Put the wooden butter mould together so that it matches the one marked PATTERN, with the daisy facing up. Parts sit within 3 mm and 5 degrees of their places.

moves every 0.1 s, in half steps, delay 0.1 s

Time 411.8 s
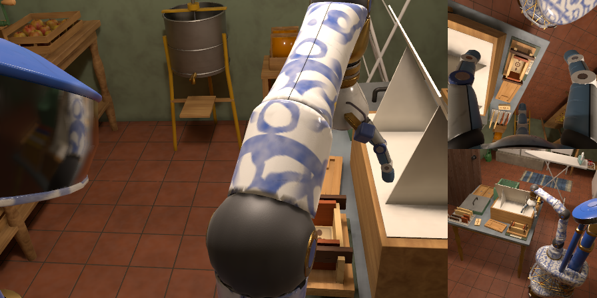C534 R533604390500600500405500531142t500418647i571541647m429541647e502572321

hold
B500501498
B499504492
B497509484
B495513476
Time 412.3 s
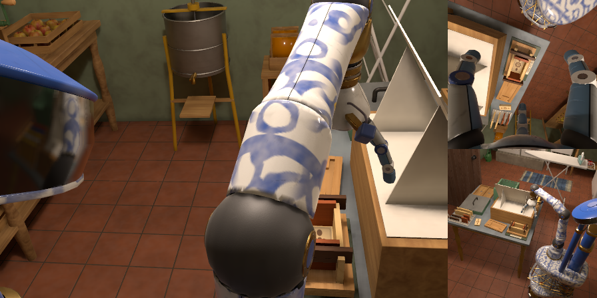C534 R533604390500600500406500533142t500418647i571541647m429541647e501572321

B494517469
B493521461
B492525454
B491528447
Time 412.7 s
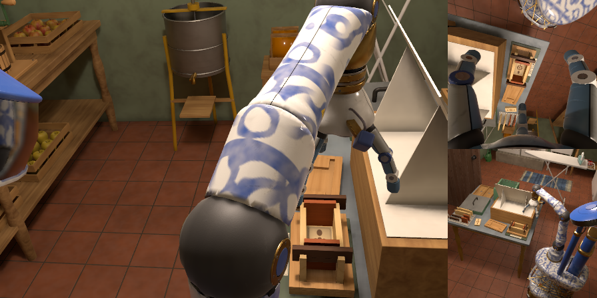C534 R534604385500600500409500542142t500418647i571541647m429541647e496572320

B490532441
B490535435
B489538430
B488540426
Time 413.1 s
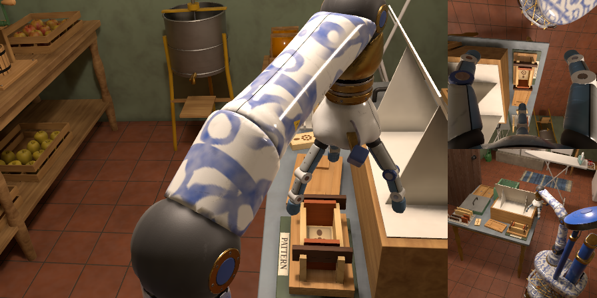C534 R534604377500600500419500558142t500418647i571541647m429541647e485572320

B488542423
B488543420
B487544418
B487545416
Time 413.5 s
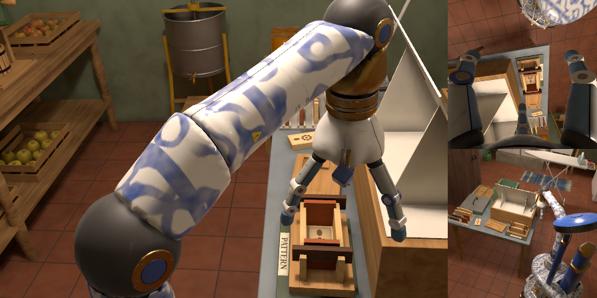C534 R532604367500600500434500575142t500418647i571541647m429541647e472572323

B487546416
B487546417
B487545418
B488544419
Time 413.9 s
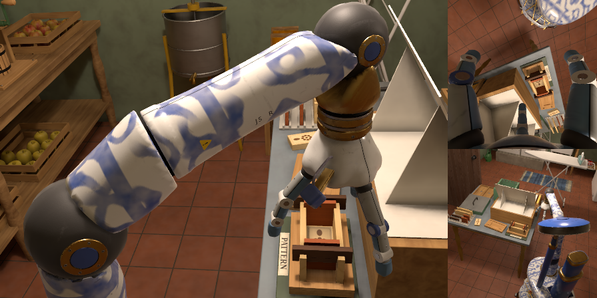C534 R527604358500600500455500589142t500418647i571541647m429541647e458572330

B488542422
B488540426
B489538430
B490536435
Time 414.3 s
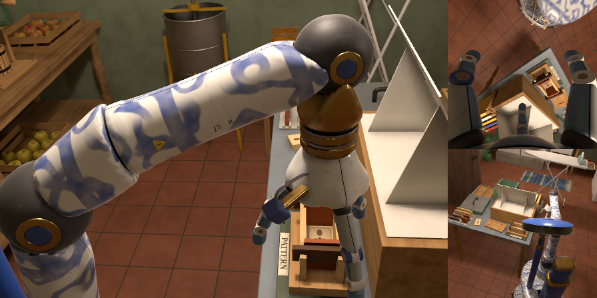C534 R521604350500600500477500597142t500418647i571541647m429541647e447572339

B490532441
B491529446
B492525453
B493521460
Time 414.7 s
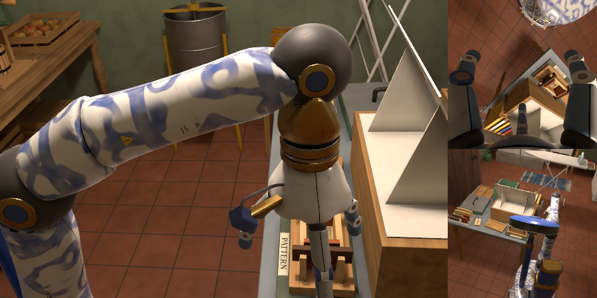C534 R516604345500600500494500600142t500418647i571541647m429541647e441572347

B494517468
B496513476
B497509483
B498505491
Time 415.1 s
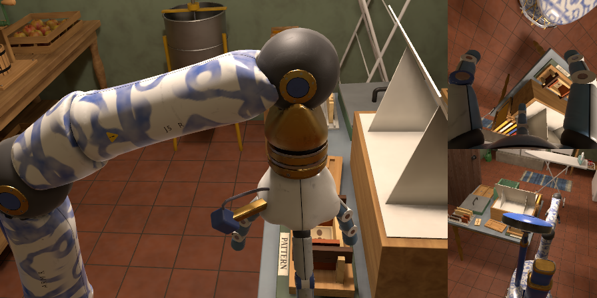C534 R513604343500600500503500600142t500418647i571541647m429541647e438572353

B499503498
B500505500
B501509500
B501514501
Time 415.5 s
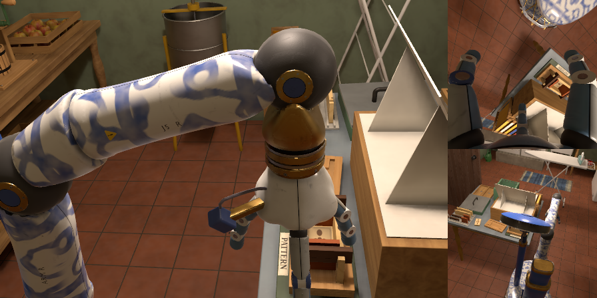C534 R512604344500600500504500600142t500418647i571541647m429541647e437572354

B501519501
B501524500
B501528500
B501532500
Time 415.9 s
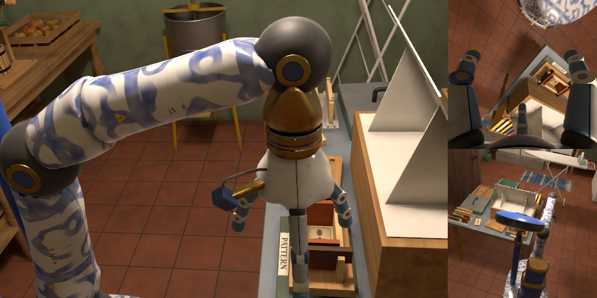C534 R513604353500600500504500600142t500418647i571541647m429541647e438572362

B502536500
B502541500
B502545500
B502547499
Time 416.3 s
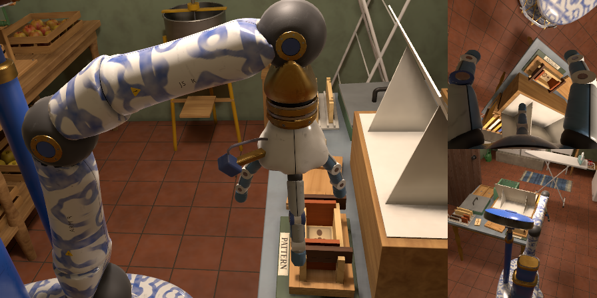C534 R514604369500600500504500600142t500418647i571541647m429541647e439572378

B502550499
B502553500
B502556500
B502557500
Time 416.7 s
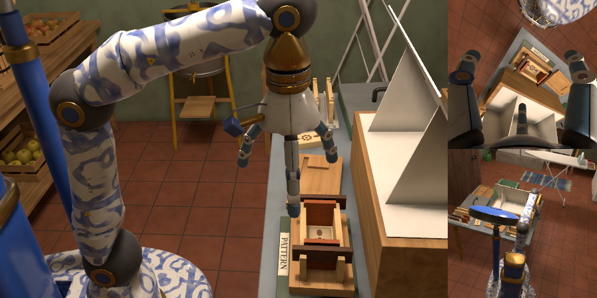C534 R516604392500600500504500600142t500418647i571541647m429541647e441572399

B502559500
B502560500
B503561500
B503561500
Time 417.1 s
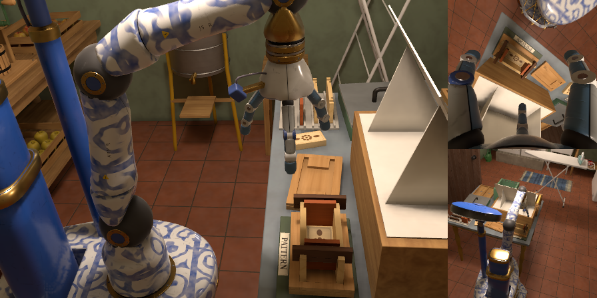C534 R518604417500600500504500600142t500418647i571541647m429541647e443572424

B502561500
B502561499
B503560499
B503559500
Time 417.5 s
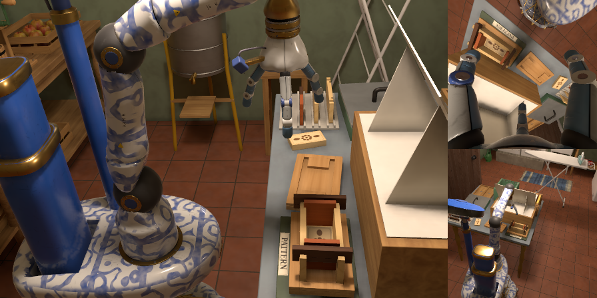C534 R520604443500600500504500600142t500418647i571541647m429541647e445572451

B502557500
B502555500
B502553500
B502550500
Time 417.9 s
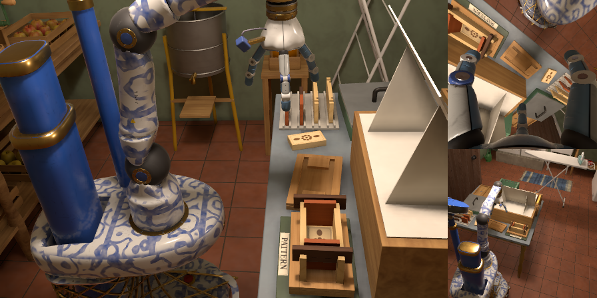C534 R522604467500600500504500600142t500418647i571541647m429541647e447572475

B502547500
B502544500
B501541500
B501537500
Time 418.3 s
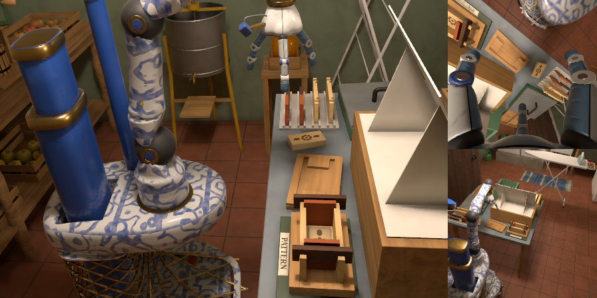C534 R524604488500600500504500600142t500418647i571541647m429541647e448572496

B501533500
B501528500
B501523499
B501519500
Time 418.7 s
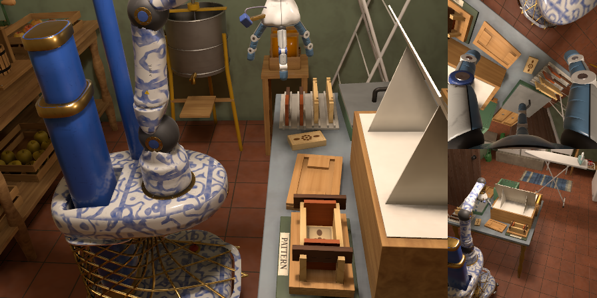C534 R524604501500600500504500600142t500418647i571541647m429541647e449572511

B501515500
B501510500
hold
hold
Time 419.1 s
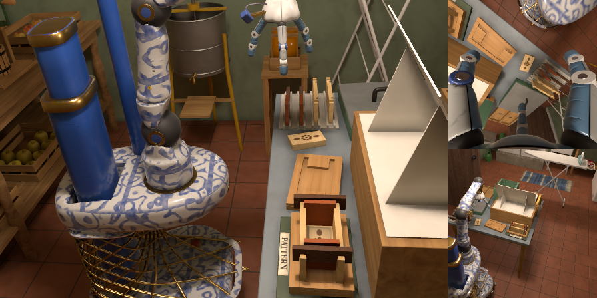C534 R525604506500600500504500600142t500418647i571541647m429541647e450572517

hold
hold
hold
R503512504t500501500i499500500m501500500
R507526509500498500500t500507500i494497500m506497500
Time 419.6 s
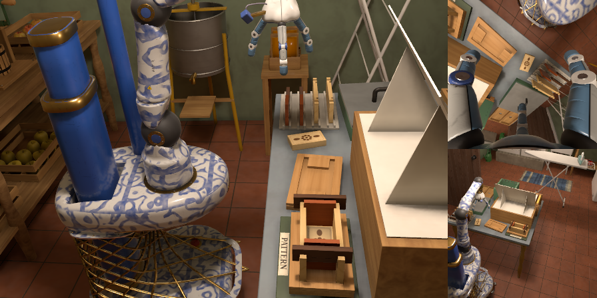C534 R525604506500600500504500600142t500418647i571541647m429541647e450572517

R514550516500494500500t500512500i490494500m510494500
R524572523500494500500t500511500i491494500m509494500
R529594530500492500500t500509499i491495499m509495499
R531606534500490500500t500506500i491495500m509495500
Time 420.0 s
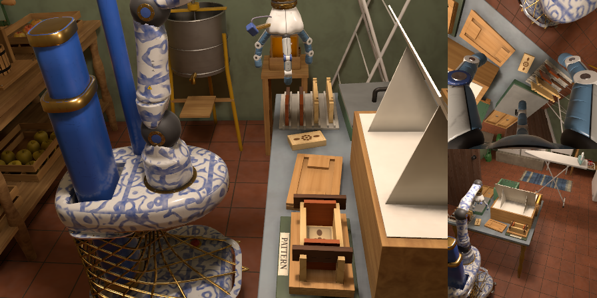C534 R528615510500600500501500600126t500429647i561535647m439535647e450572518

R533612536500490498500t500505500i492495500m508495500
R535612535500490498500t500505500i496498500m504498500
R533610534502492498500t500506500i497498500m503498500
R531606534502492498500t500503501i491495500m509495500
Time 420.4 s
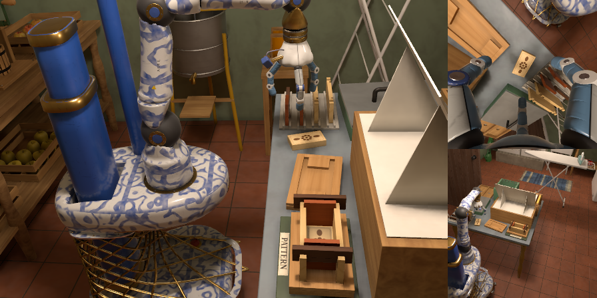C534 R535639517499600499494501600106t500437647i552530647m448530647e455572518

R527592530500492498500t500498500i499499500m501499500
R524578525500492498500t500502500
R519560517
R514544512502496498500
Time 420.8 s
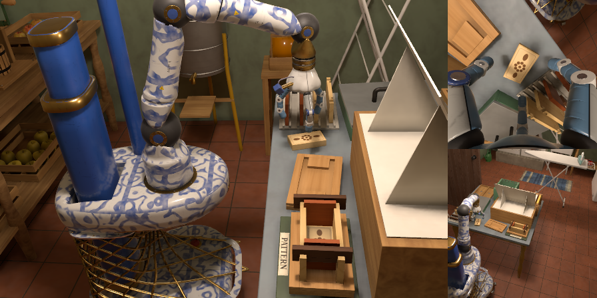C534 R541659524499600500488500599100t500439647i549528647m451528647e464574519

R507530507
R502518502500500500500
R500508500
hold
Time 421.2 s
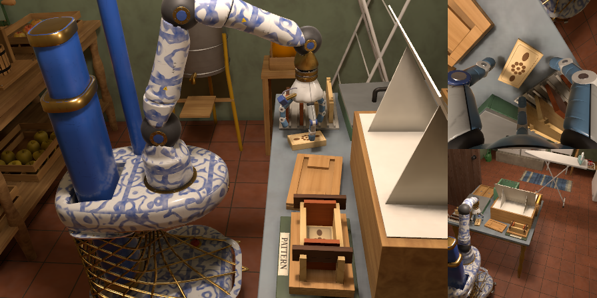C534 R543667525499600500486500599100t500442647i550529647m450529647e468575519

hold
hold
R500512500t500505500i495498500m505498500
R500524502t500511500i491495500m509495500
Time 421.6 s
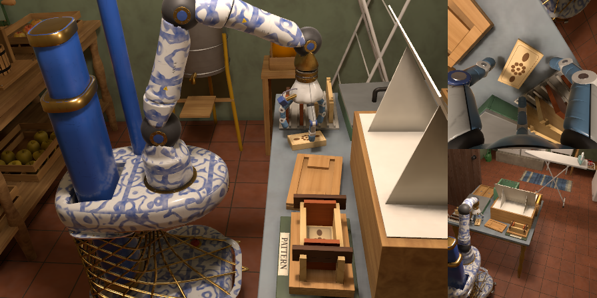C534 R543667525500600500486500599100t500442647i550529647m450529647e468575519

R500532502t500511500i490494500m510494500
R500534500500500498500i490494500m510494500
R500530500t500505500i490494500m510494500
R500522500t500504500i496498500m504497500
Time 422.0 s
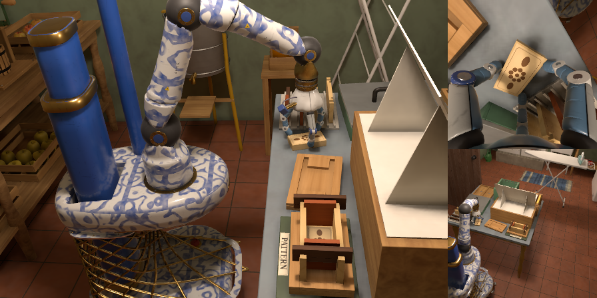C534 R543674526500600500486500599076t500453647i539523647m461523647e470576519

R500510500t500500499i501500500m505497500
R500504500t500503499i497497499m503498499
Rt500505499i495495499m504496499
hold
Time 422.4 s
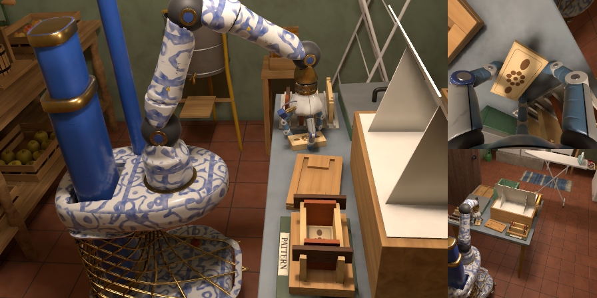C534 R543676526500600500486500599070t500454646i536521647m465521647e471576519

Rt500507499i495496499m503496499
Ri496496499
Rt500506499i497496499
R500498500
R500488500
R500472498t500506500i496497499m504497499
R501452494500506500500
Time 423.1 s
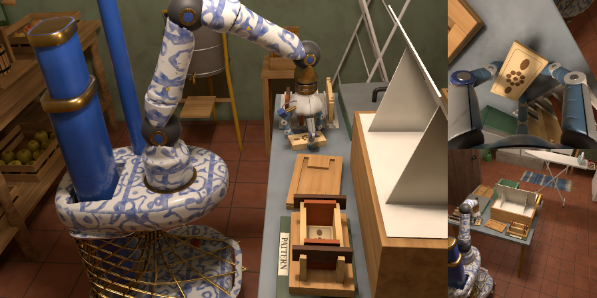C534 R543676526500600500486500599067t500454646i534521646m466521646e471576519

R502442484500518500500
R501454465500538500500
R502474447500558502500i498496499m502496499
R503488435500570502500
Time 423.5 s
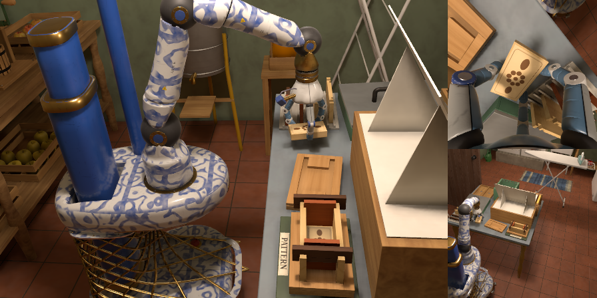C534 R544665522501600500501500600066t500454647i532521646m468521646e467575518

R502496431500574500500
R502500431500574500500
R502500431500574500500
R502500429498576500500i499495500m501495500
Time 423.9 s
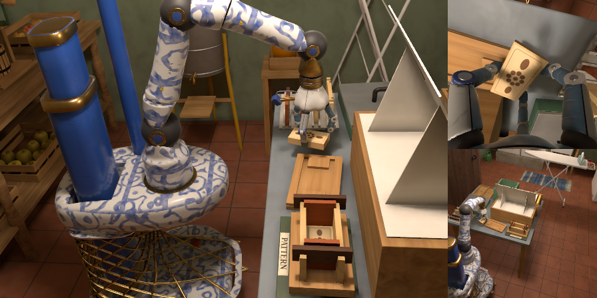C534 R544664507500600500552500585066t500454647i532521646m468521646e467575516

R502500431498574500500
R504500431500574500500
R504498431500574500500
R502500431500574500500
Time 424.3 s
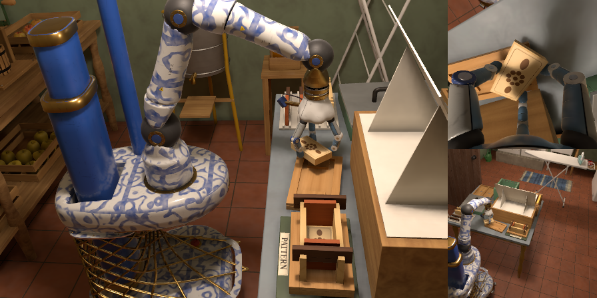C534 R545664492500600500590500544066t500454647i532520646m468520646e470576513

R502500433498572500500
R501500439498566500500
R501502451500554500500
R501514467500536500500
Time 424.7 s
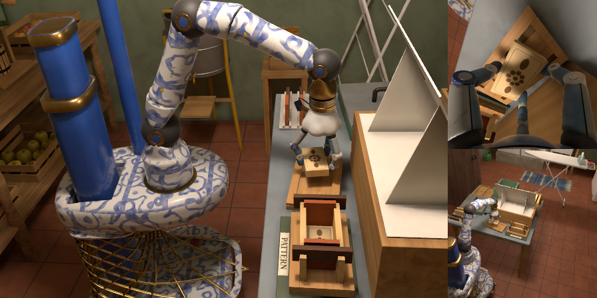C534 R545664478500600500600500492066t500454647i532520646m468520646e474578510

R501524482498518500500
R499524494498506498500i498497499m503497499
R498518500
R500508500500500500500
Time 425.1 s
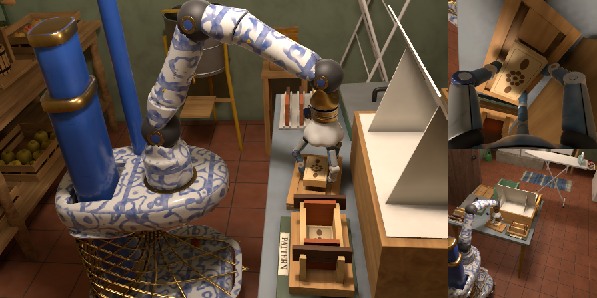C534 R545668473500600500597500474066t500454647i532520646m468520646e477579509

hold
R500500500
hold
hold
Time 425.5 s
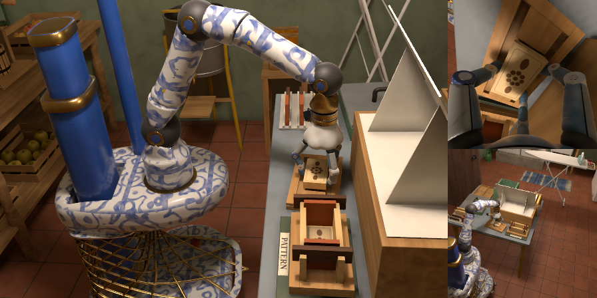C534 R545670473500600500597500474066t500454647i532520646m468521646e477580509

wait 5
R500502500
R498504500
R498506502
R500508500
R502508500m501496500
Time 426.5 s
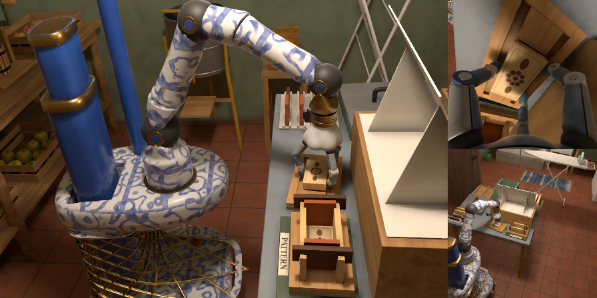C534 R545670473500600500597500474066t500454647i532520646m468521646e477580509

R500508500500500502500
R500508500
R500508500501500504500
hold
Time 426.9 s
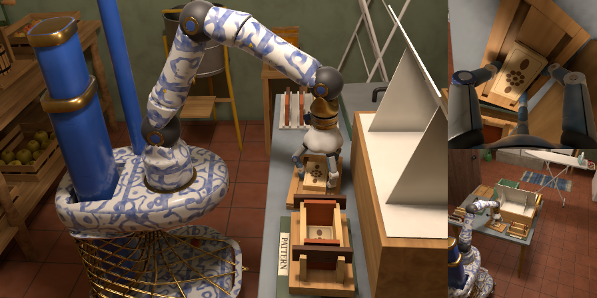C534 R545672473499600500597501474066t500454647i532520646m468520646e478580509

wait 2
Rt500503500i499498500m501498500
Rt500501500i500499500m500499500
R500498500t500499500i501500500m499500500
R500496500t500498500i502501500m498501500
R500492500t500497500i503502500m497501500
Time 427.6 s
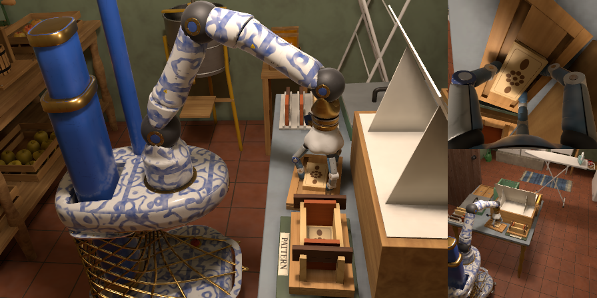C534 R545673473497600500597502474066t500454647i532520646m467520646e479581509

R500486500t500496500i503502500m497502500
R500478500t500492500i511506500m489506500
R500474500i510504500m490505500
R500482500t500498500i508503501m493503500
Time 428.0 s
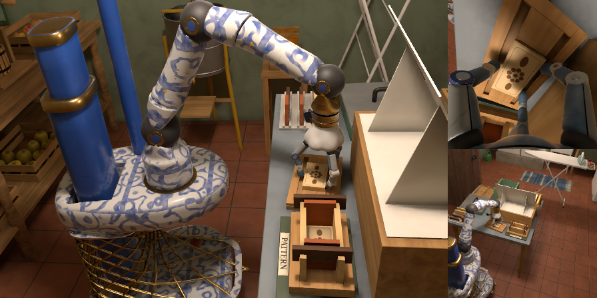C534 R545670473498600500597502474076t500449647i536523646m463522646e478580509

Rt500503500
hold
hold
R500486500t500502500i498498500m502498500
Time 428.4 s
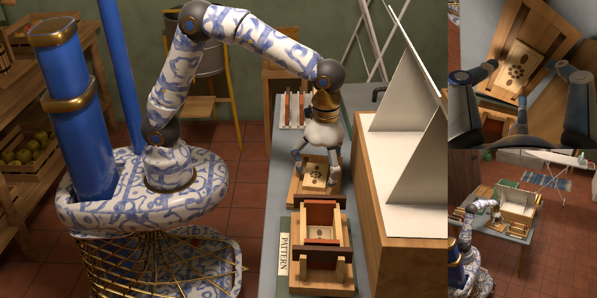C534 R545668473498600500597502474087t500448647i544526647m457525646e478580509

R500470500t500507500i493495500m507495500
R501444508t500512500i490494500m510494500
R503428522t500512500i490494500m510494500
R508436557500498500500t500512500i490494500m509495500
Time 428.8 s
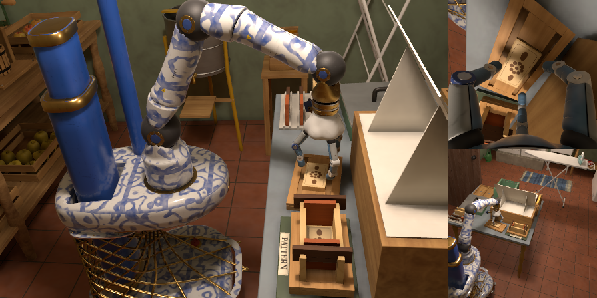C534 R545661474498600500597502474073t500455647i539522647m462522647e476579510

R514458593500496500500t500504499i495497499m505497499
R517480615500496500500t500502500i498499500m501500500
R518494623502496500500t500502500i499499500m501500500
R518500625502494500500t500506499i494497499m505497499
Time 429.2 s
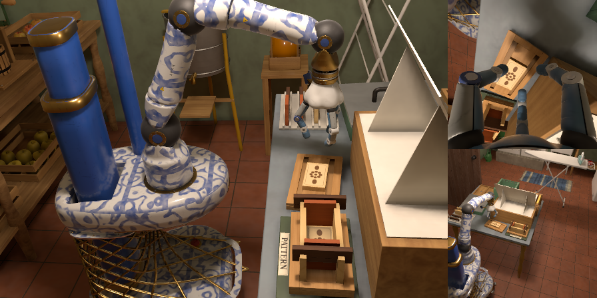C534 R548651492498600499597502476055t500464647i530518646m470517646e472577515

R518500625502494500500t500502500i498499500m501499500
R518500625502494498500t500503499i497498499m503498499
R518502623t500499501i501501501m499501501
R516502623502496500500t500499500
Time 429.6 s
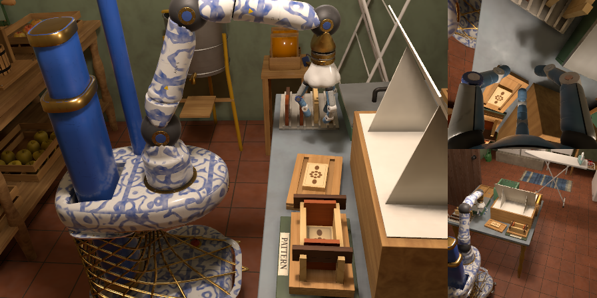C534 R552651519499600500598501480048t500468646i527516646m472516646e472577521

R518502625502494500500
R518502623502494498500
R517502617500494498500
R513500603
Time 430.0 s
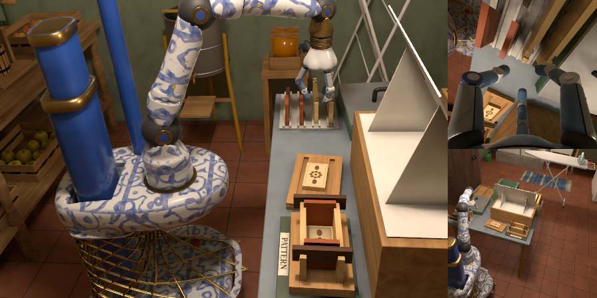C534 R556652546499600500599501483051t500467646i529517647m471517647e477579528

R513500589502496500500
R510502567
R507504549
R504508526
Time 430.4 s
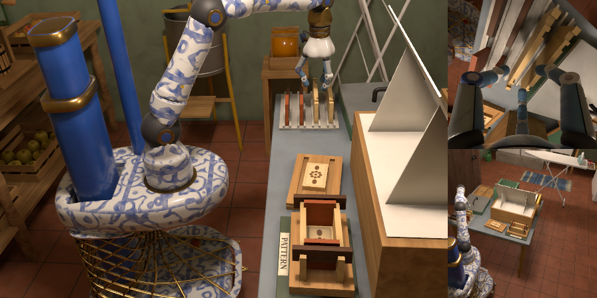C534 R558652565499600500599501486051t500467646i529517647m471517647e483584535

R501512510
R500508502
hold
hold
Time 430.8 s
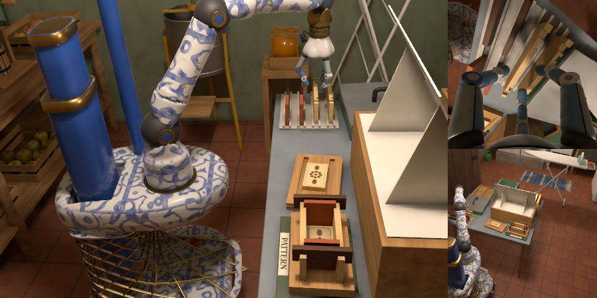C534 R559654569500600500599500486051t500467646i529517647m471517647e484585537

hold
R498510502t500505500i494496500m505497500
R497520507t500511500i490494500m510494500
R499528506t500512500i489493499m511494500
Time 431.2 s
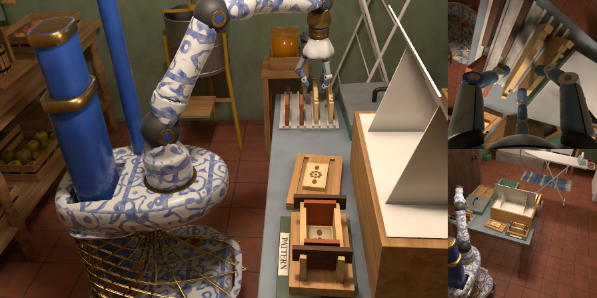C534 R559655569500600500599500486045t500470646i526515647m473516647e484585537

R501530504t500512500i490494499m511494500
R500528500t500502499i495497498m504498498
R500520500t500504498i492496497m507496497
R500512500t500503500i498499500m503498500
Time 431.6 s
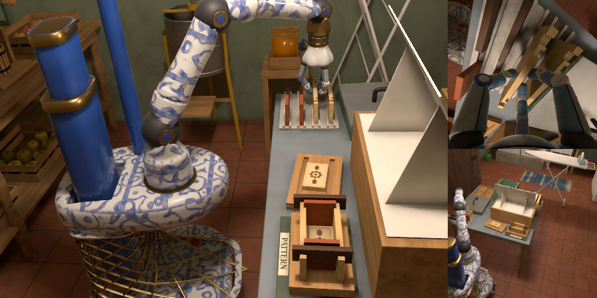C534 R559661570500600500599500486021t500481646i515509646m484510646e485586537

Rt500503500i498499500m503498500
Rt500504499i498498499m504498499
hold
Rt500505498i496497498m504497498
R500496500
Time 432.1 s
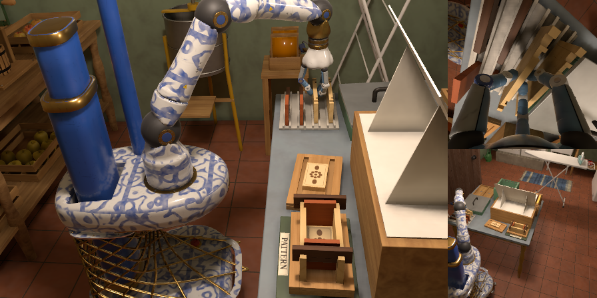C534 R559663570500600500599500486015t500483646i512508645m488508645e485586538

R500486500
R497472496i498497499
R493454479
R487442455500502500500
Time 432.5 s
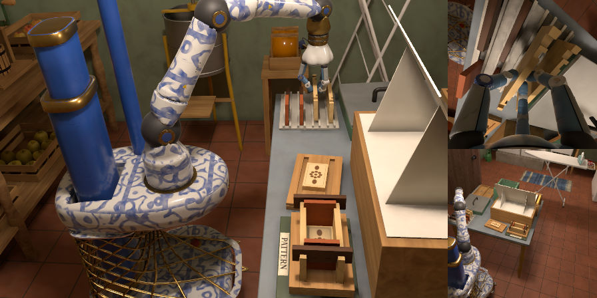C534 R558659569500600500599500486013t500483646i511508645m489508645e485585537

R481458422
R473484395500504500500
R468496379500506500500
R466498378498506500500
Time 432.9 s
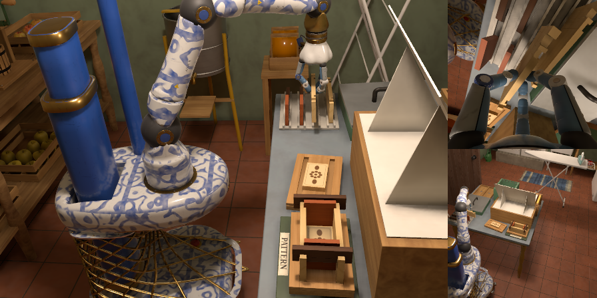C534 R554652551500600501599500484013t500483646i511508645m489508645e477580530

R466498378498504500500
R468498377498504500500
R468498377498504502500
R468500379498506502500
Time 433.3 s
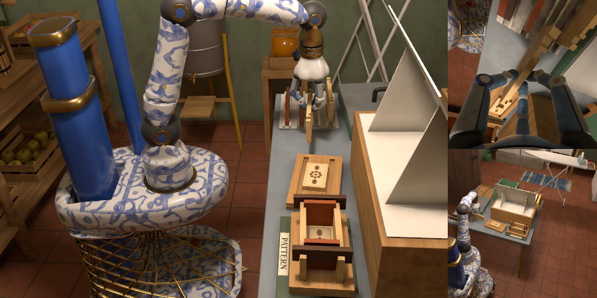C534 R547651524501600501598499481013t500483646i511508645m489508645e466575522

R468500379
R468498379498504500500
R469500381498506500500
R469500387
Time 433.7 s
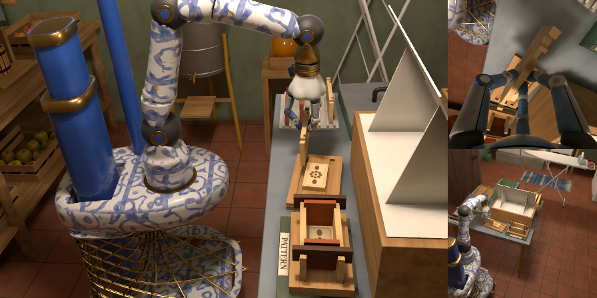C534 R539652498501600500597500477013t500483646i511508645m489508645e461573517

R474498403498504500500
R478500420
R486512447498502500500
R494524471i499496499m501496499
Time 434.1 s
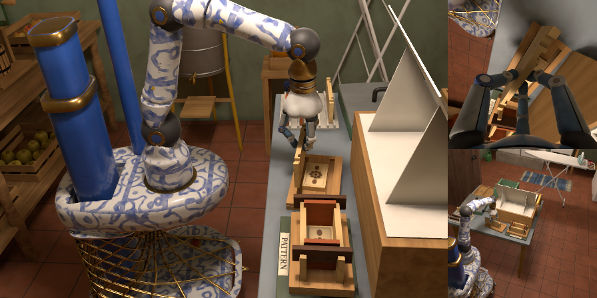C534 R534652479501600500597499475013t500483646i511508645m489508645e461574513

R498526488
R499520496
hold
R500502502
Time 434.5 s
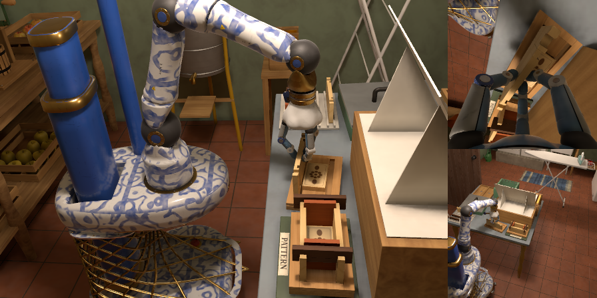C534 R534657476500600500597500474013t500483646i511507645m489507645e463574512

hold
hold
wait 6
R502500502
R505502503
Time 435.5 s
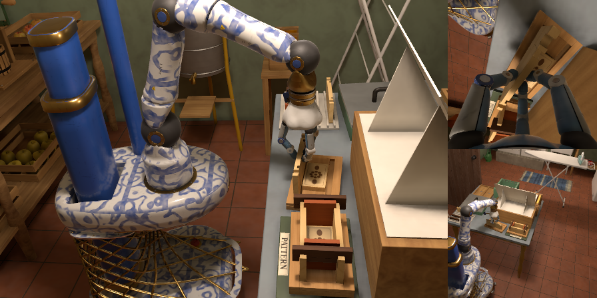C534 R534657476500600500597499474013t500483646i511507645m489507645e463574512

R505504503
R504506501
R502508502
R500508502
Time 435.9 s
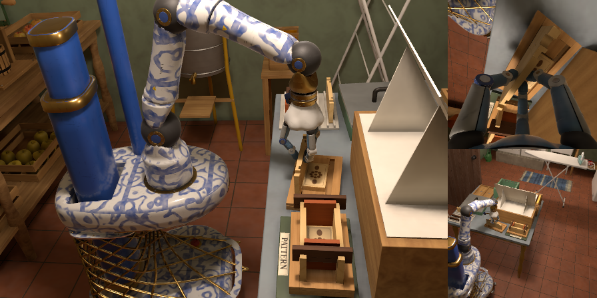C534 R535658477500600500597499474013t500483646i511507645m489507645e464574512

R500508500500500502500
R502508500501500506500
R504508499499500506500
R504508499499500506500i500496499m499498500
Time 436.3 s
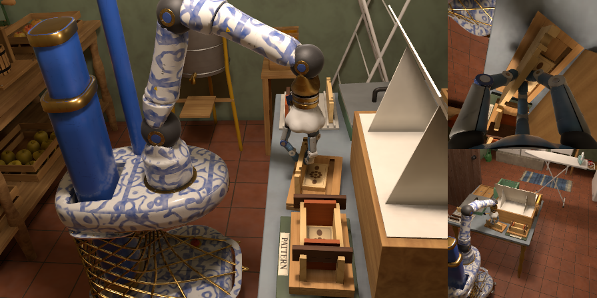C534 R535660477498600500597502474013t500483646i511507645m490507645e465575512

hold
R502502500
hold
hold
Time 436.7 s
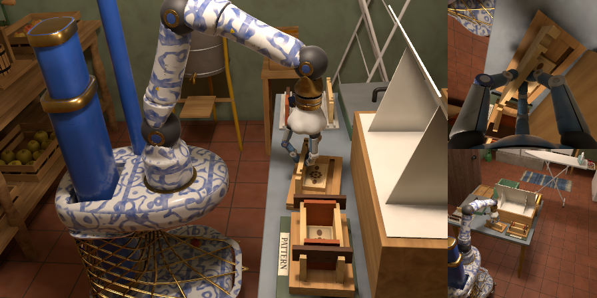C534 R535661477496600499597504474013t500483646i511507645m489507645e468575512

Rt500503499i500498500m500498500
R500498500t500501500i500499500m500499500
Rt500499500i501500500m499500500
R500496500t500498500i502501500m498501500
R500488500i503501500m497501500
R500476500t500498500i503502500m497502500
R501456504500496500500t500493500i508504501m491505501
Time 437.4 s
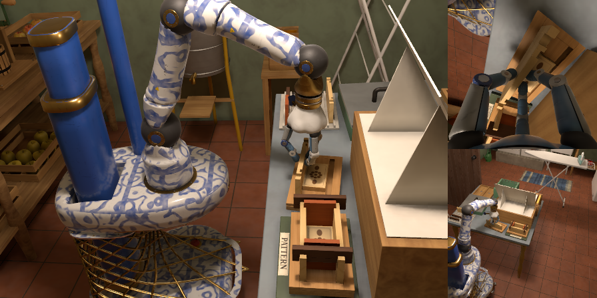C534 R535660477496600499597504474017t500480647i512508645m488508645e467575512

R504440514500488500500t500487500i513507501m486507501
R513446532500468500500i513507501m487507501
R520464552502446502500
R524484571502426502500
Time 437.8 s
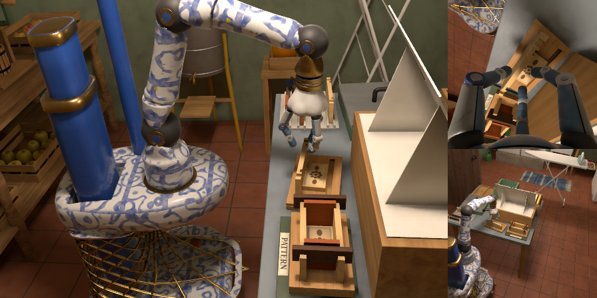C534 R537649481496600499599504486042t500469647i524514646m476514646e465575513

R528496585502414500500
R531500590502408500500i501500500
R532500592502406502500
R532500592502406502500
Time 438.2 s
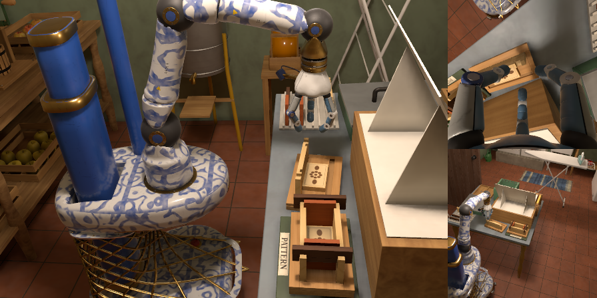C534 R543647498497600497589504545049t500467647i528516646m472517647e465575516

R531500590504406499500
R531500590504406499500
R529500591504406499500
R529500591504406499500
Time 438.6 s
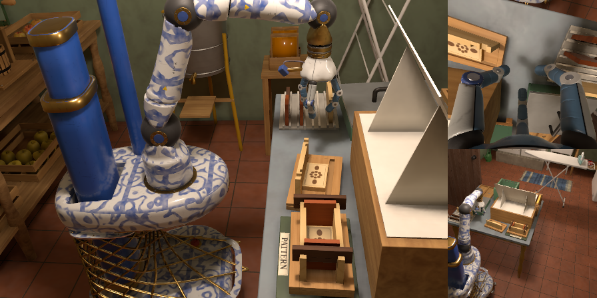C534 R549647518497600497538504593050t500467647i528516646m472517647e470576519

R531498590502406500500e534514523
R532500592502406500500
R532500592504406499500
R531500588504408499500
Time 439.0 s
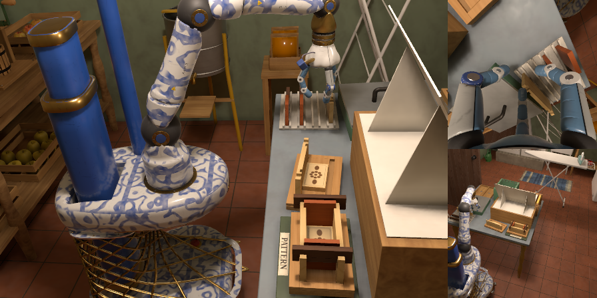C534 R556647538499600497468502595050t500467647i528516646m472517647e477579523

R531500588504408499500
R528500585504412499500
R527500577502420500500
R522504566502434500500
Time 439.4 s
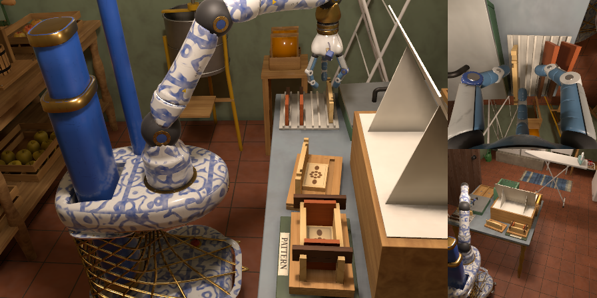C534 R563647557499600499415500553050t500467647i528516646m472517647e487585528

R517510550502448500500
R511520531502466498500
R506530515502482498500
R503526506
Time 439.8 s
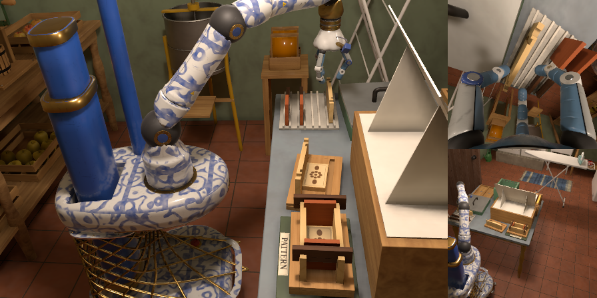C534 R567649568500600499401500516050t500467647i528516646m472517647e494591532

R500518502
R500508500
hold
R500500498
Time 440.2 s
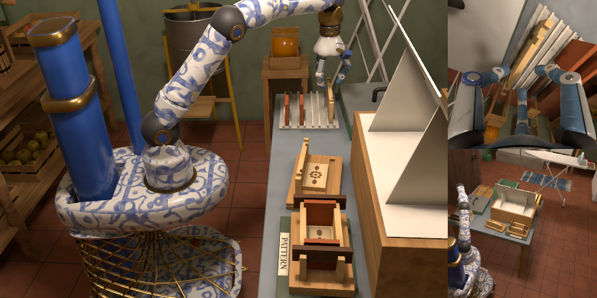C534 R567654569500600499401500513050t500467647i528516646m472517647e494591532

hold
R500500498t500503500i498499500m502498500
R503508493t500509500i493496500m507496500
R504518487500502500500t500512500i490494500m510494500
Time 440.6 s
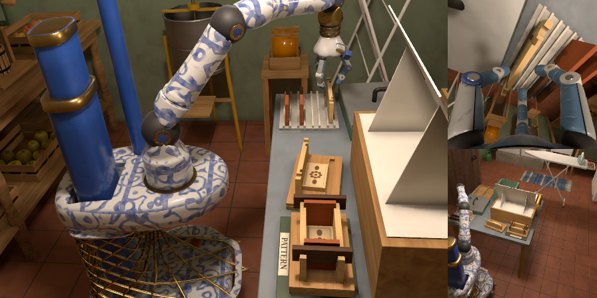C534 R567654569500600500401500513049t500468647i528516646m472516647e494591532

R503528490t500512500i490494500m510494500
R501532496t500505500i491495500m509495500
R500528498t500505500i496498500m505497500
R500520498t500501500m502499500
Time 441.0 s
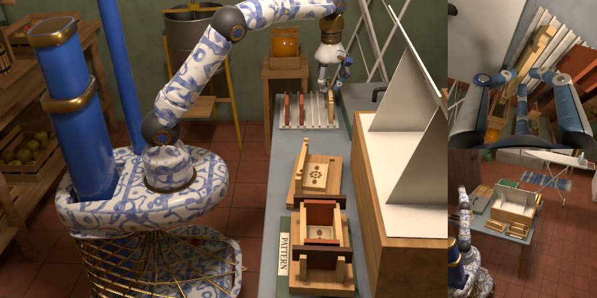C534 R568659567500600500401500514024t500481647i517510647m483510647e495591531

R500510500t500505498i496498498m504497498
Rt500506498i494496497m506496497
R500500500
Rt500505498
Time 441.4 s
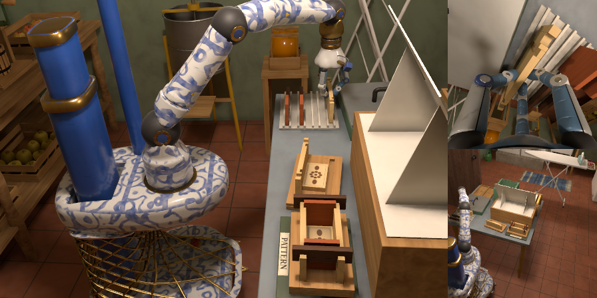C534 R568662567500600500401500514016t500483646i513508645m487508646e495591530

R500500500i498497499
R500498500i499497499m502497499
R500486500m501496499
R500470500
R500446498500502500500
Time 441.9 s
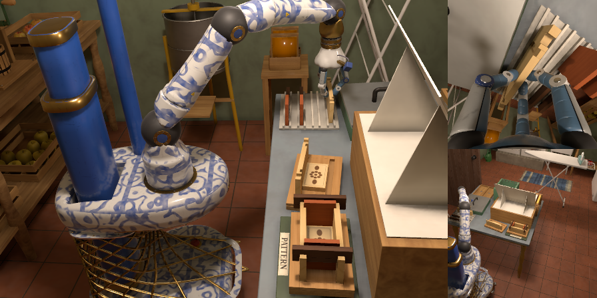C534 R568661567500600500401500514014t500484646i512508645m488508646e495591530

R497430492500510500500i498497499m503497498
R493434481500528502500
R491452465500548502500
R486476447500570500500
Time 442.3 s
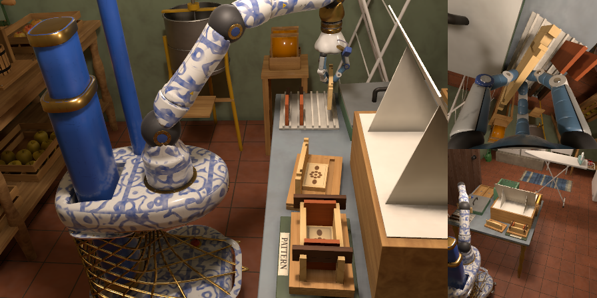C534 R567648565500600500403500524014t500484646i512508645m489508645e493590530

R481490436500588500500
R479498428500598500500
R479500428500600502500
R479498428500600502500
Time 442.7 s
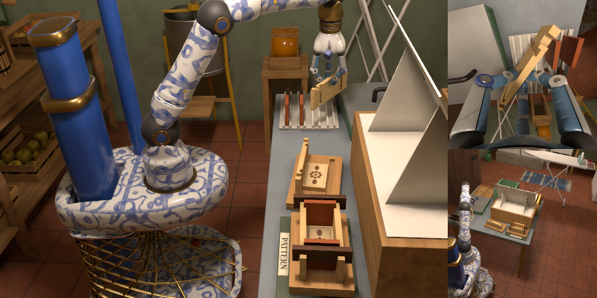C534 R564646552501600500434500575014t500484646i512508645m489508645e486584526

R479498428498598502500
R477498428498600502500
R479498428500600500500
R479500428500600500500
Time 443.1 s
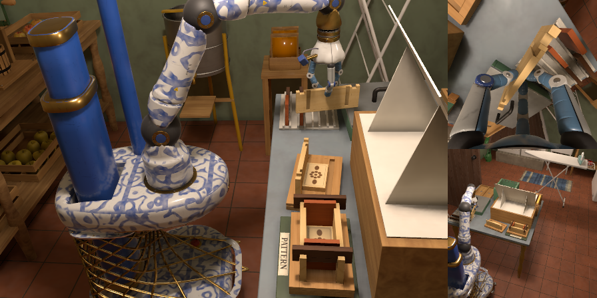C534 R559645536500600500503500600014t500484646i512508645m489508645e479580523

R479500428498598502500m501497499
R479498428498598502500
R481498426500600500500
R482498418500600500500
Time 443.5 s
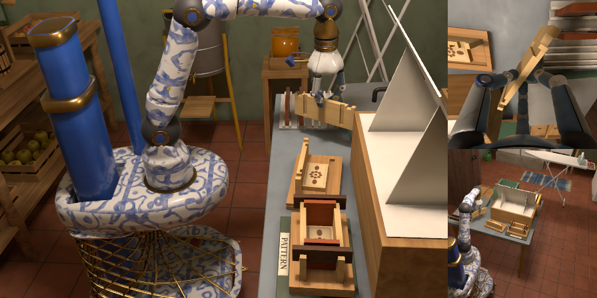C534 R554646521500600500570500571014t500484646i512508645m489508645e473577520

R484500405500596502500
R490500390498582502500
R497500379498568500500
R503500378498552500500
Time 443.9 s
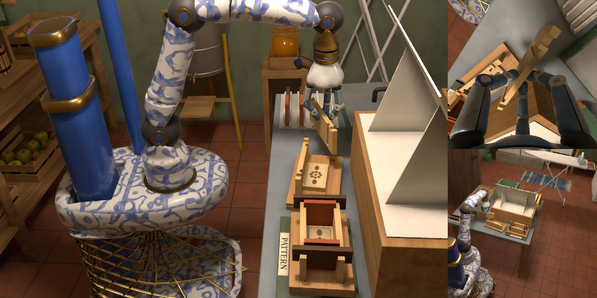C534 R551645500500600501600500509014t500484646i512508645m489508645e472577516

R505502384498536500500e535516479
R507518406498526500500
R505534435498518498500
R503542463500510498500
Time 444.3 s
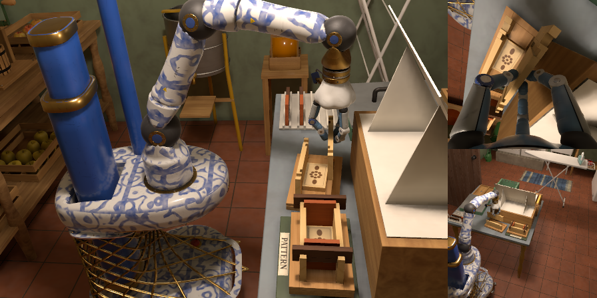C534 R552647476500600500598501478014t500484646i512508645m489508645e479580511

R500540486
R500532498
R500520502
R500510500
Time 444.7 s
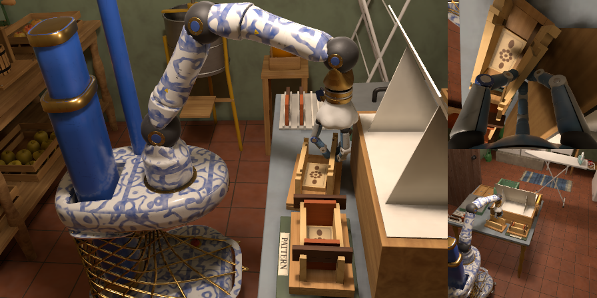C534 R552656471500600500596500474014t500484646i512508645m489508645e481581510

R500502500
hold
hold
hold
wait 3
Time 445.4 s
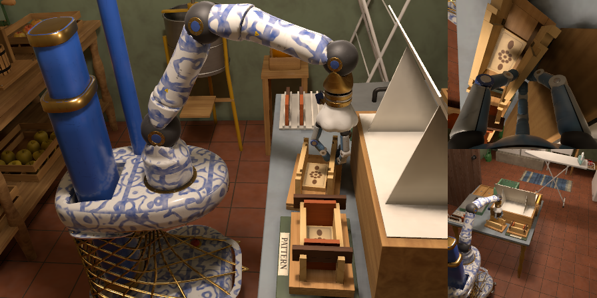C534 R552657471500600500597500474014t500484646i512508645m489508645e481581510

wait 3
R498500502
R494502503
R493504505
R493506505
R496506503
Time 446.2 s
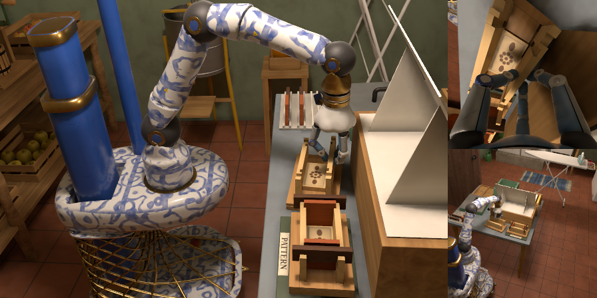C534 R551658472500600500597500474014t500484646i512508645m489508645e480581510

R498506500
R500508500500500502500
R502508500501500504500
R504510497501500506500
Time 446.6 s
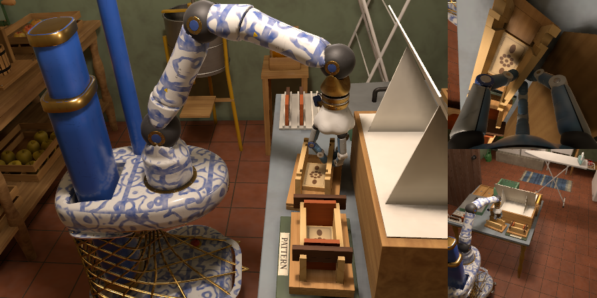C534 R551659473500600500597501474013t500484646i512508645m489508645e480581510

R504508497501500506500
R502506498
hold
hold
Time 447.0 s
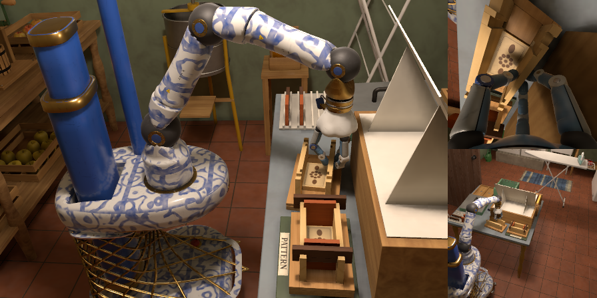C534 R552661472496600501597504474013t500484646i511508645m490508645e483582510

hold
Rt500503498i500498499m500498499
R500498500t500496500i506502501m494502501
Rt500488501i513506502m486506502
R500494500t500486501i515507502m484507502
R500486500t500489500i511506501m488506501
R500474502
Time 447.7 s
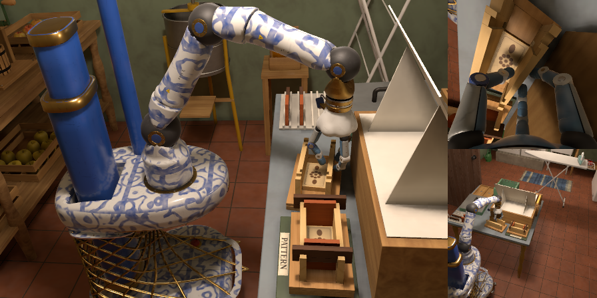C534 R552660472496600501597504474035t500473647i521512647m479512646e483582510

R498448512
R494430529
R485442567500498500500
R479468604500494500500
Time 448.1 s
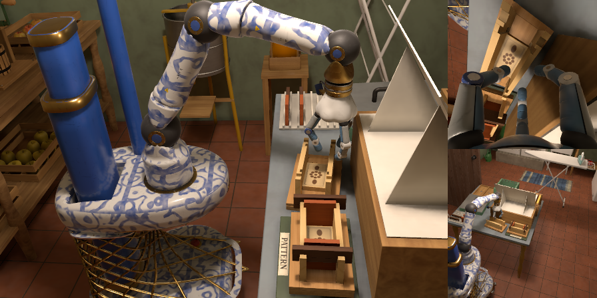C534 R551650475497600501597503474047t500468646i527516647m473516647e480581511

R473486623500494500500
R474496625500494500500
R474500625500494500500
R474500627502494498500
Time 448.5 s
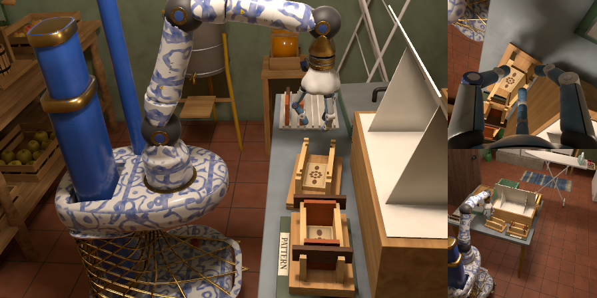C534 R546646500498600500598502478047t500468646i527516647m473516647e468575518

R472500627502494498500
R474500625502494500500
R474500625502494500500
R475500621502494500500
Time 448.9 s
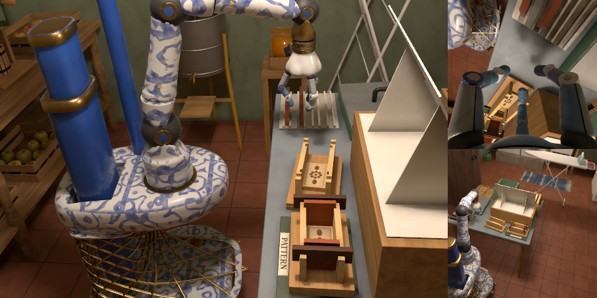C534 R540646527499600499598501482047t500468646i527516647m473516647e460573521

R477502606
R482506587502496500500
R488518558
R494530531
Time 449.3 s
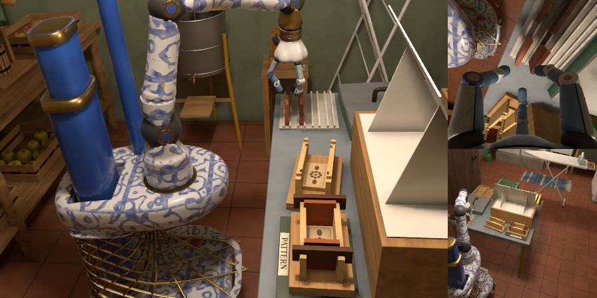C534 R536647550500600499599500486047t500468646i527516647m473516647e459573525

R498530512
R499522504
R500510500
hold
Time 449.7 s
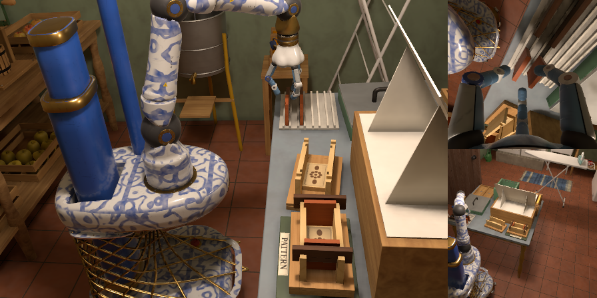C534 R535653554500600500599500486047t500468646i527516647m473516647e460573526

hold
R498510500t500502500i497498500m502499500
R496520503t500508500i492495500m507496500
R498528502t500512500i489494500m510494500
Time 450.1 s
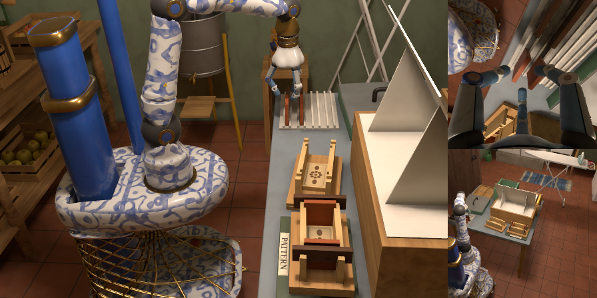C534 R535654554500600500599500486047t500468646i527516647m473516647e460573526

R498530502t500512500i489494500m511494500
R500526500t500510500i495497500m510494500
R500516500t500505500i495497500m505497500
R500508500t500501500i497498499m502499499
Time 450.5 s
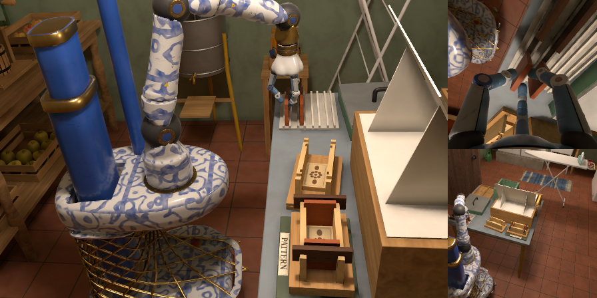C534 R534660555500600500599500486020t500482647i516509647m484509647e461574527

Rt500504498i492495497m505497497
Rm505497497
R500500500
Rt500504498i498498498
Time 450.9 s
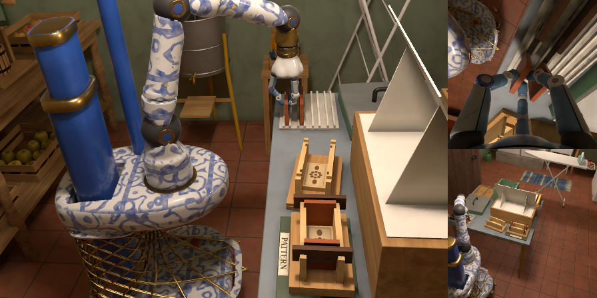C534 R534661555500600500599500486012t500484646i510507646m489507645e462574527

R500498500t500505498i499498499
R500486500m501497499
R500468500
R500442498
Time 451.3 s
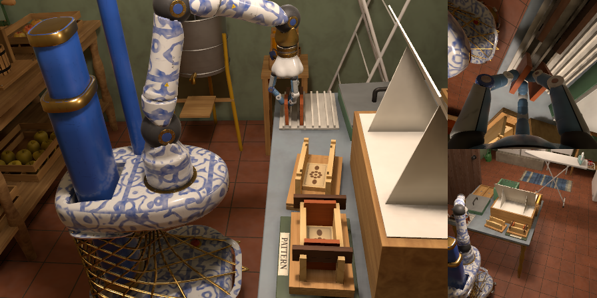C534 R534660555500600500599500486011t500484646i510507645m490507645e461574527

R500418498i499496499
R501404492500506500500
R505406477498516500500t500504498i498497498m502498499
R510434446498538502500
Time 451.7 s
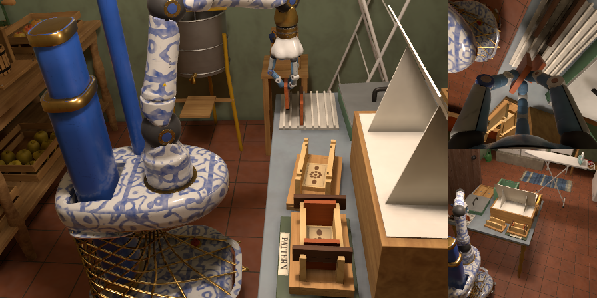C534 R534644554500600500599500485011t500484646i510507645m489507645e458573525

R515466419500558502500
R516486401500572500500
R517496392500578500500
R516500389498580500500
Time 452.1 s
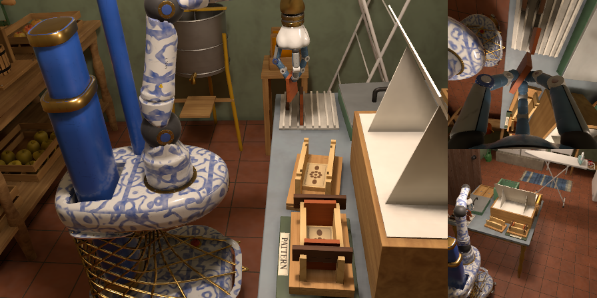C534 R537634539500600500586500448010t500484646i509507645m490507645e457572522

R518500388498580500500
R518500390498580500500
R516500391500578500500
R515500395500574500500
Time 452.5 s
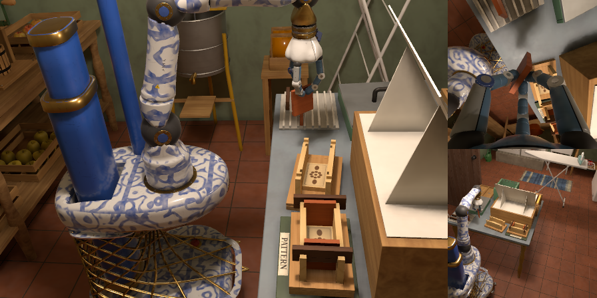C534 R541634514500600500541500409010t500484646i509507645m490507645e459573519

R516500401498570500500
R516500417498562500500i499498499m501497499
R510502432498550498500
R506512455498532498500
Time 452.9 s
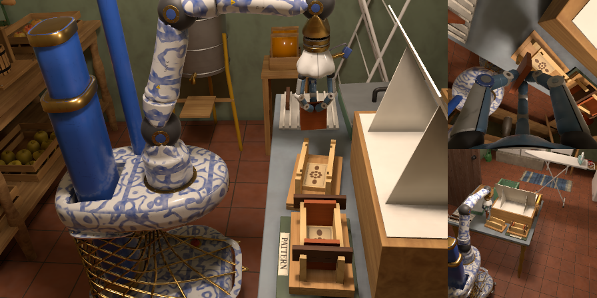C534 R544634493499600501490501401010t500484646i509507645m490507645e466575517

R504524475498518500500
R503526492
R500520498
R500510500
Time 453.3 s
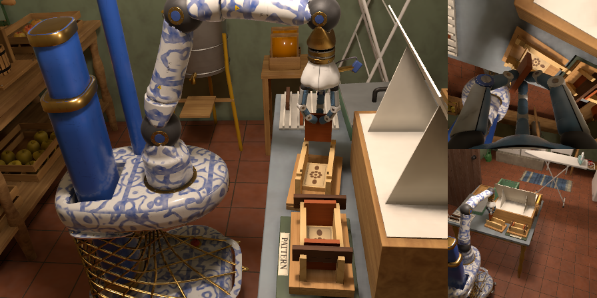C534 R545638487499600500473500404010t500484646i509507645m490507645e469576516

hold
hold
hold
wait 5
Ri500497500m501496499
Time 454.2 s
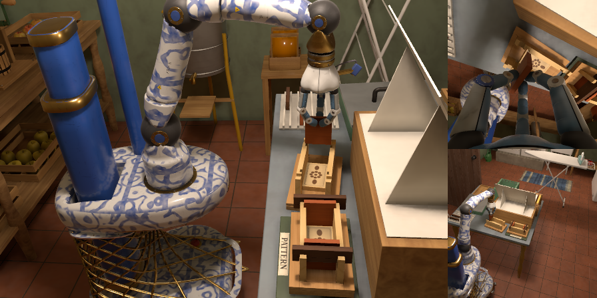C534 R545640487500600500474500404010t500484646i509507645m490507645e469576516

R500502502
R503506504500502500500t500504499i498497499m502498499
R505506505
R505506503
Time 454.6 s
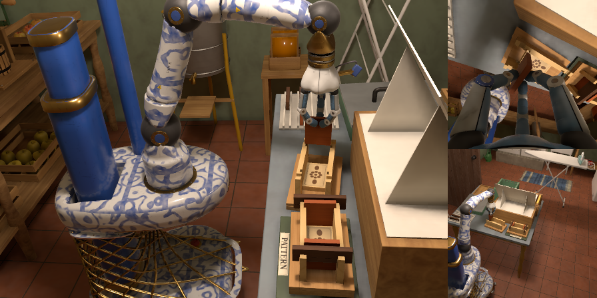C534 R545641487500600500473500404010t500484646i509507645m490507645e469576516

R502508502
R500508500
R500508500502500500500
R500508498504500499500
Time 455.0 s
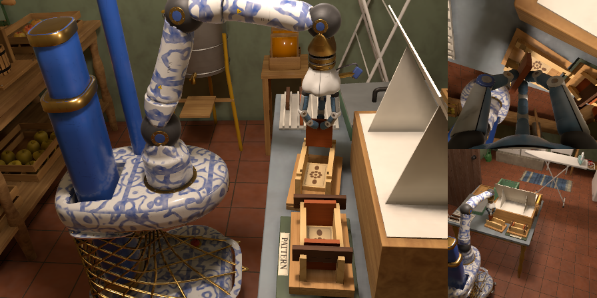C534 R546642487500600500473500404010t500484647i509507645m490507645e470576516

R499508494506500499500
R499508494508500499500
R499508494508500499500
R499506496t500504498m499497500
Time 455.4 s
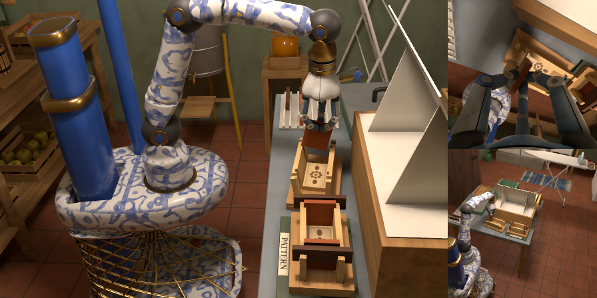C534 R546644487500600505473505404009t500484647i509507645m491507644e470576515

R498502498502500500500
hold
hold
Rm500498500
R500498500
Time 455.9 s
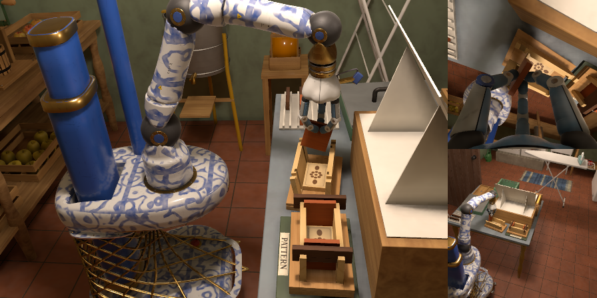C534 R546644486500600506473506404009t500484646i508507645m491506644e471576515

R500490500
R500484500
R500482500
R500486500
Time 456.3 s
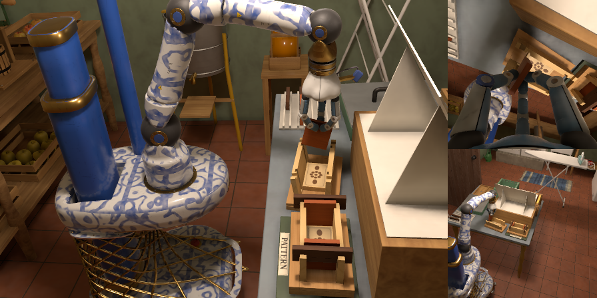C534 R546643486500600506473506404009t500484646i508507645m491507645e471576515

hold
hold
hold
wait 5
R488498502500500498500
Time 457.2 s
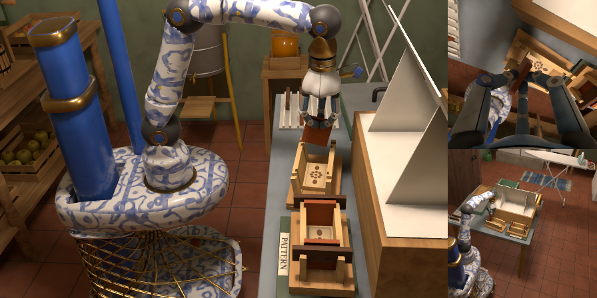C534 R546641486500600506473506404009t500484646i508507645m491507645e470576515

R473496506499500494500
R451494513498500488500
R438494517498500484500
R430494518497498482500
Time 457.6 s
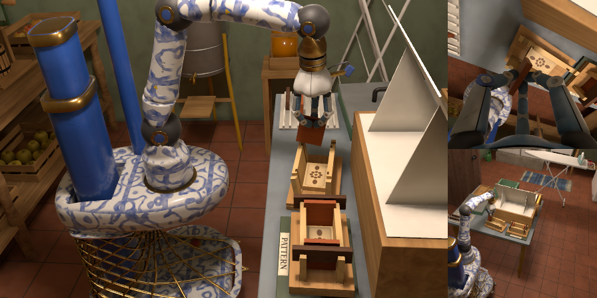C534 R540641488505600505473507404009t500484646i508507645m491507645e461573515

R430496518498498484500
R440506517498498486500
R455520513499500490500
R477530505499500496500e464504491
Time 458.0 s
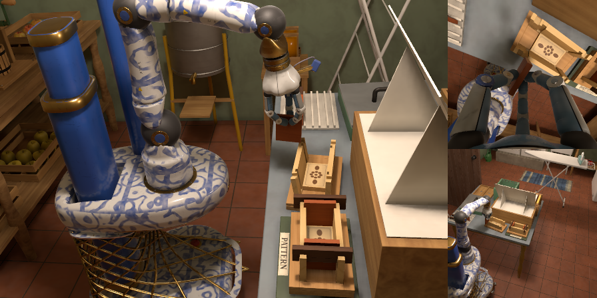C534 R526640492518598504475508403009t500484646i508507645m491507645e438571515

R494534501
R508526497
R512512496
R514502496
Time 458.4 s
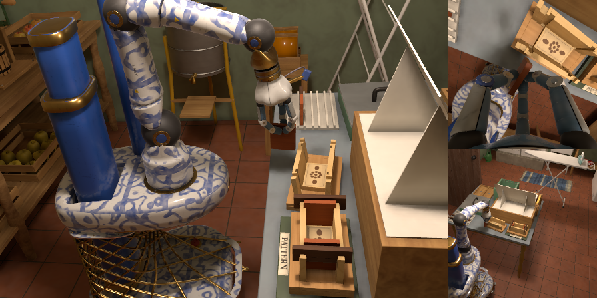C534 R524647492520598504476508403009t500484646i508507645m491507645e435572514

R514500496
R512494498
R508484499
R502470500
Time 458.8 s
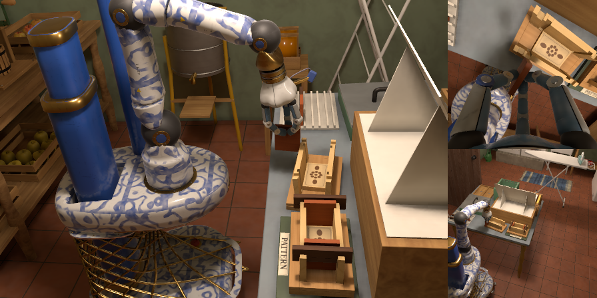C534 R527647491520598504475508403009t500484646i508507645m491507645e438571514

R500462500
R512466496
R529478492
R547492487500500500500
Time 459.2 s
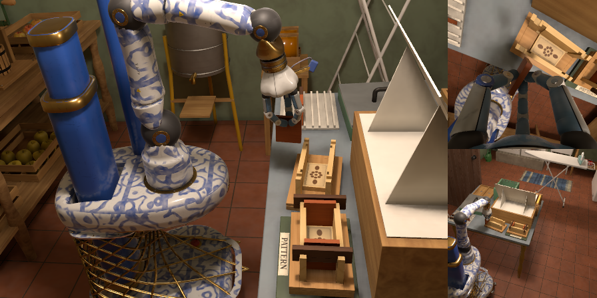C534 R528640491520598503475508403009t500484646i508507645m491507645e438571514

R558502483
R560508483
R555508486
R539506490
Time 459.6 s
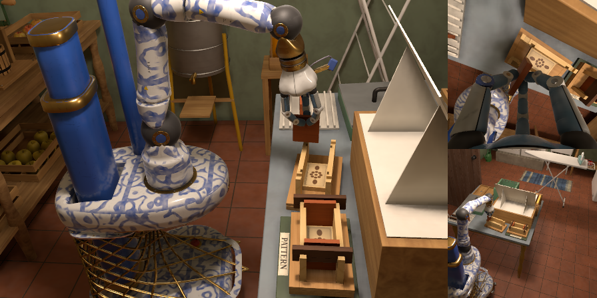C534 R539640488519598504476508403009t500484646i508507645m491507645e451572515

R525506492
R512502496
hold
hold
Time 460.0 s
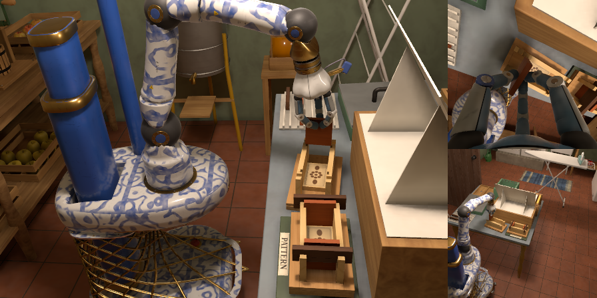C534 R545641486519598503475508403009t500484646i508507645m491507645e458573516

hold
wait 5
R500500500
R500502500
R502506500
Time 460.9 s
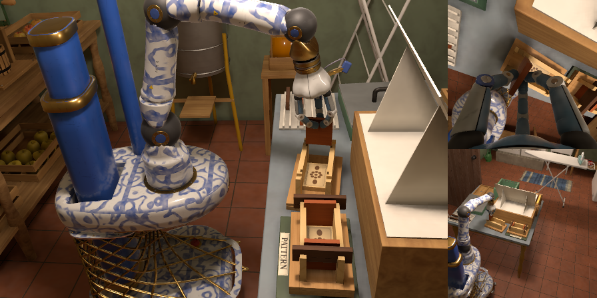C534 R545641486520598503476508403009t500484646i508507645m491507645e458573516

R502508500
R500508500
R500508500
R500510500
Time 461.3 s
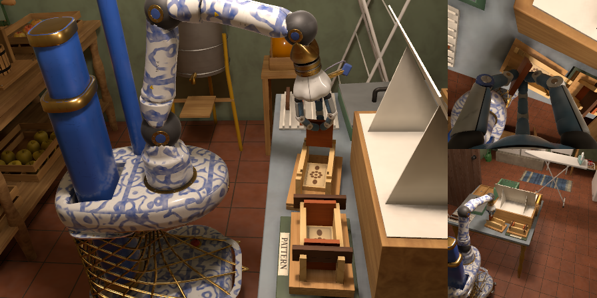C534 R546643486520598503476508403009t500484646i508507645m491507645e458573516

R500510500
R498508500502500498500
hold
hold
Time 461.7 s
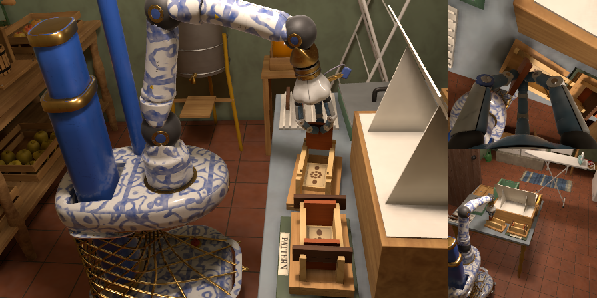C534 R546645486521598504476509403009t500484646i508507645m491507645e458573516

R500500500
hold
R500502500
R500510500
R500522500
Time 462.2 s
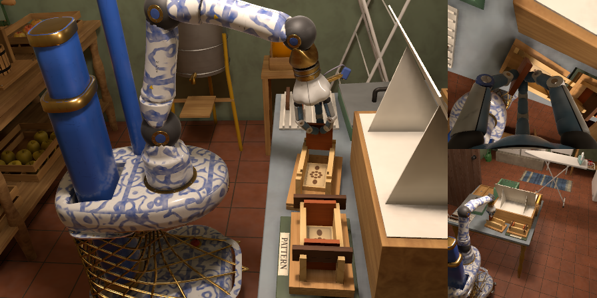C534 R546645486521598504476509403009t500484646i508507645m491507645e458573515

R500534500
R500542500
R500540500
R500532498
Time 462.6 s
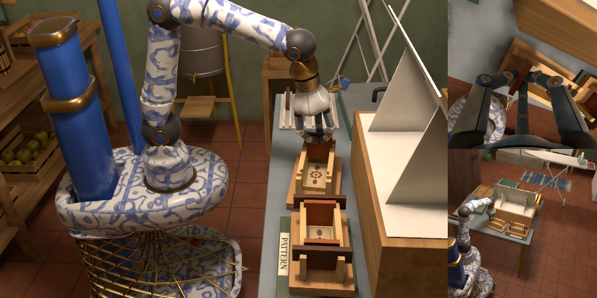C534 R546653486521598504476509403009t500484646i508507645m491507645e459573516

R500522498
R500516500
R500508500
hold
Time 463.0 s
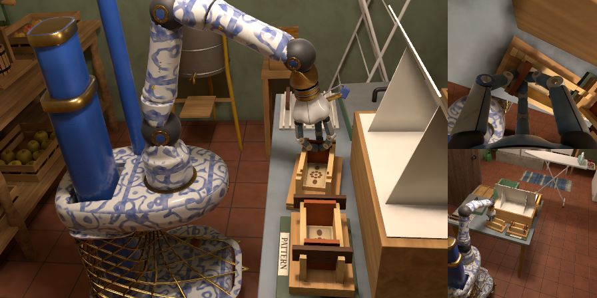C534 R546658486521598504476509403009t500484646i508507645m491507645e461573516

hold
R500498500t500503498i499498499m501499499
Rt500501500i500499500m500499500
R500496500t500499500i501500500m499500500
R500494500t500499500i501501500m498501500
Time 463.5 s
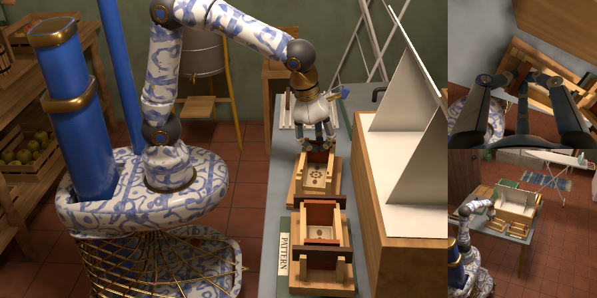C534 R546658486521598504476509403010t500483647i508507645m491507645e461573516

R500488500t500498500i502501500m498501500
R500476500t500498500i503501500m497501500
R496450503t500495500i506503501m495503501
R492430511498498502500t500490500i512506501m489506501
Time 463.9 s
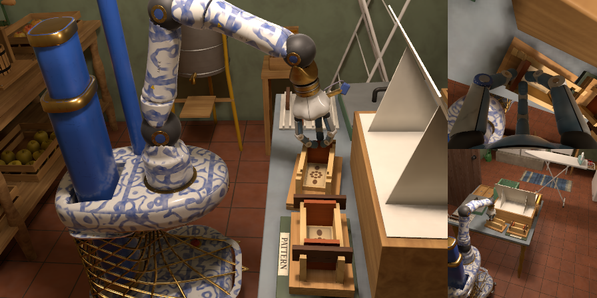C534 R545653486521598504476509403015t500481647i511508645m489508645e460573515

R480440541498484502500t500488500i515507502m486507502
R472464573496468503500i512506501m488506501
R481482590495448505500t500496500
R498494595493432505500
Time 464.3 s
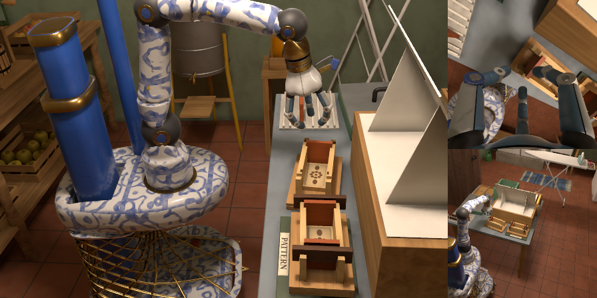C534 R541642497519598505492507401044t500469647i525515647m475515646e452572516

R508500596491426507500i502500500
R508500596491424507500i501500500
R510502596493424505500
R510500594493426505500
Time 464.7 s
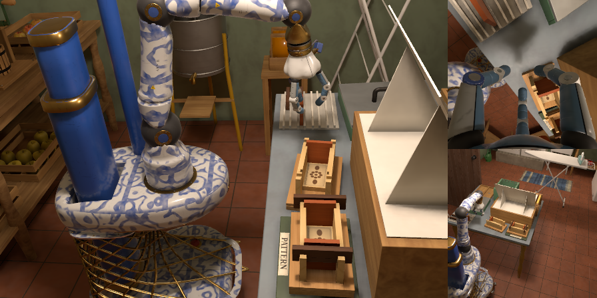C534 R542642518511599506545500411047t500468647i527516647m473516646e453572518

R510500594493426505500
R510500594493426505500
R509500592493428505500
R509502588493432505500
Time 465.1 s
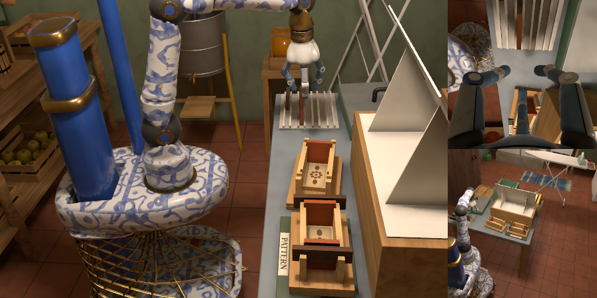C534 R544642538504600504586498449047t500468647i527516647m473516646e460573523

R506516572495444505500
R506532554496458503500
R503538532498476502500
R502538514500490500500
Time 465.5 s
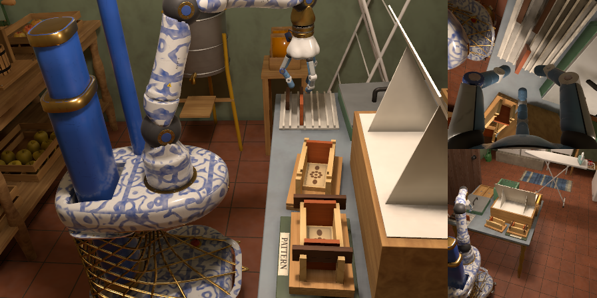C534 R545647552500600500599500484047t500468647i527516647m473516646e467576528

R500530502500496500500
R500520500
R500510500
hold
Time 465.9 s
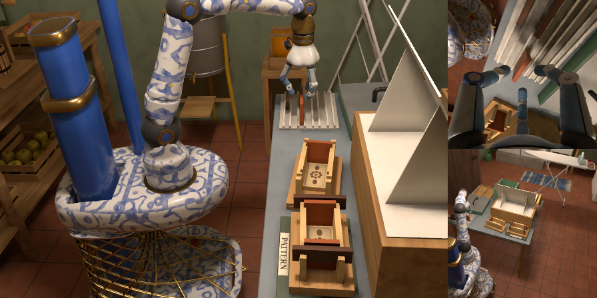C534 R545653553500600500599500487047t500468647i527516647m473516646e469576529

hold
hold
R500510498t500506500i495497500m504497500
R500520498500502500500t500512500i490495500m509494500
R500528498t500513500i490494500m510494500
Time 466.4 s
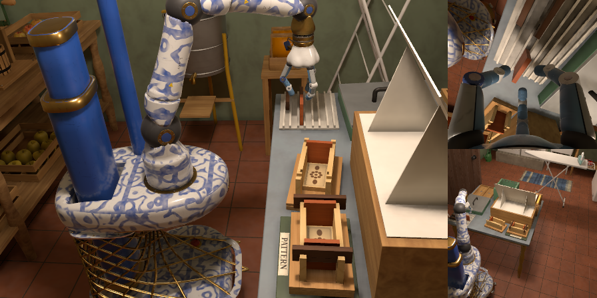C534 R545654553500600500599500487045t500470647i526515647m474516646e469576529

R498530500t500512500i489494500m510494500
R498524500t500506500i495497500m504497500
R500516500t500503500i495497500m505497500
R500510500t500503499i497498499m503498499
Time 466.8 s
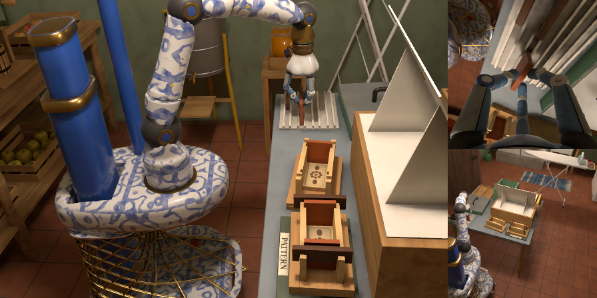C534 R545660553500600500599500486018t500484647i515509647m484509647e470577529

R500504500t500505497i495497497m505497497
hold
Rt500506498i495496498m504497498
Ri497496499
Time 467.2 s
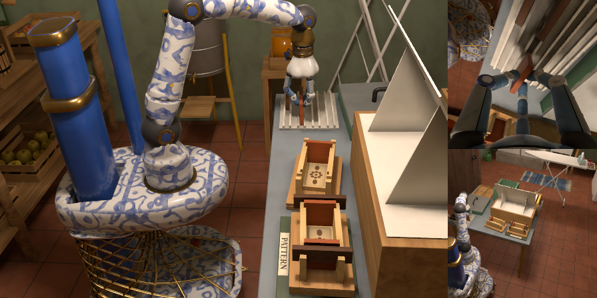C534 R545661553500600500599500486013t500485646i511508645m488508645e470577529

R500496500
R500486500i497497498
R500470500
R500444500t500504498i499497498m501498499
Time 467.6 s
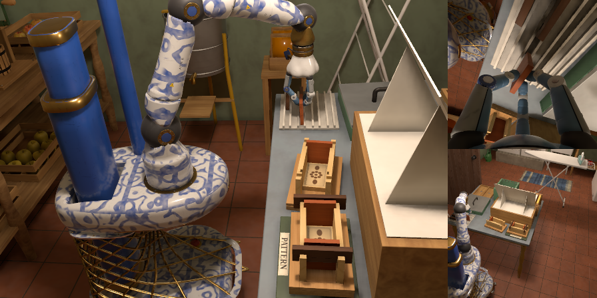C534 R545660553500600500599500486012t500486647i510508646m489508645e470577529

R500420498i500498500m500498500
R500404488500496500500
R500404472500488500500i499497499m501498499
R497430436500470500500
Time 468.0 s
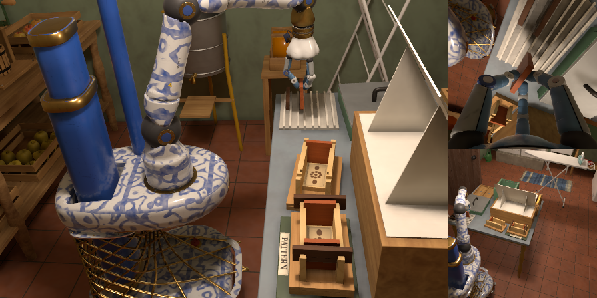C534 R545644552500600500599500488012t500486647i510508646m489508646e467576528

R494464400500454500500
R490486378500446502500
R490496374498444502500t500505498m502497499
R492500374498444500500i498497499
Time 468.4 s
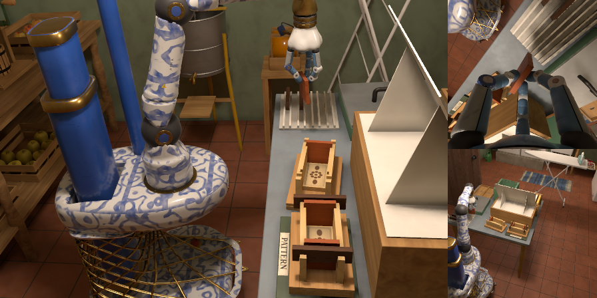C534 R544634533500600501598500517012t500486647i510508645m489508645e463574522

R492500374498444500500
R492500374498442500500
R492500374498442500500
R494500374500442500500i499497499m501498499
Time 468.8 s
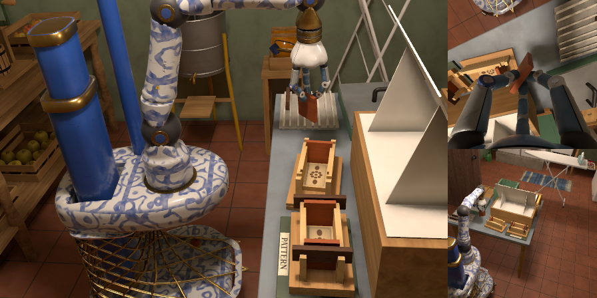C534 R542634506500600500582500557011t500486647i510508645m489508645e461573517

R494500376500444500500t500504498
R493502382498446500500i500498499m500498499
R490500392498450498500m500498500
R492500406498458498500
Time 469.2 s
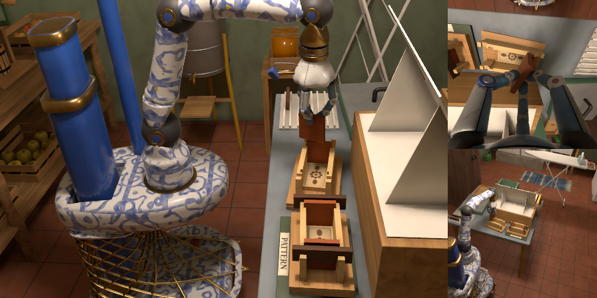C534 R540634479499600501552499585011t500486647i510508645m489508645e466575512

R495502424498466500500t500505498i498497499m502497499
R499514452498478500500
R498524474498488498500
R499526490
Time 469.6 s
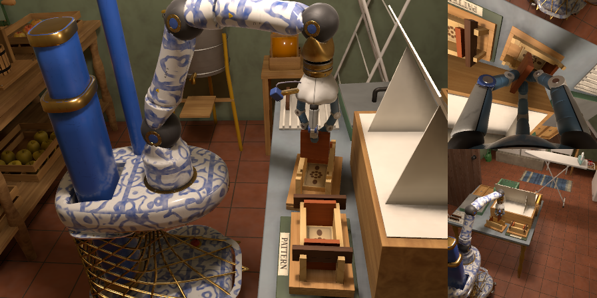C534 R539635463499600501529499596011t500486647i510508645m489508645e471577506

R500518498498498500500
R500510500i499497499
Rm501498499
R500500500t500504498
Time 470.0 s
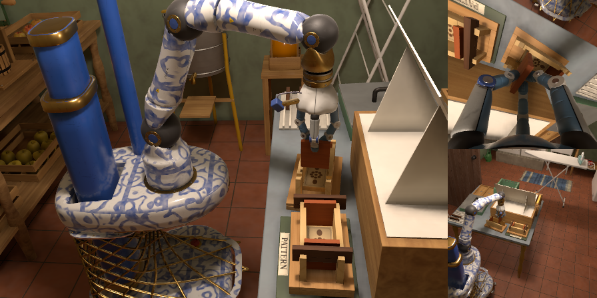C534 R539640462500600500526500596011t500486647i510508645m489508645e471577506

hold
hold
Rt500505498m501497499
Ri498497499m502497499
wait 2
Rm501497499
Ri499497499m500498499
Rt500504498i500498499
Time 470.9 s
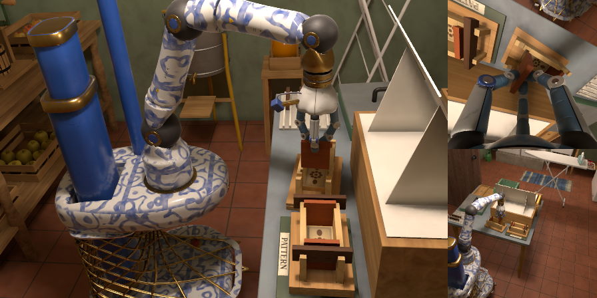C534 R539640462500600500527500596011t500486647i510508646m489508645e471577506

R499502496
R497504494500502500500
R497506494t500505498i498497499m502497499
R499506496
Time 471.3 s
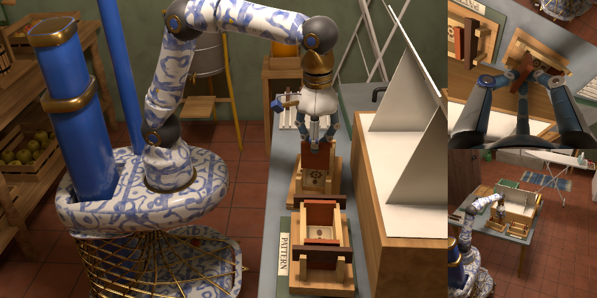C534 R539640461500600500527500596012t500486647i510508645m489508645e471577506

R500508498
R500508500
R500508502
R500508502498500500500
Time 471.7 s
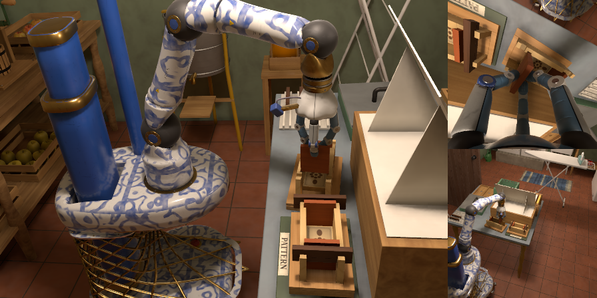C534 R538642460500600500527500596011t500486647i510508645m489508645e471577506

R501508504494500501500
R501508506492500501500
R501508506492500501500
R500506502
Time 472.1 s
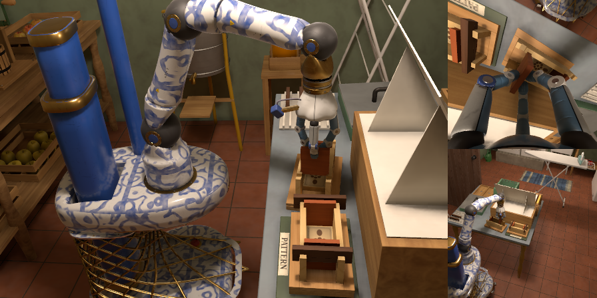C534 R539644461499600496527504596011t500486647i510508645m489508645e470577507

Ri499497499
R500500500m501498499
hold
hold
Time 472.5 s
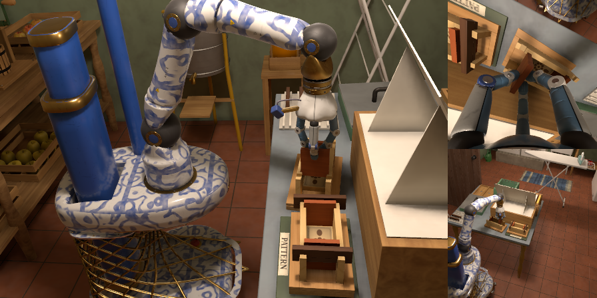C534 R539645462499600494527506596011t500486647i510508645m489508645e470577508

R500510500
R500524500e509502507
R500538500e511502506
R500544502e508502501
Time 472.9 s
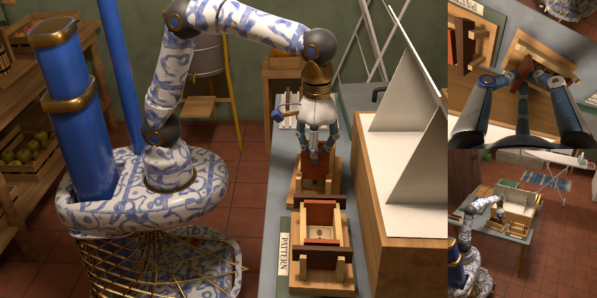C534 R539648462499600495527506596011t500486647i510508645m489508645e471577508

R500540500
R500532500498500500500
R500522500
R500514500
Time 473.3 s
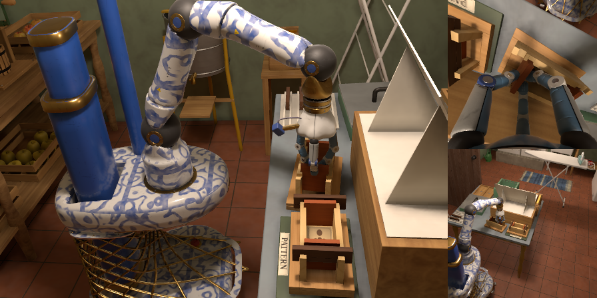C534 R539656462498600494527506596011t500486647i510508645m489508645e472577508

R500506500
hold
Ri498497499m501497499
hold
Rt500504498i499498499
Rt500501500i500499500m500499500
R500498500t500499500i501500500m499500500
Rt500499500i502501500m499501500
R500496500t500498500i502501500m498501500
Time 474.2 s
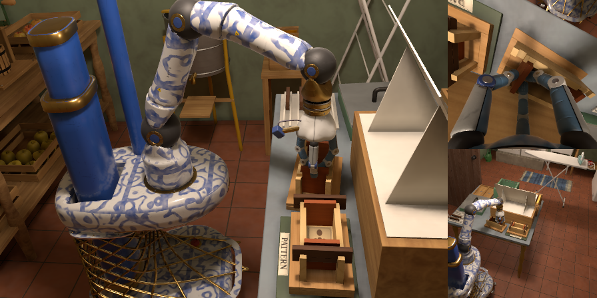C534 R539657462498600494527506596013t500484647i510508646m489508645e472578508

R500488500t500498500i503501500m497502500
R500476502t500494499i506503500m494503500
R500456514500504500500t500489500i511505501m489505501
R499444535502512500500t500485500i515507501m484507501
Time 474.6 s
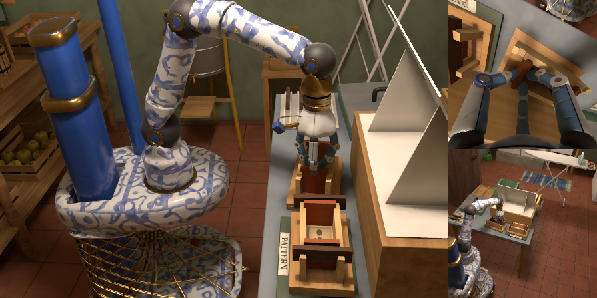C534 R539654462498600494528506596022t500480647i514510645m485511645e472577508

R500458571502524500500t500483500i517508501m482509501
R501482603502534500500t500483500i518509501m482509501
R501496619502540500500t500483499i517509500m483510500
R499500621502542500500t500483500i517510500m483510500
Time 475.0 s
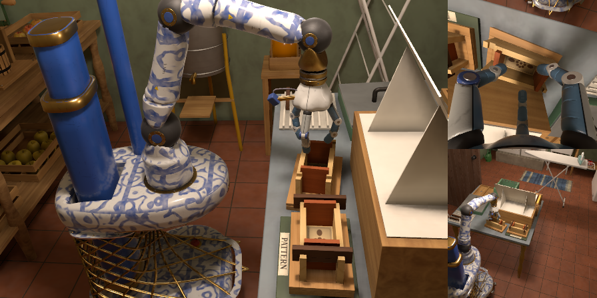C534 R539646479498600495546506589065t500459647i534520647m464521647e466575513

R501500621502540500500t500482500i517510500m483510500
R501500621502540500500t500482500i517510500m483509500
R501500621504542499500t500484500i516509500m484509500
R500500623504542499500t500484500i516509500m484509500
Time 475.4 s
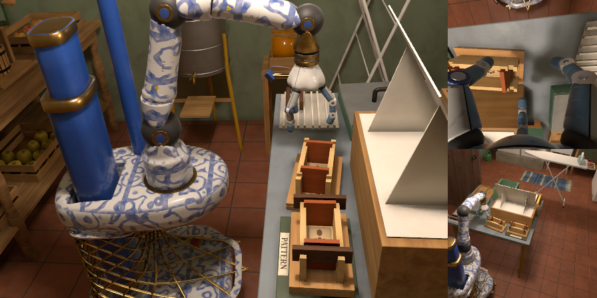C534 R539646505498600496571505570112t500436647i555532647m444532647e460573518

R500500623502540500500t500490500i511506499m491505499
R499500621502540498500t500492499
R501500621504540497500
R501502621504540499500t500498500
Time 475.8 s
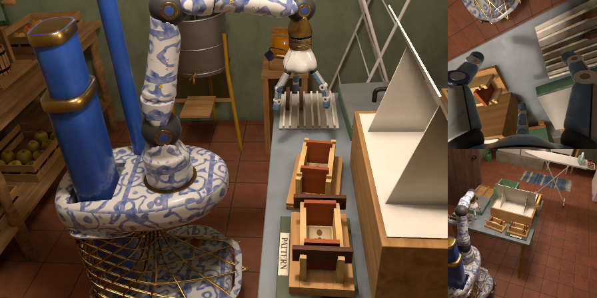C534 R539646532499600497589503545140t500422647i568539647m433539646e460573522

R501502621504540499500
R499500621504542497500
R501498621502542498500
R501502621502540498500
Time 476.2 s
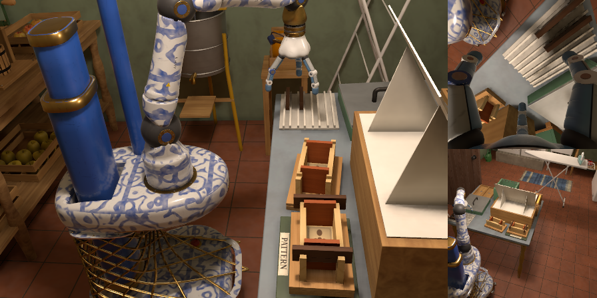C534 R539646558499600498599501516141t500421647i568539646m432539646e464575527

R502512611504536497500
R500526595504532497500
R502546566502522500500
R502560540502514500500
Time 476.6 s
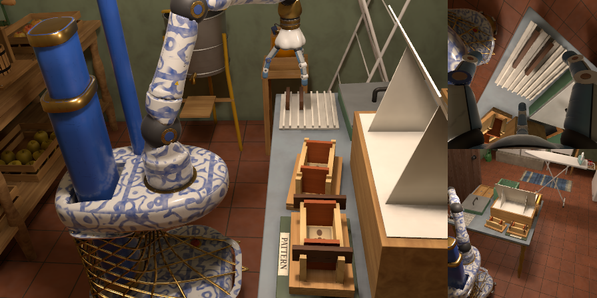C534 R539650581500600499600500490141t500421647i568539646m432539646e470578536

R501558518
R499546506
R500532500
R502520498
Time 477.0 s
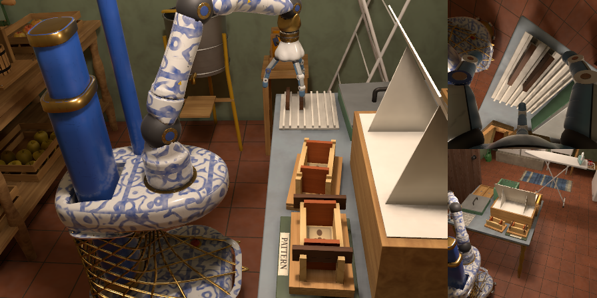C534 R539662584500600500599500486141t500421647i568539646m432539646e474580540

hold
hold
hold
R500500500
R500502500t500503500i497498500m504498500
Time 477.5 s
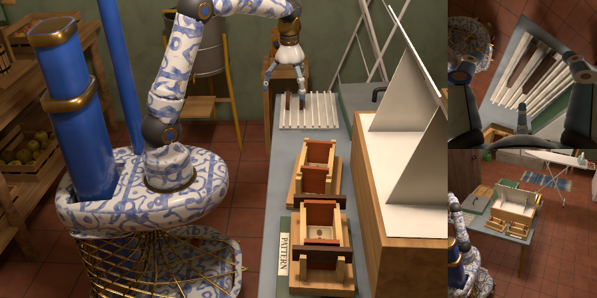C534 R539663584500600500599500486141t500421647i568539646m432539646e474581540

R500508500t500509500i492496500m508495500
R502518500i497498501m502499501
R502526500t500504501i495497502m505497502
R500528498t500497500i498499500m503499500
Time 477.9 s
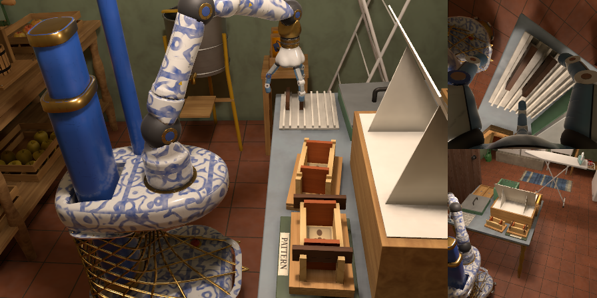C534 R540666584500600500599500486128t500430647i563536647m437536647e475581540

R500522500t500500499
R500516500t500502499i503502499m498502499
R500510500t500504500
Rt500503500i499500500m501500500
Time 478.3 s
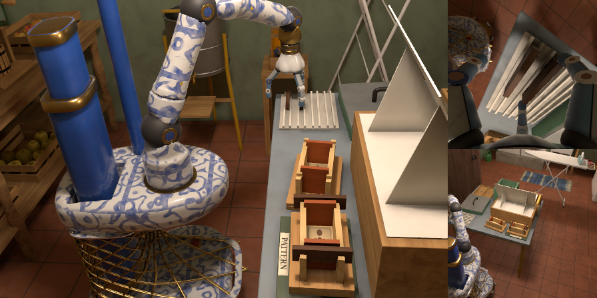C534 R540671584500600500599500486127t500430647i563536647m438536646e476582541

Rt500502501i493496501m507496501
R500496500t500501500i499499500m502499500
R500486500t500499500i499500500m501499500
R500472500t500502500i495498501m505497501
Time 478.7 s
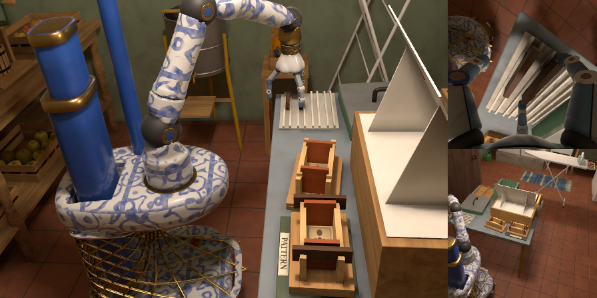C534 R540670584500600500599500486123t500432647i562535647m440534647e476582541

R500448500m506497501
R500424498t500503500i494497501m506497501
R501406492500504500500
R501404480500512500500
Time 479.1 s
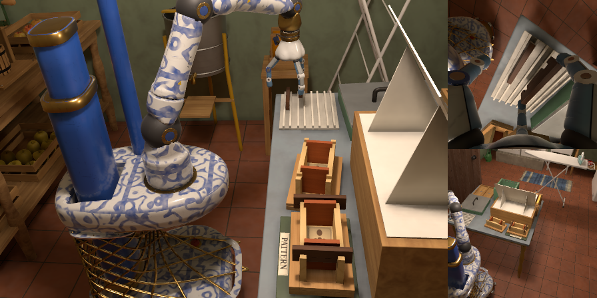C534 R540657584500600500599500486120t500434647i561534647m441533647e473580539

R506428447502532502500
R509460412505550503500
R514484389505562505500
R513494381505570505500
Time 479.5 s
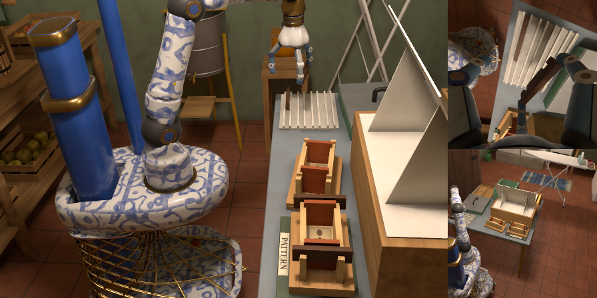C534 R541644570499600503592502460119t500435647i561533647m440532647e469577534

R514498377505572505500
R512500377505570503500
R513500379505570503500
R513500379505570505500
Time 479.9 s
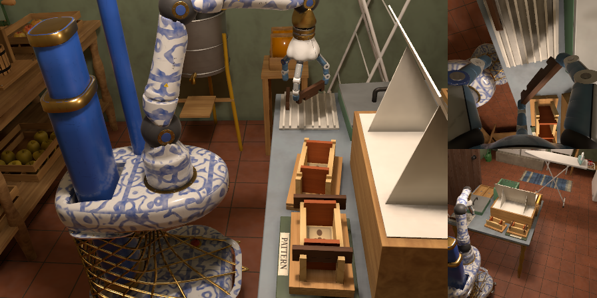C534 R544644544499600508558507419119t500435647i561533647m440532647e465575526

R515500379505570505500
R513500381505568503500
R510500389505564503500
R510500402505556503500
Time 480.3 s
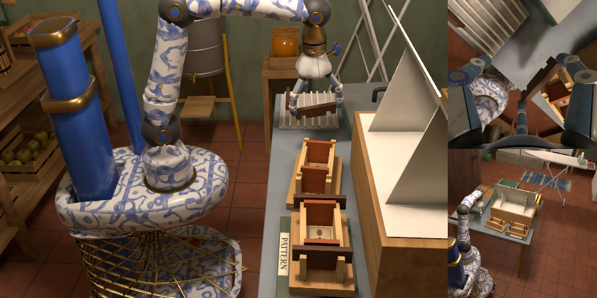C534 R547644518501599513510513401119t500435647i561533647m440532647e465575521

R510500416502546502500
R506502432500538502500
R504514457500526502500
R503524479500514500500
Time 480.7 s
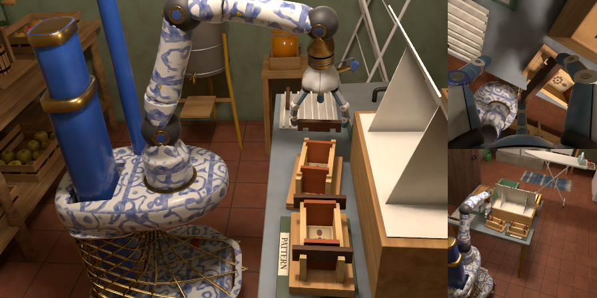C534 R549645501504599515477515404119t500435647i561533647m440532647e469576518

R501524492
R500518498
R500510500
hold
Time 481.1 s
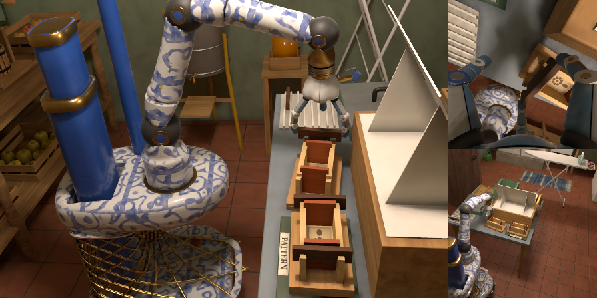C534 R549649500504599515473515405119t500435647i561533647m440532647e470576517

hold
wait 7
R500502502500498498500
hold
R498504502
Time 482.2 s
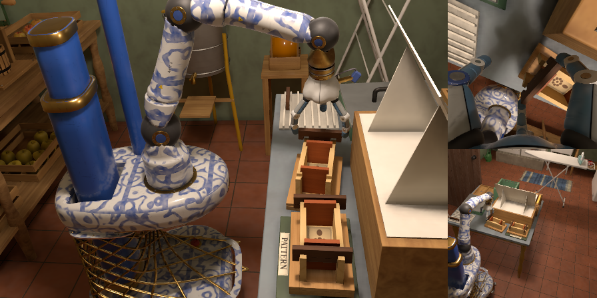C534 R549650500505599515474515405119t500435647i561533647m440532647e470576517

R500508500
R500508500
R500508500
R500508500
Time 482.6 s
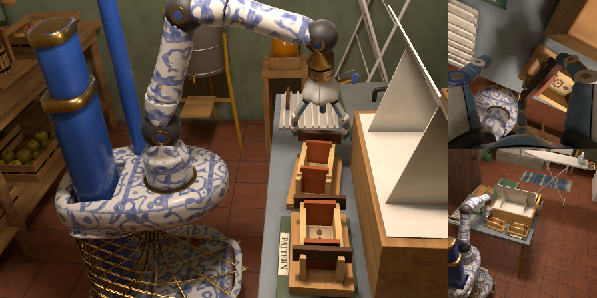C534 R549651500505599515474515405119t500435647i561533647m440532647e470576517

R500508498
R497508496
R497506496
R499504494
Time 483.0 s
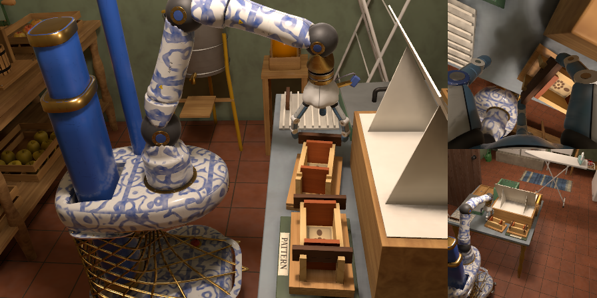C534 R549653500505599515475515405119t500435647i561533647m440532647e470576517

R499504496
R500504498
R500504500
R501504504e503502510
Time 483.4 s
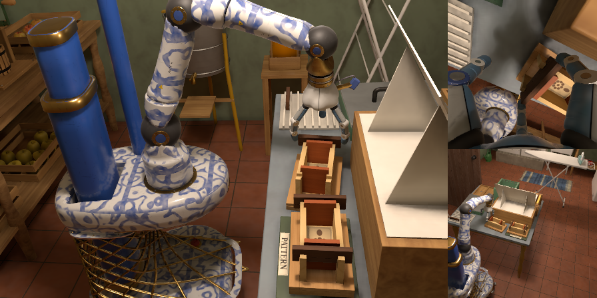C534 R549654499505599515474515405119t500435647i561533647m440532647e470576517

R501506506e503502510
R501508504
R500506500
hold
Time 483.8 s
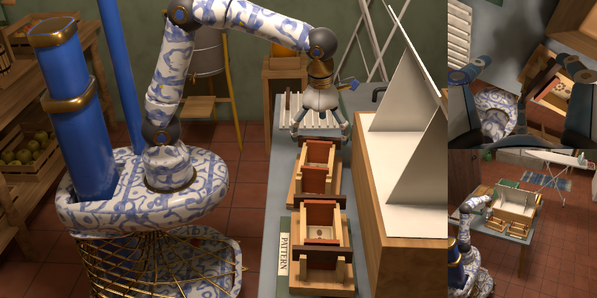C534 R549656500505599514474515405119t500435647i561533647m441532647e471576518

hold
R500500500
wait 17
Ri496500501m504500501
R500498500t500495501i500502501m500502501
Rt500489500i505505500m494506500
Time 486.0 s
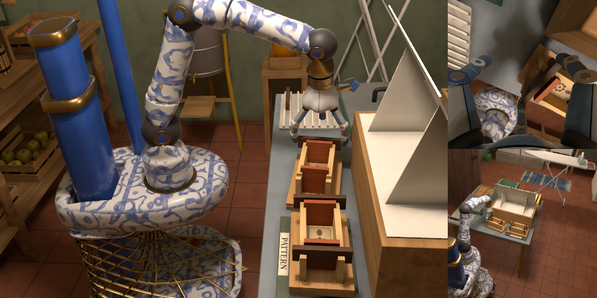C534 R549656500505599514474515405119t500435647i561533647m441532647e471576518

R500496500t500489500i506505500m492507500
R500486500t500492499i506504499m493505499
R498474502500498500500i503502499
R497454519498490500500
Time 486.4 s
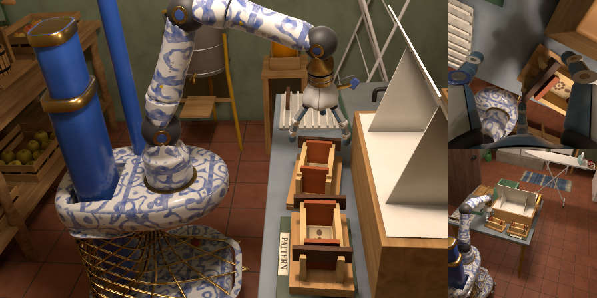C534 R549654500505599514475515404139t500422647i567539647m433539647e471576518

R492442542498476498500
R481460578496456499500
R475486607496440499500
R473498623493432497500
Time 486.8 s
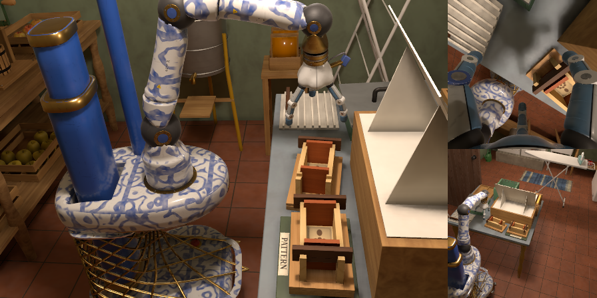C534 R546645512503599513499513401141t500421647i568539646m432539646e465575519

R470500626493428497500
R470498626495428497500
R472500625495430497500
R470500628496428499500
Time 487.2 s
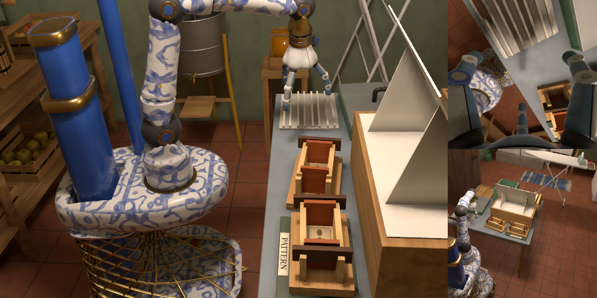C534 R540645539500600508550507414141t500421647i568539646m432539646e459573523

R470500626496428499500
R472500625495430497500
R471502623495432497500
R472510613495436497500
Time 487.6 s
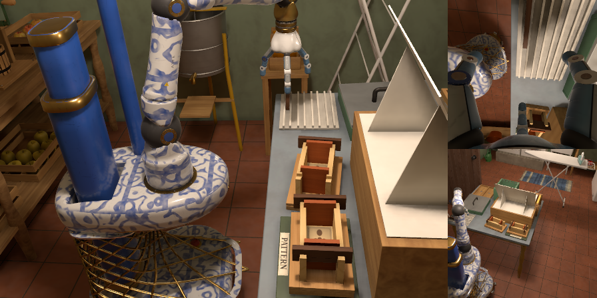C534 R533645566499600503587502451141t500421647i568539646m432539646e460574528

R478524596497444496500
R485548567498462498500
R491566538500480500500
R494564517502492500500
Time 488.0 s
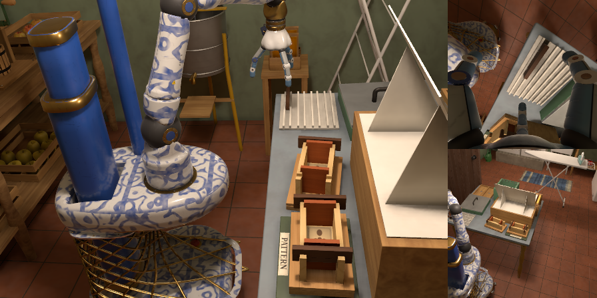C534 R529652584500600499599500484141t500421647i568539646m432539646e465576535

R499552504
R500536500
R500522498500500500500
R500510498
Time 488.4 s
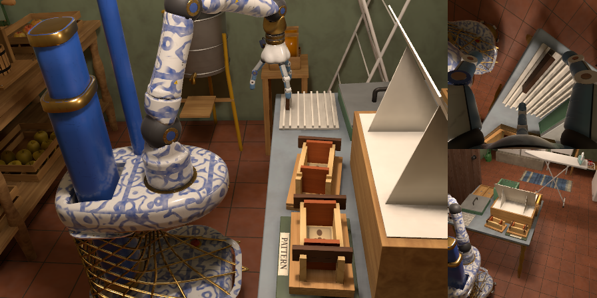C534 R529663586500600500599500486141t500421647i568539646m432539646e467577537

hold
hold
hold
R500510500t500506500i494497500m505497500
R502520500t500512500i490494500m510494500
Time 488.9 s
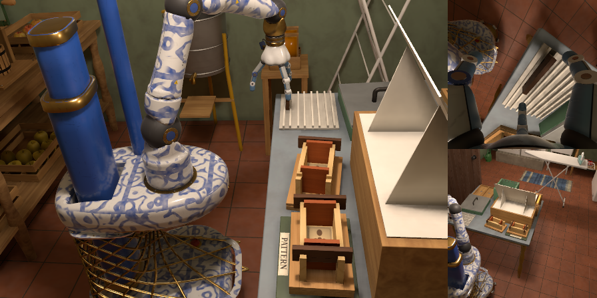C534 R529664586500600500599500487141t500421647i568539646m432539646e467577537

R502528500t500503501i496498502m504498502
R502530500t500503501i496498502m504497502
R500526500t500499500i497498500m503498500
R500520498t500501499i499499499m501499499
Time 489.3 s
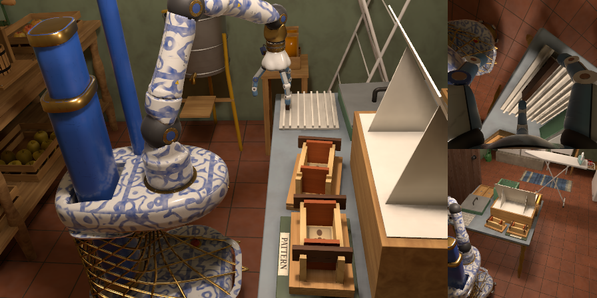C534 R529669586500600500599500487127t500428648i562536648m438536648e469578539

Rt500502499i504502499m496503499
R500502500t500503500i500501500m499501500
Ri494497501m506497501
R500498500t500502501i492496501m508496501
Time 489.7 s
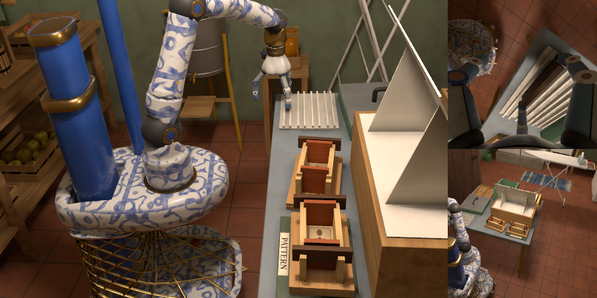C534 R529672585500600500599500487127t500431647i563536647m437536647e469579539

R500486500t500500499i500501500m499501500
R500470500t500500499i498500500m502500500
R500442500t500502500i495498501m505498501
R500418498
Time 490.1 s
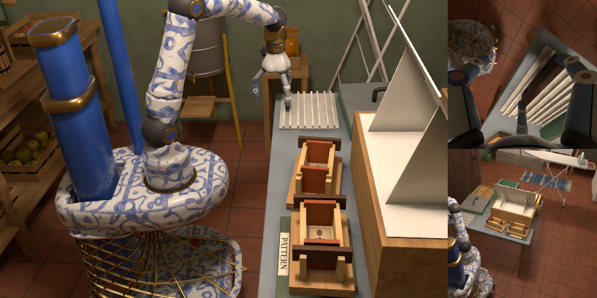C534 R529669586500600500599500487123t500433647i561535647m438535647e468578538

R501400490500504500500t500502501i494498501
R502400475500510502500m505499501
R507428436502526502500t500501500
R510462400503542504500
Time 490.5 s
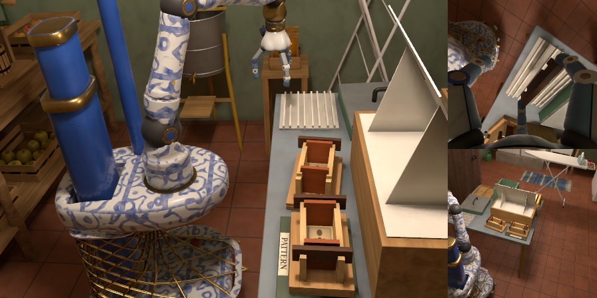C534 R529649583500600500599500483119t500435647i560533647m439533647e464576534

R510484377505548503500
R512496373505550503500
R512500371503552504500
R512500371503552504500
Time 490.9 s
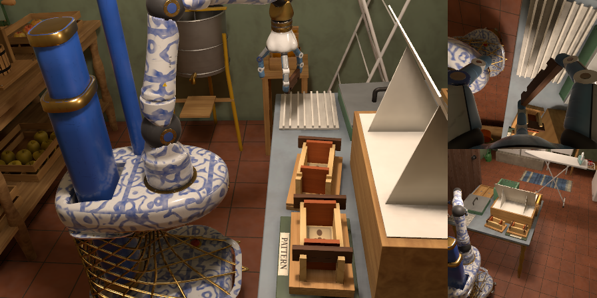C534 R531644559499600505587503452119t500436647i560533647m439533647e457573525

R512498371503552504500
R512498371503552504500
R512500373503552504500
R512500371503552504500
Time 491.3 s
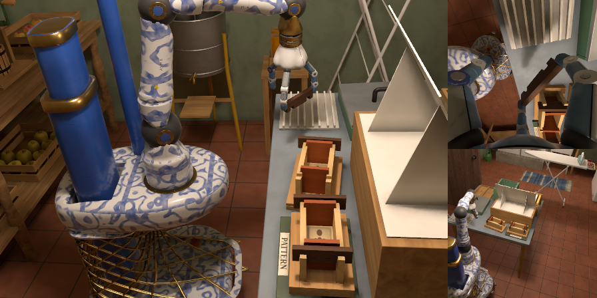C534 R534644531499600508562507422119t500436647i560533647m439533647e454572520

R512500371503552504500
R514502373503550504500
R512500373503550504500
R512500373502552502500
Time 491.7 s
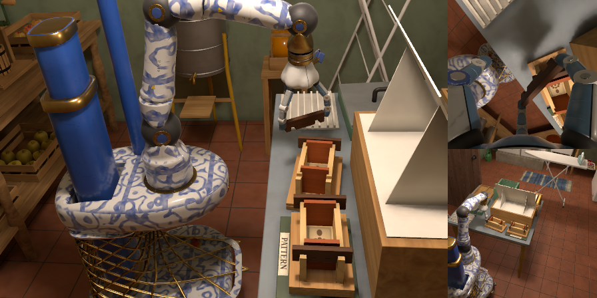C534 R536644504500599512528512405119t500436647i560533647m439533647e458573517

R510500377502550502500
R510500385502546502500e556518482
R510500402500540502500
R509502420500532502500
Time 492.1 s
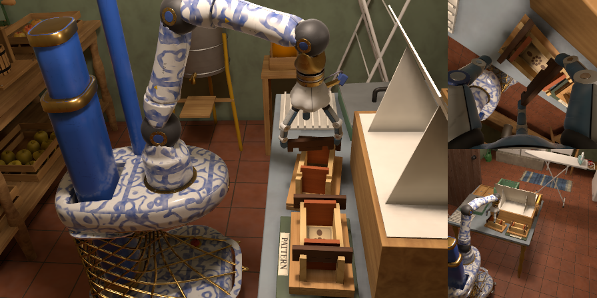C534 R538644477503599515491515402119t500436647i560533647m439533647e469576513

R504514447500520502500
R504526471500510500500
R503526490
R500520498498502498500
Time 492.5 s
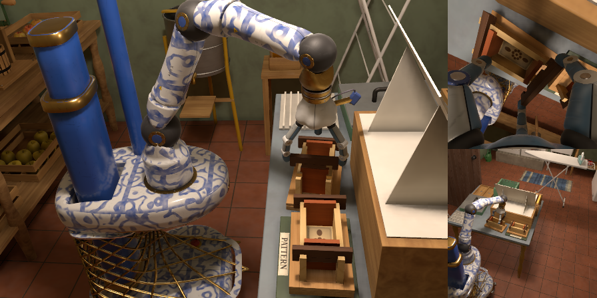C534 R540647465504599515474516405119t500436647i560533647m439533647e476579509

hold
R500502500
hold
hold
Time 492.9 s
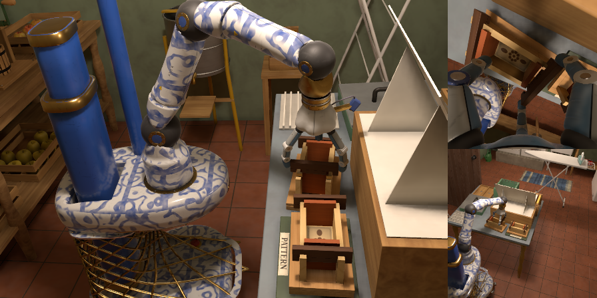C534 R540649464504599514474515405119t500436647i560533647m439533647e476579509

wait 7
R500502500
hold
R498504502
R498506502
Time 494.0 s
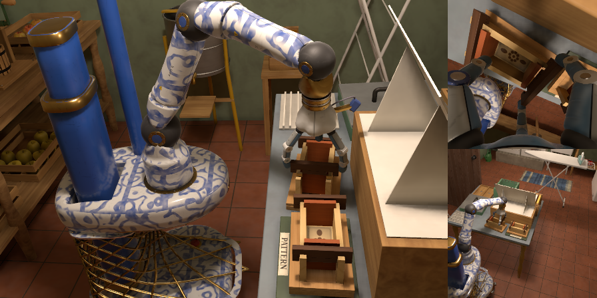C534 R540650464505599514474515405119t500436647i560533647m439533647e476579509

R498506500
R500506500
R500506500
R500508500
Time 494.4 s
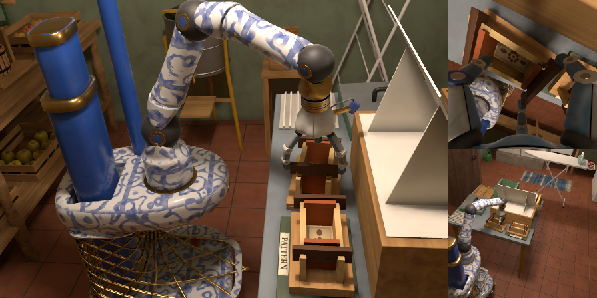C534 R540651465505599514474515405119t500436647i560533647m439533647e476579509

R500508500
R500508500
R498508498
R497508496
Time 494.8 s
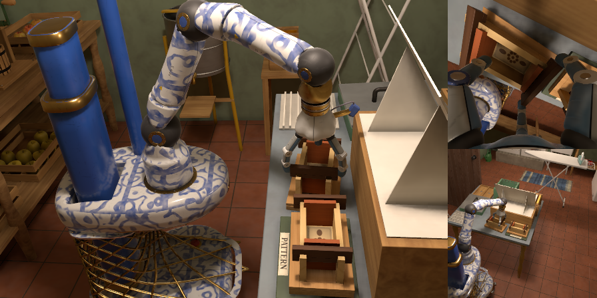C534 R540653465505599514474515405119t500436647i560533647m439533647e477579509

R499506494
R499504494
R499504496
R500504500
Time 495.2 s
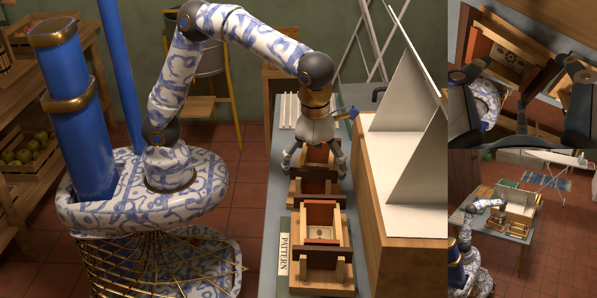C534 R539654464505599515474515405119t500436647i560533647m439533647e477580509

R500504502i495499501
R501506504
R501506504500498498500
R500506502
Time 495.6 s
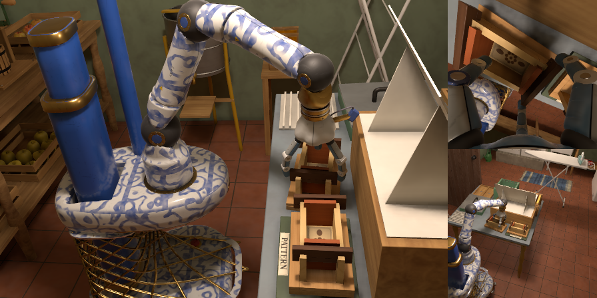C534 R539656464505599514474515405119t500436647i560533647m439533647e477580509

R500504502500500500500
hold
hold
hold
R500498500t500496501i498500501m502501501
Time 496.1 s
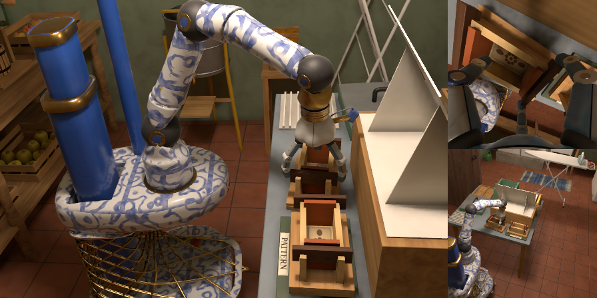C534 R539656464505599514474515405119t500436647i560533647m439533647e477580509

Rt500489501i505505501m495504501
R500496500t500488500i510507499m491507499
R500490500t500488499i510507499m491506499
R498480500
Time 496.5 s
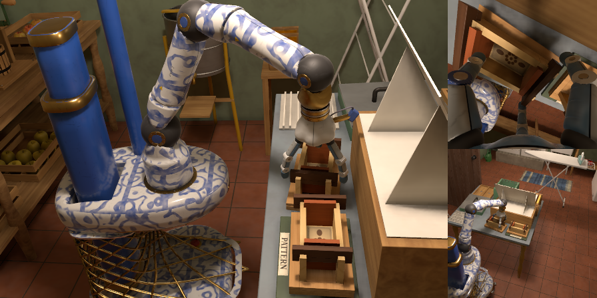C534 R539656464505599514474515405138t500424648i567538647m433539647e477579509

R498460500t500496499
R498440500
R490424501
R478416501
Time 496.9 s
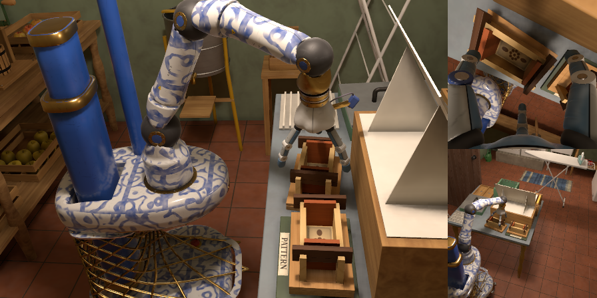C534 R539646464505599514474515405142t500418647i571541647m429541647e475579509

R470420502
R468432503
R470446504
R476458503
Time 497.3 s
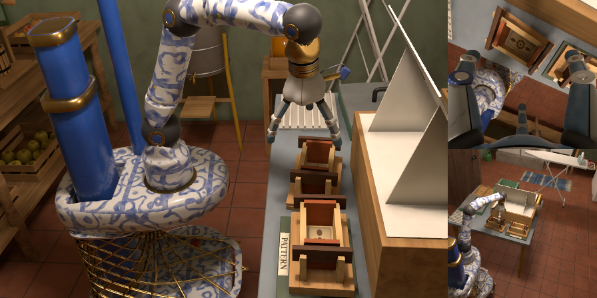C534 R533630465505599514474515405142t500418647i571541647m429541647e469576510

R484472502
R490484501
R496492501
hold
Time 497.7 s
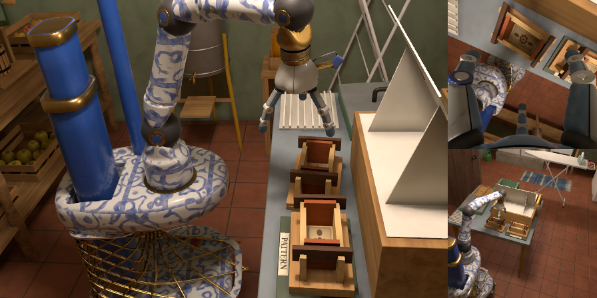C534 R529624466505599514474515405142t500418647i571541647m429541647e466575510

hold
hold
hold
hold
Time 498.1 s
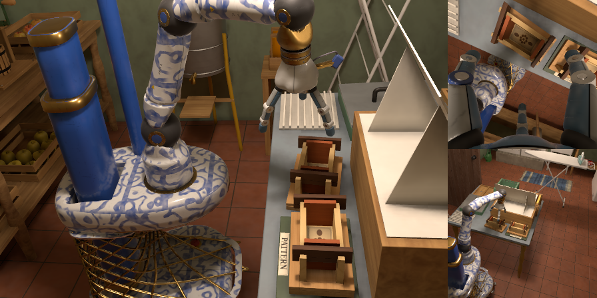C534 R530624466505599514474515405142t500418647i571541647m429541647e466575510

hold
hold
hold
hold
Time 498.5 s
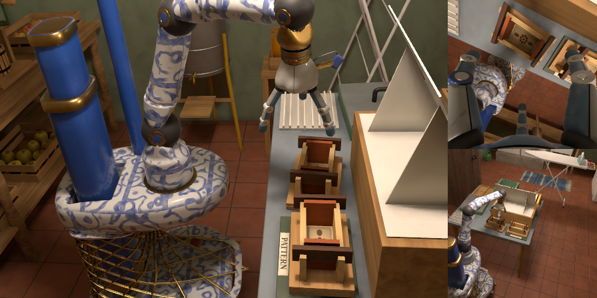C534 R530624466505599514474515405142t500418647i571541647m429541647e466575510

done
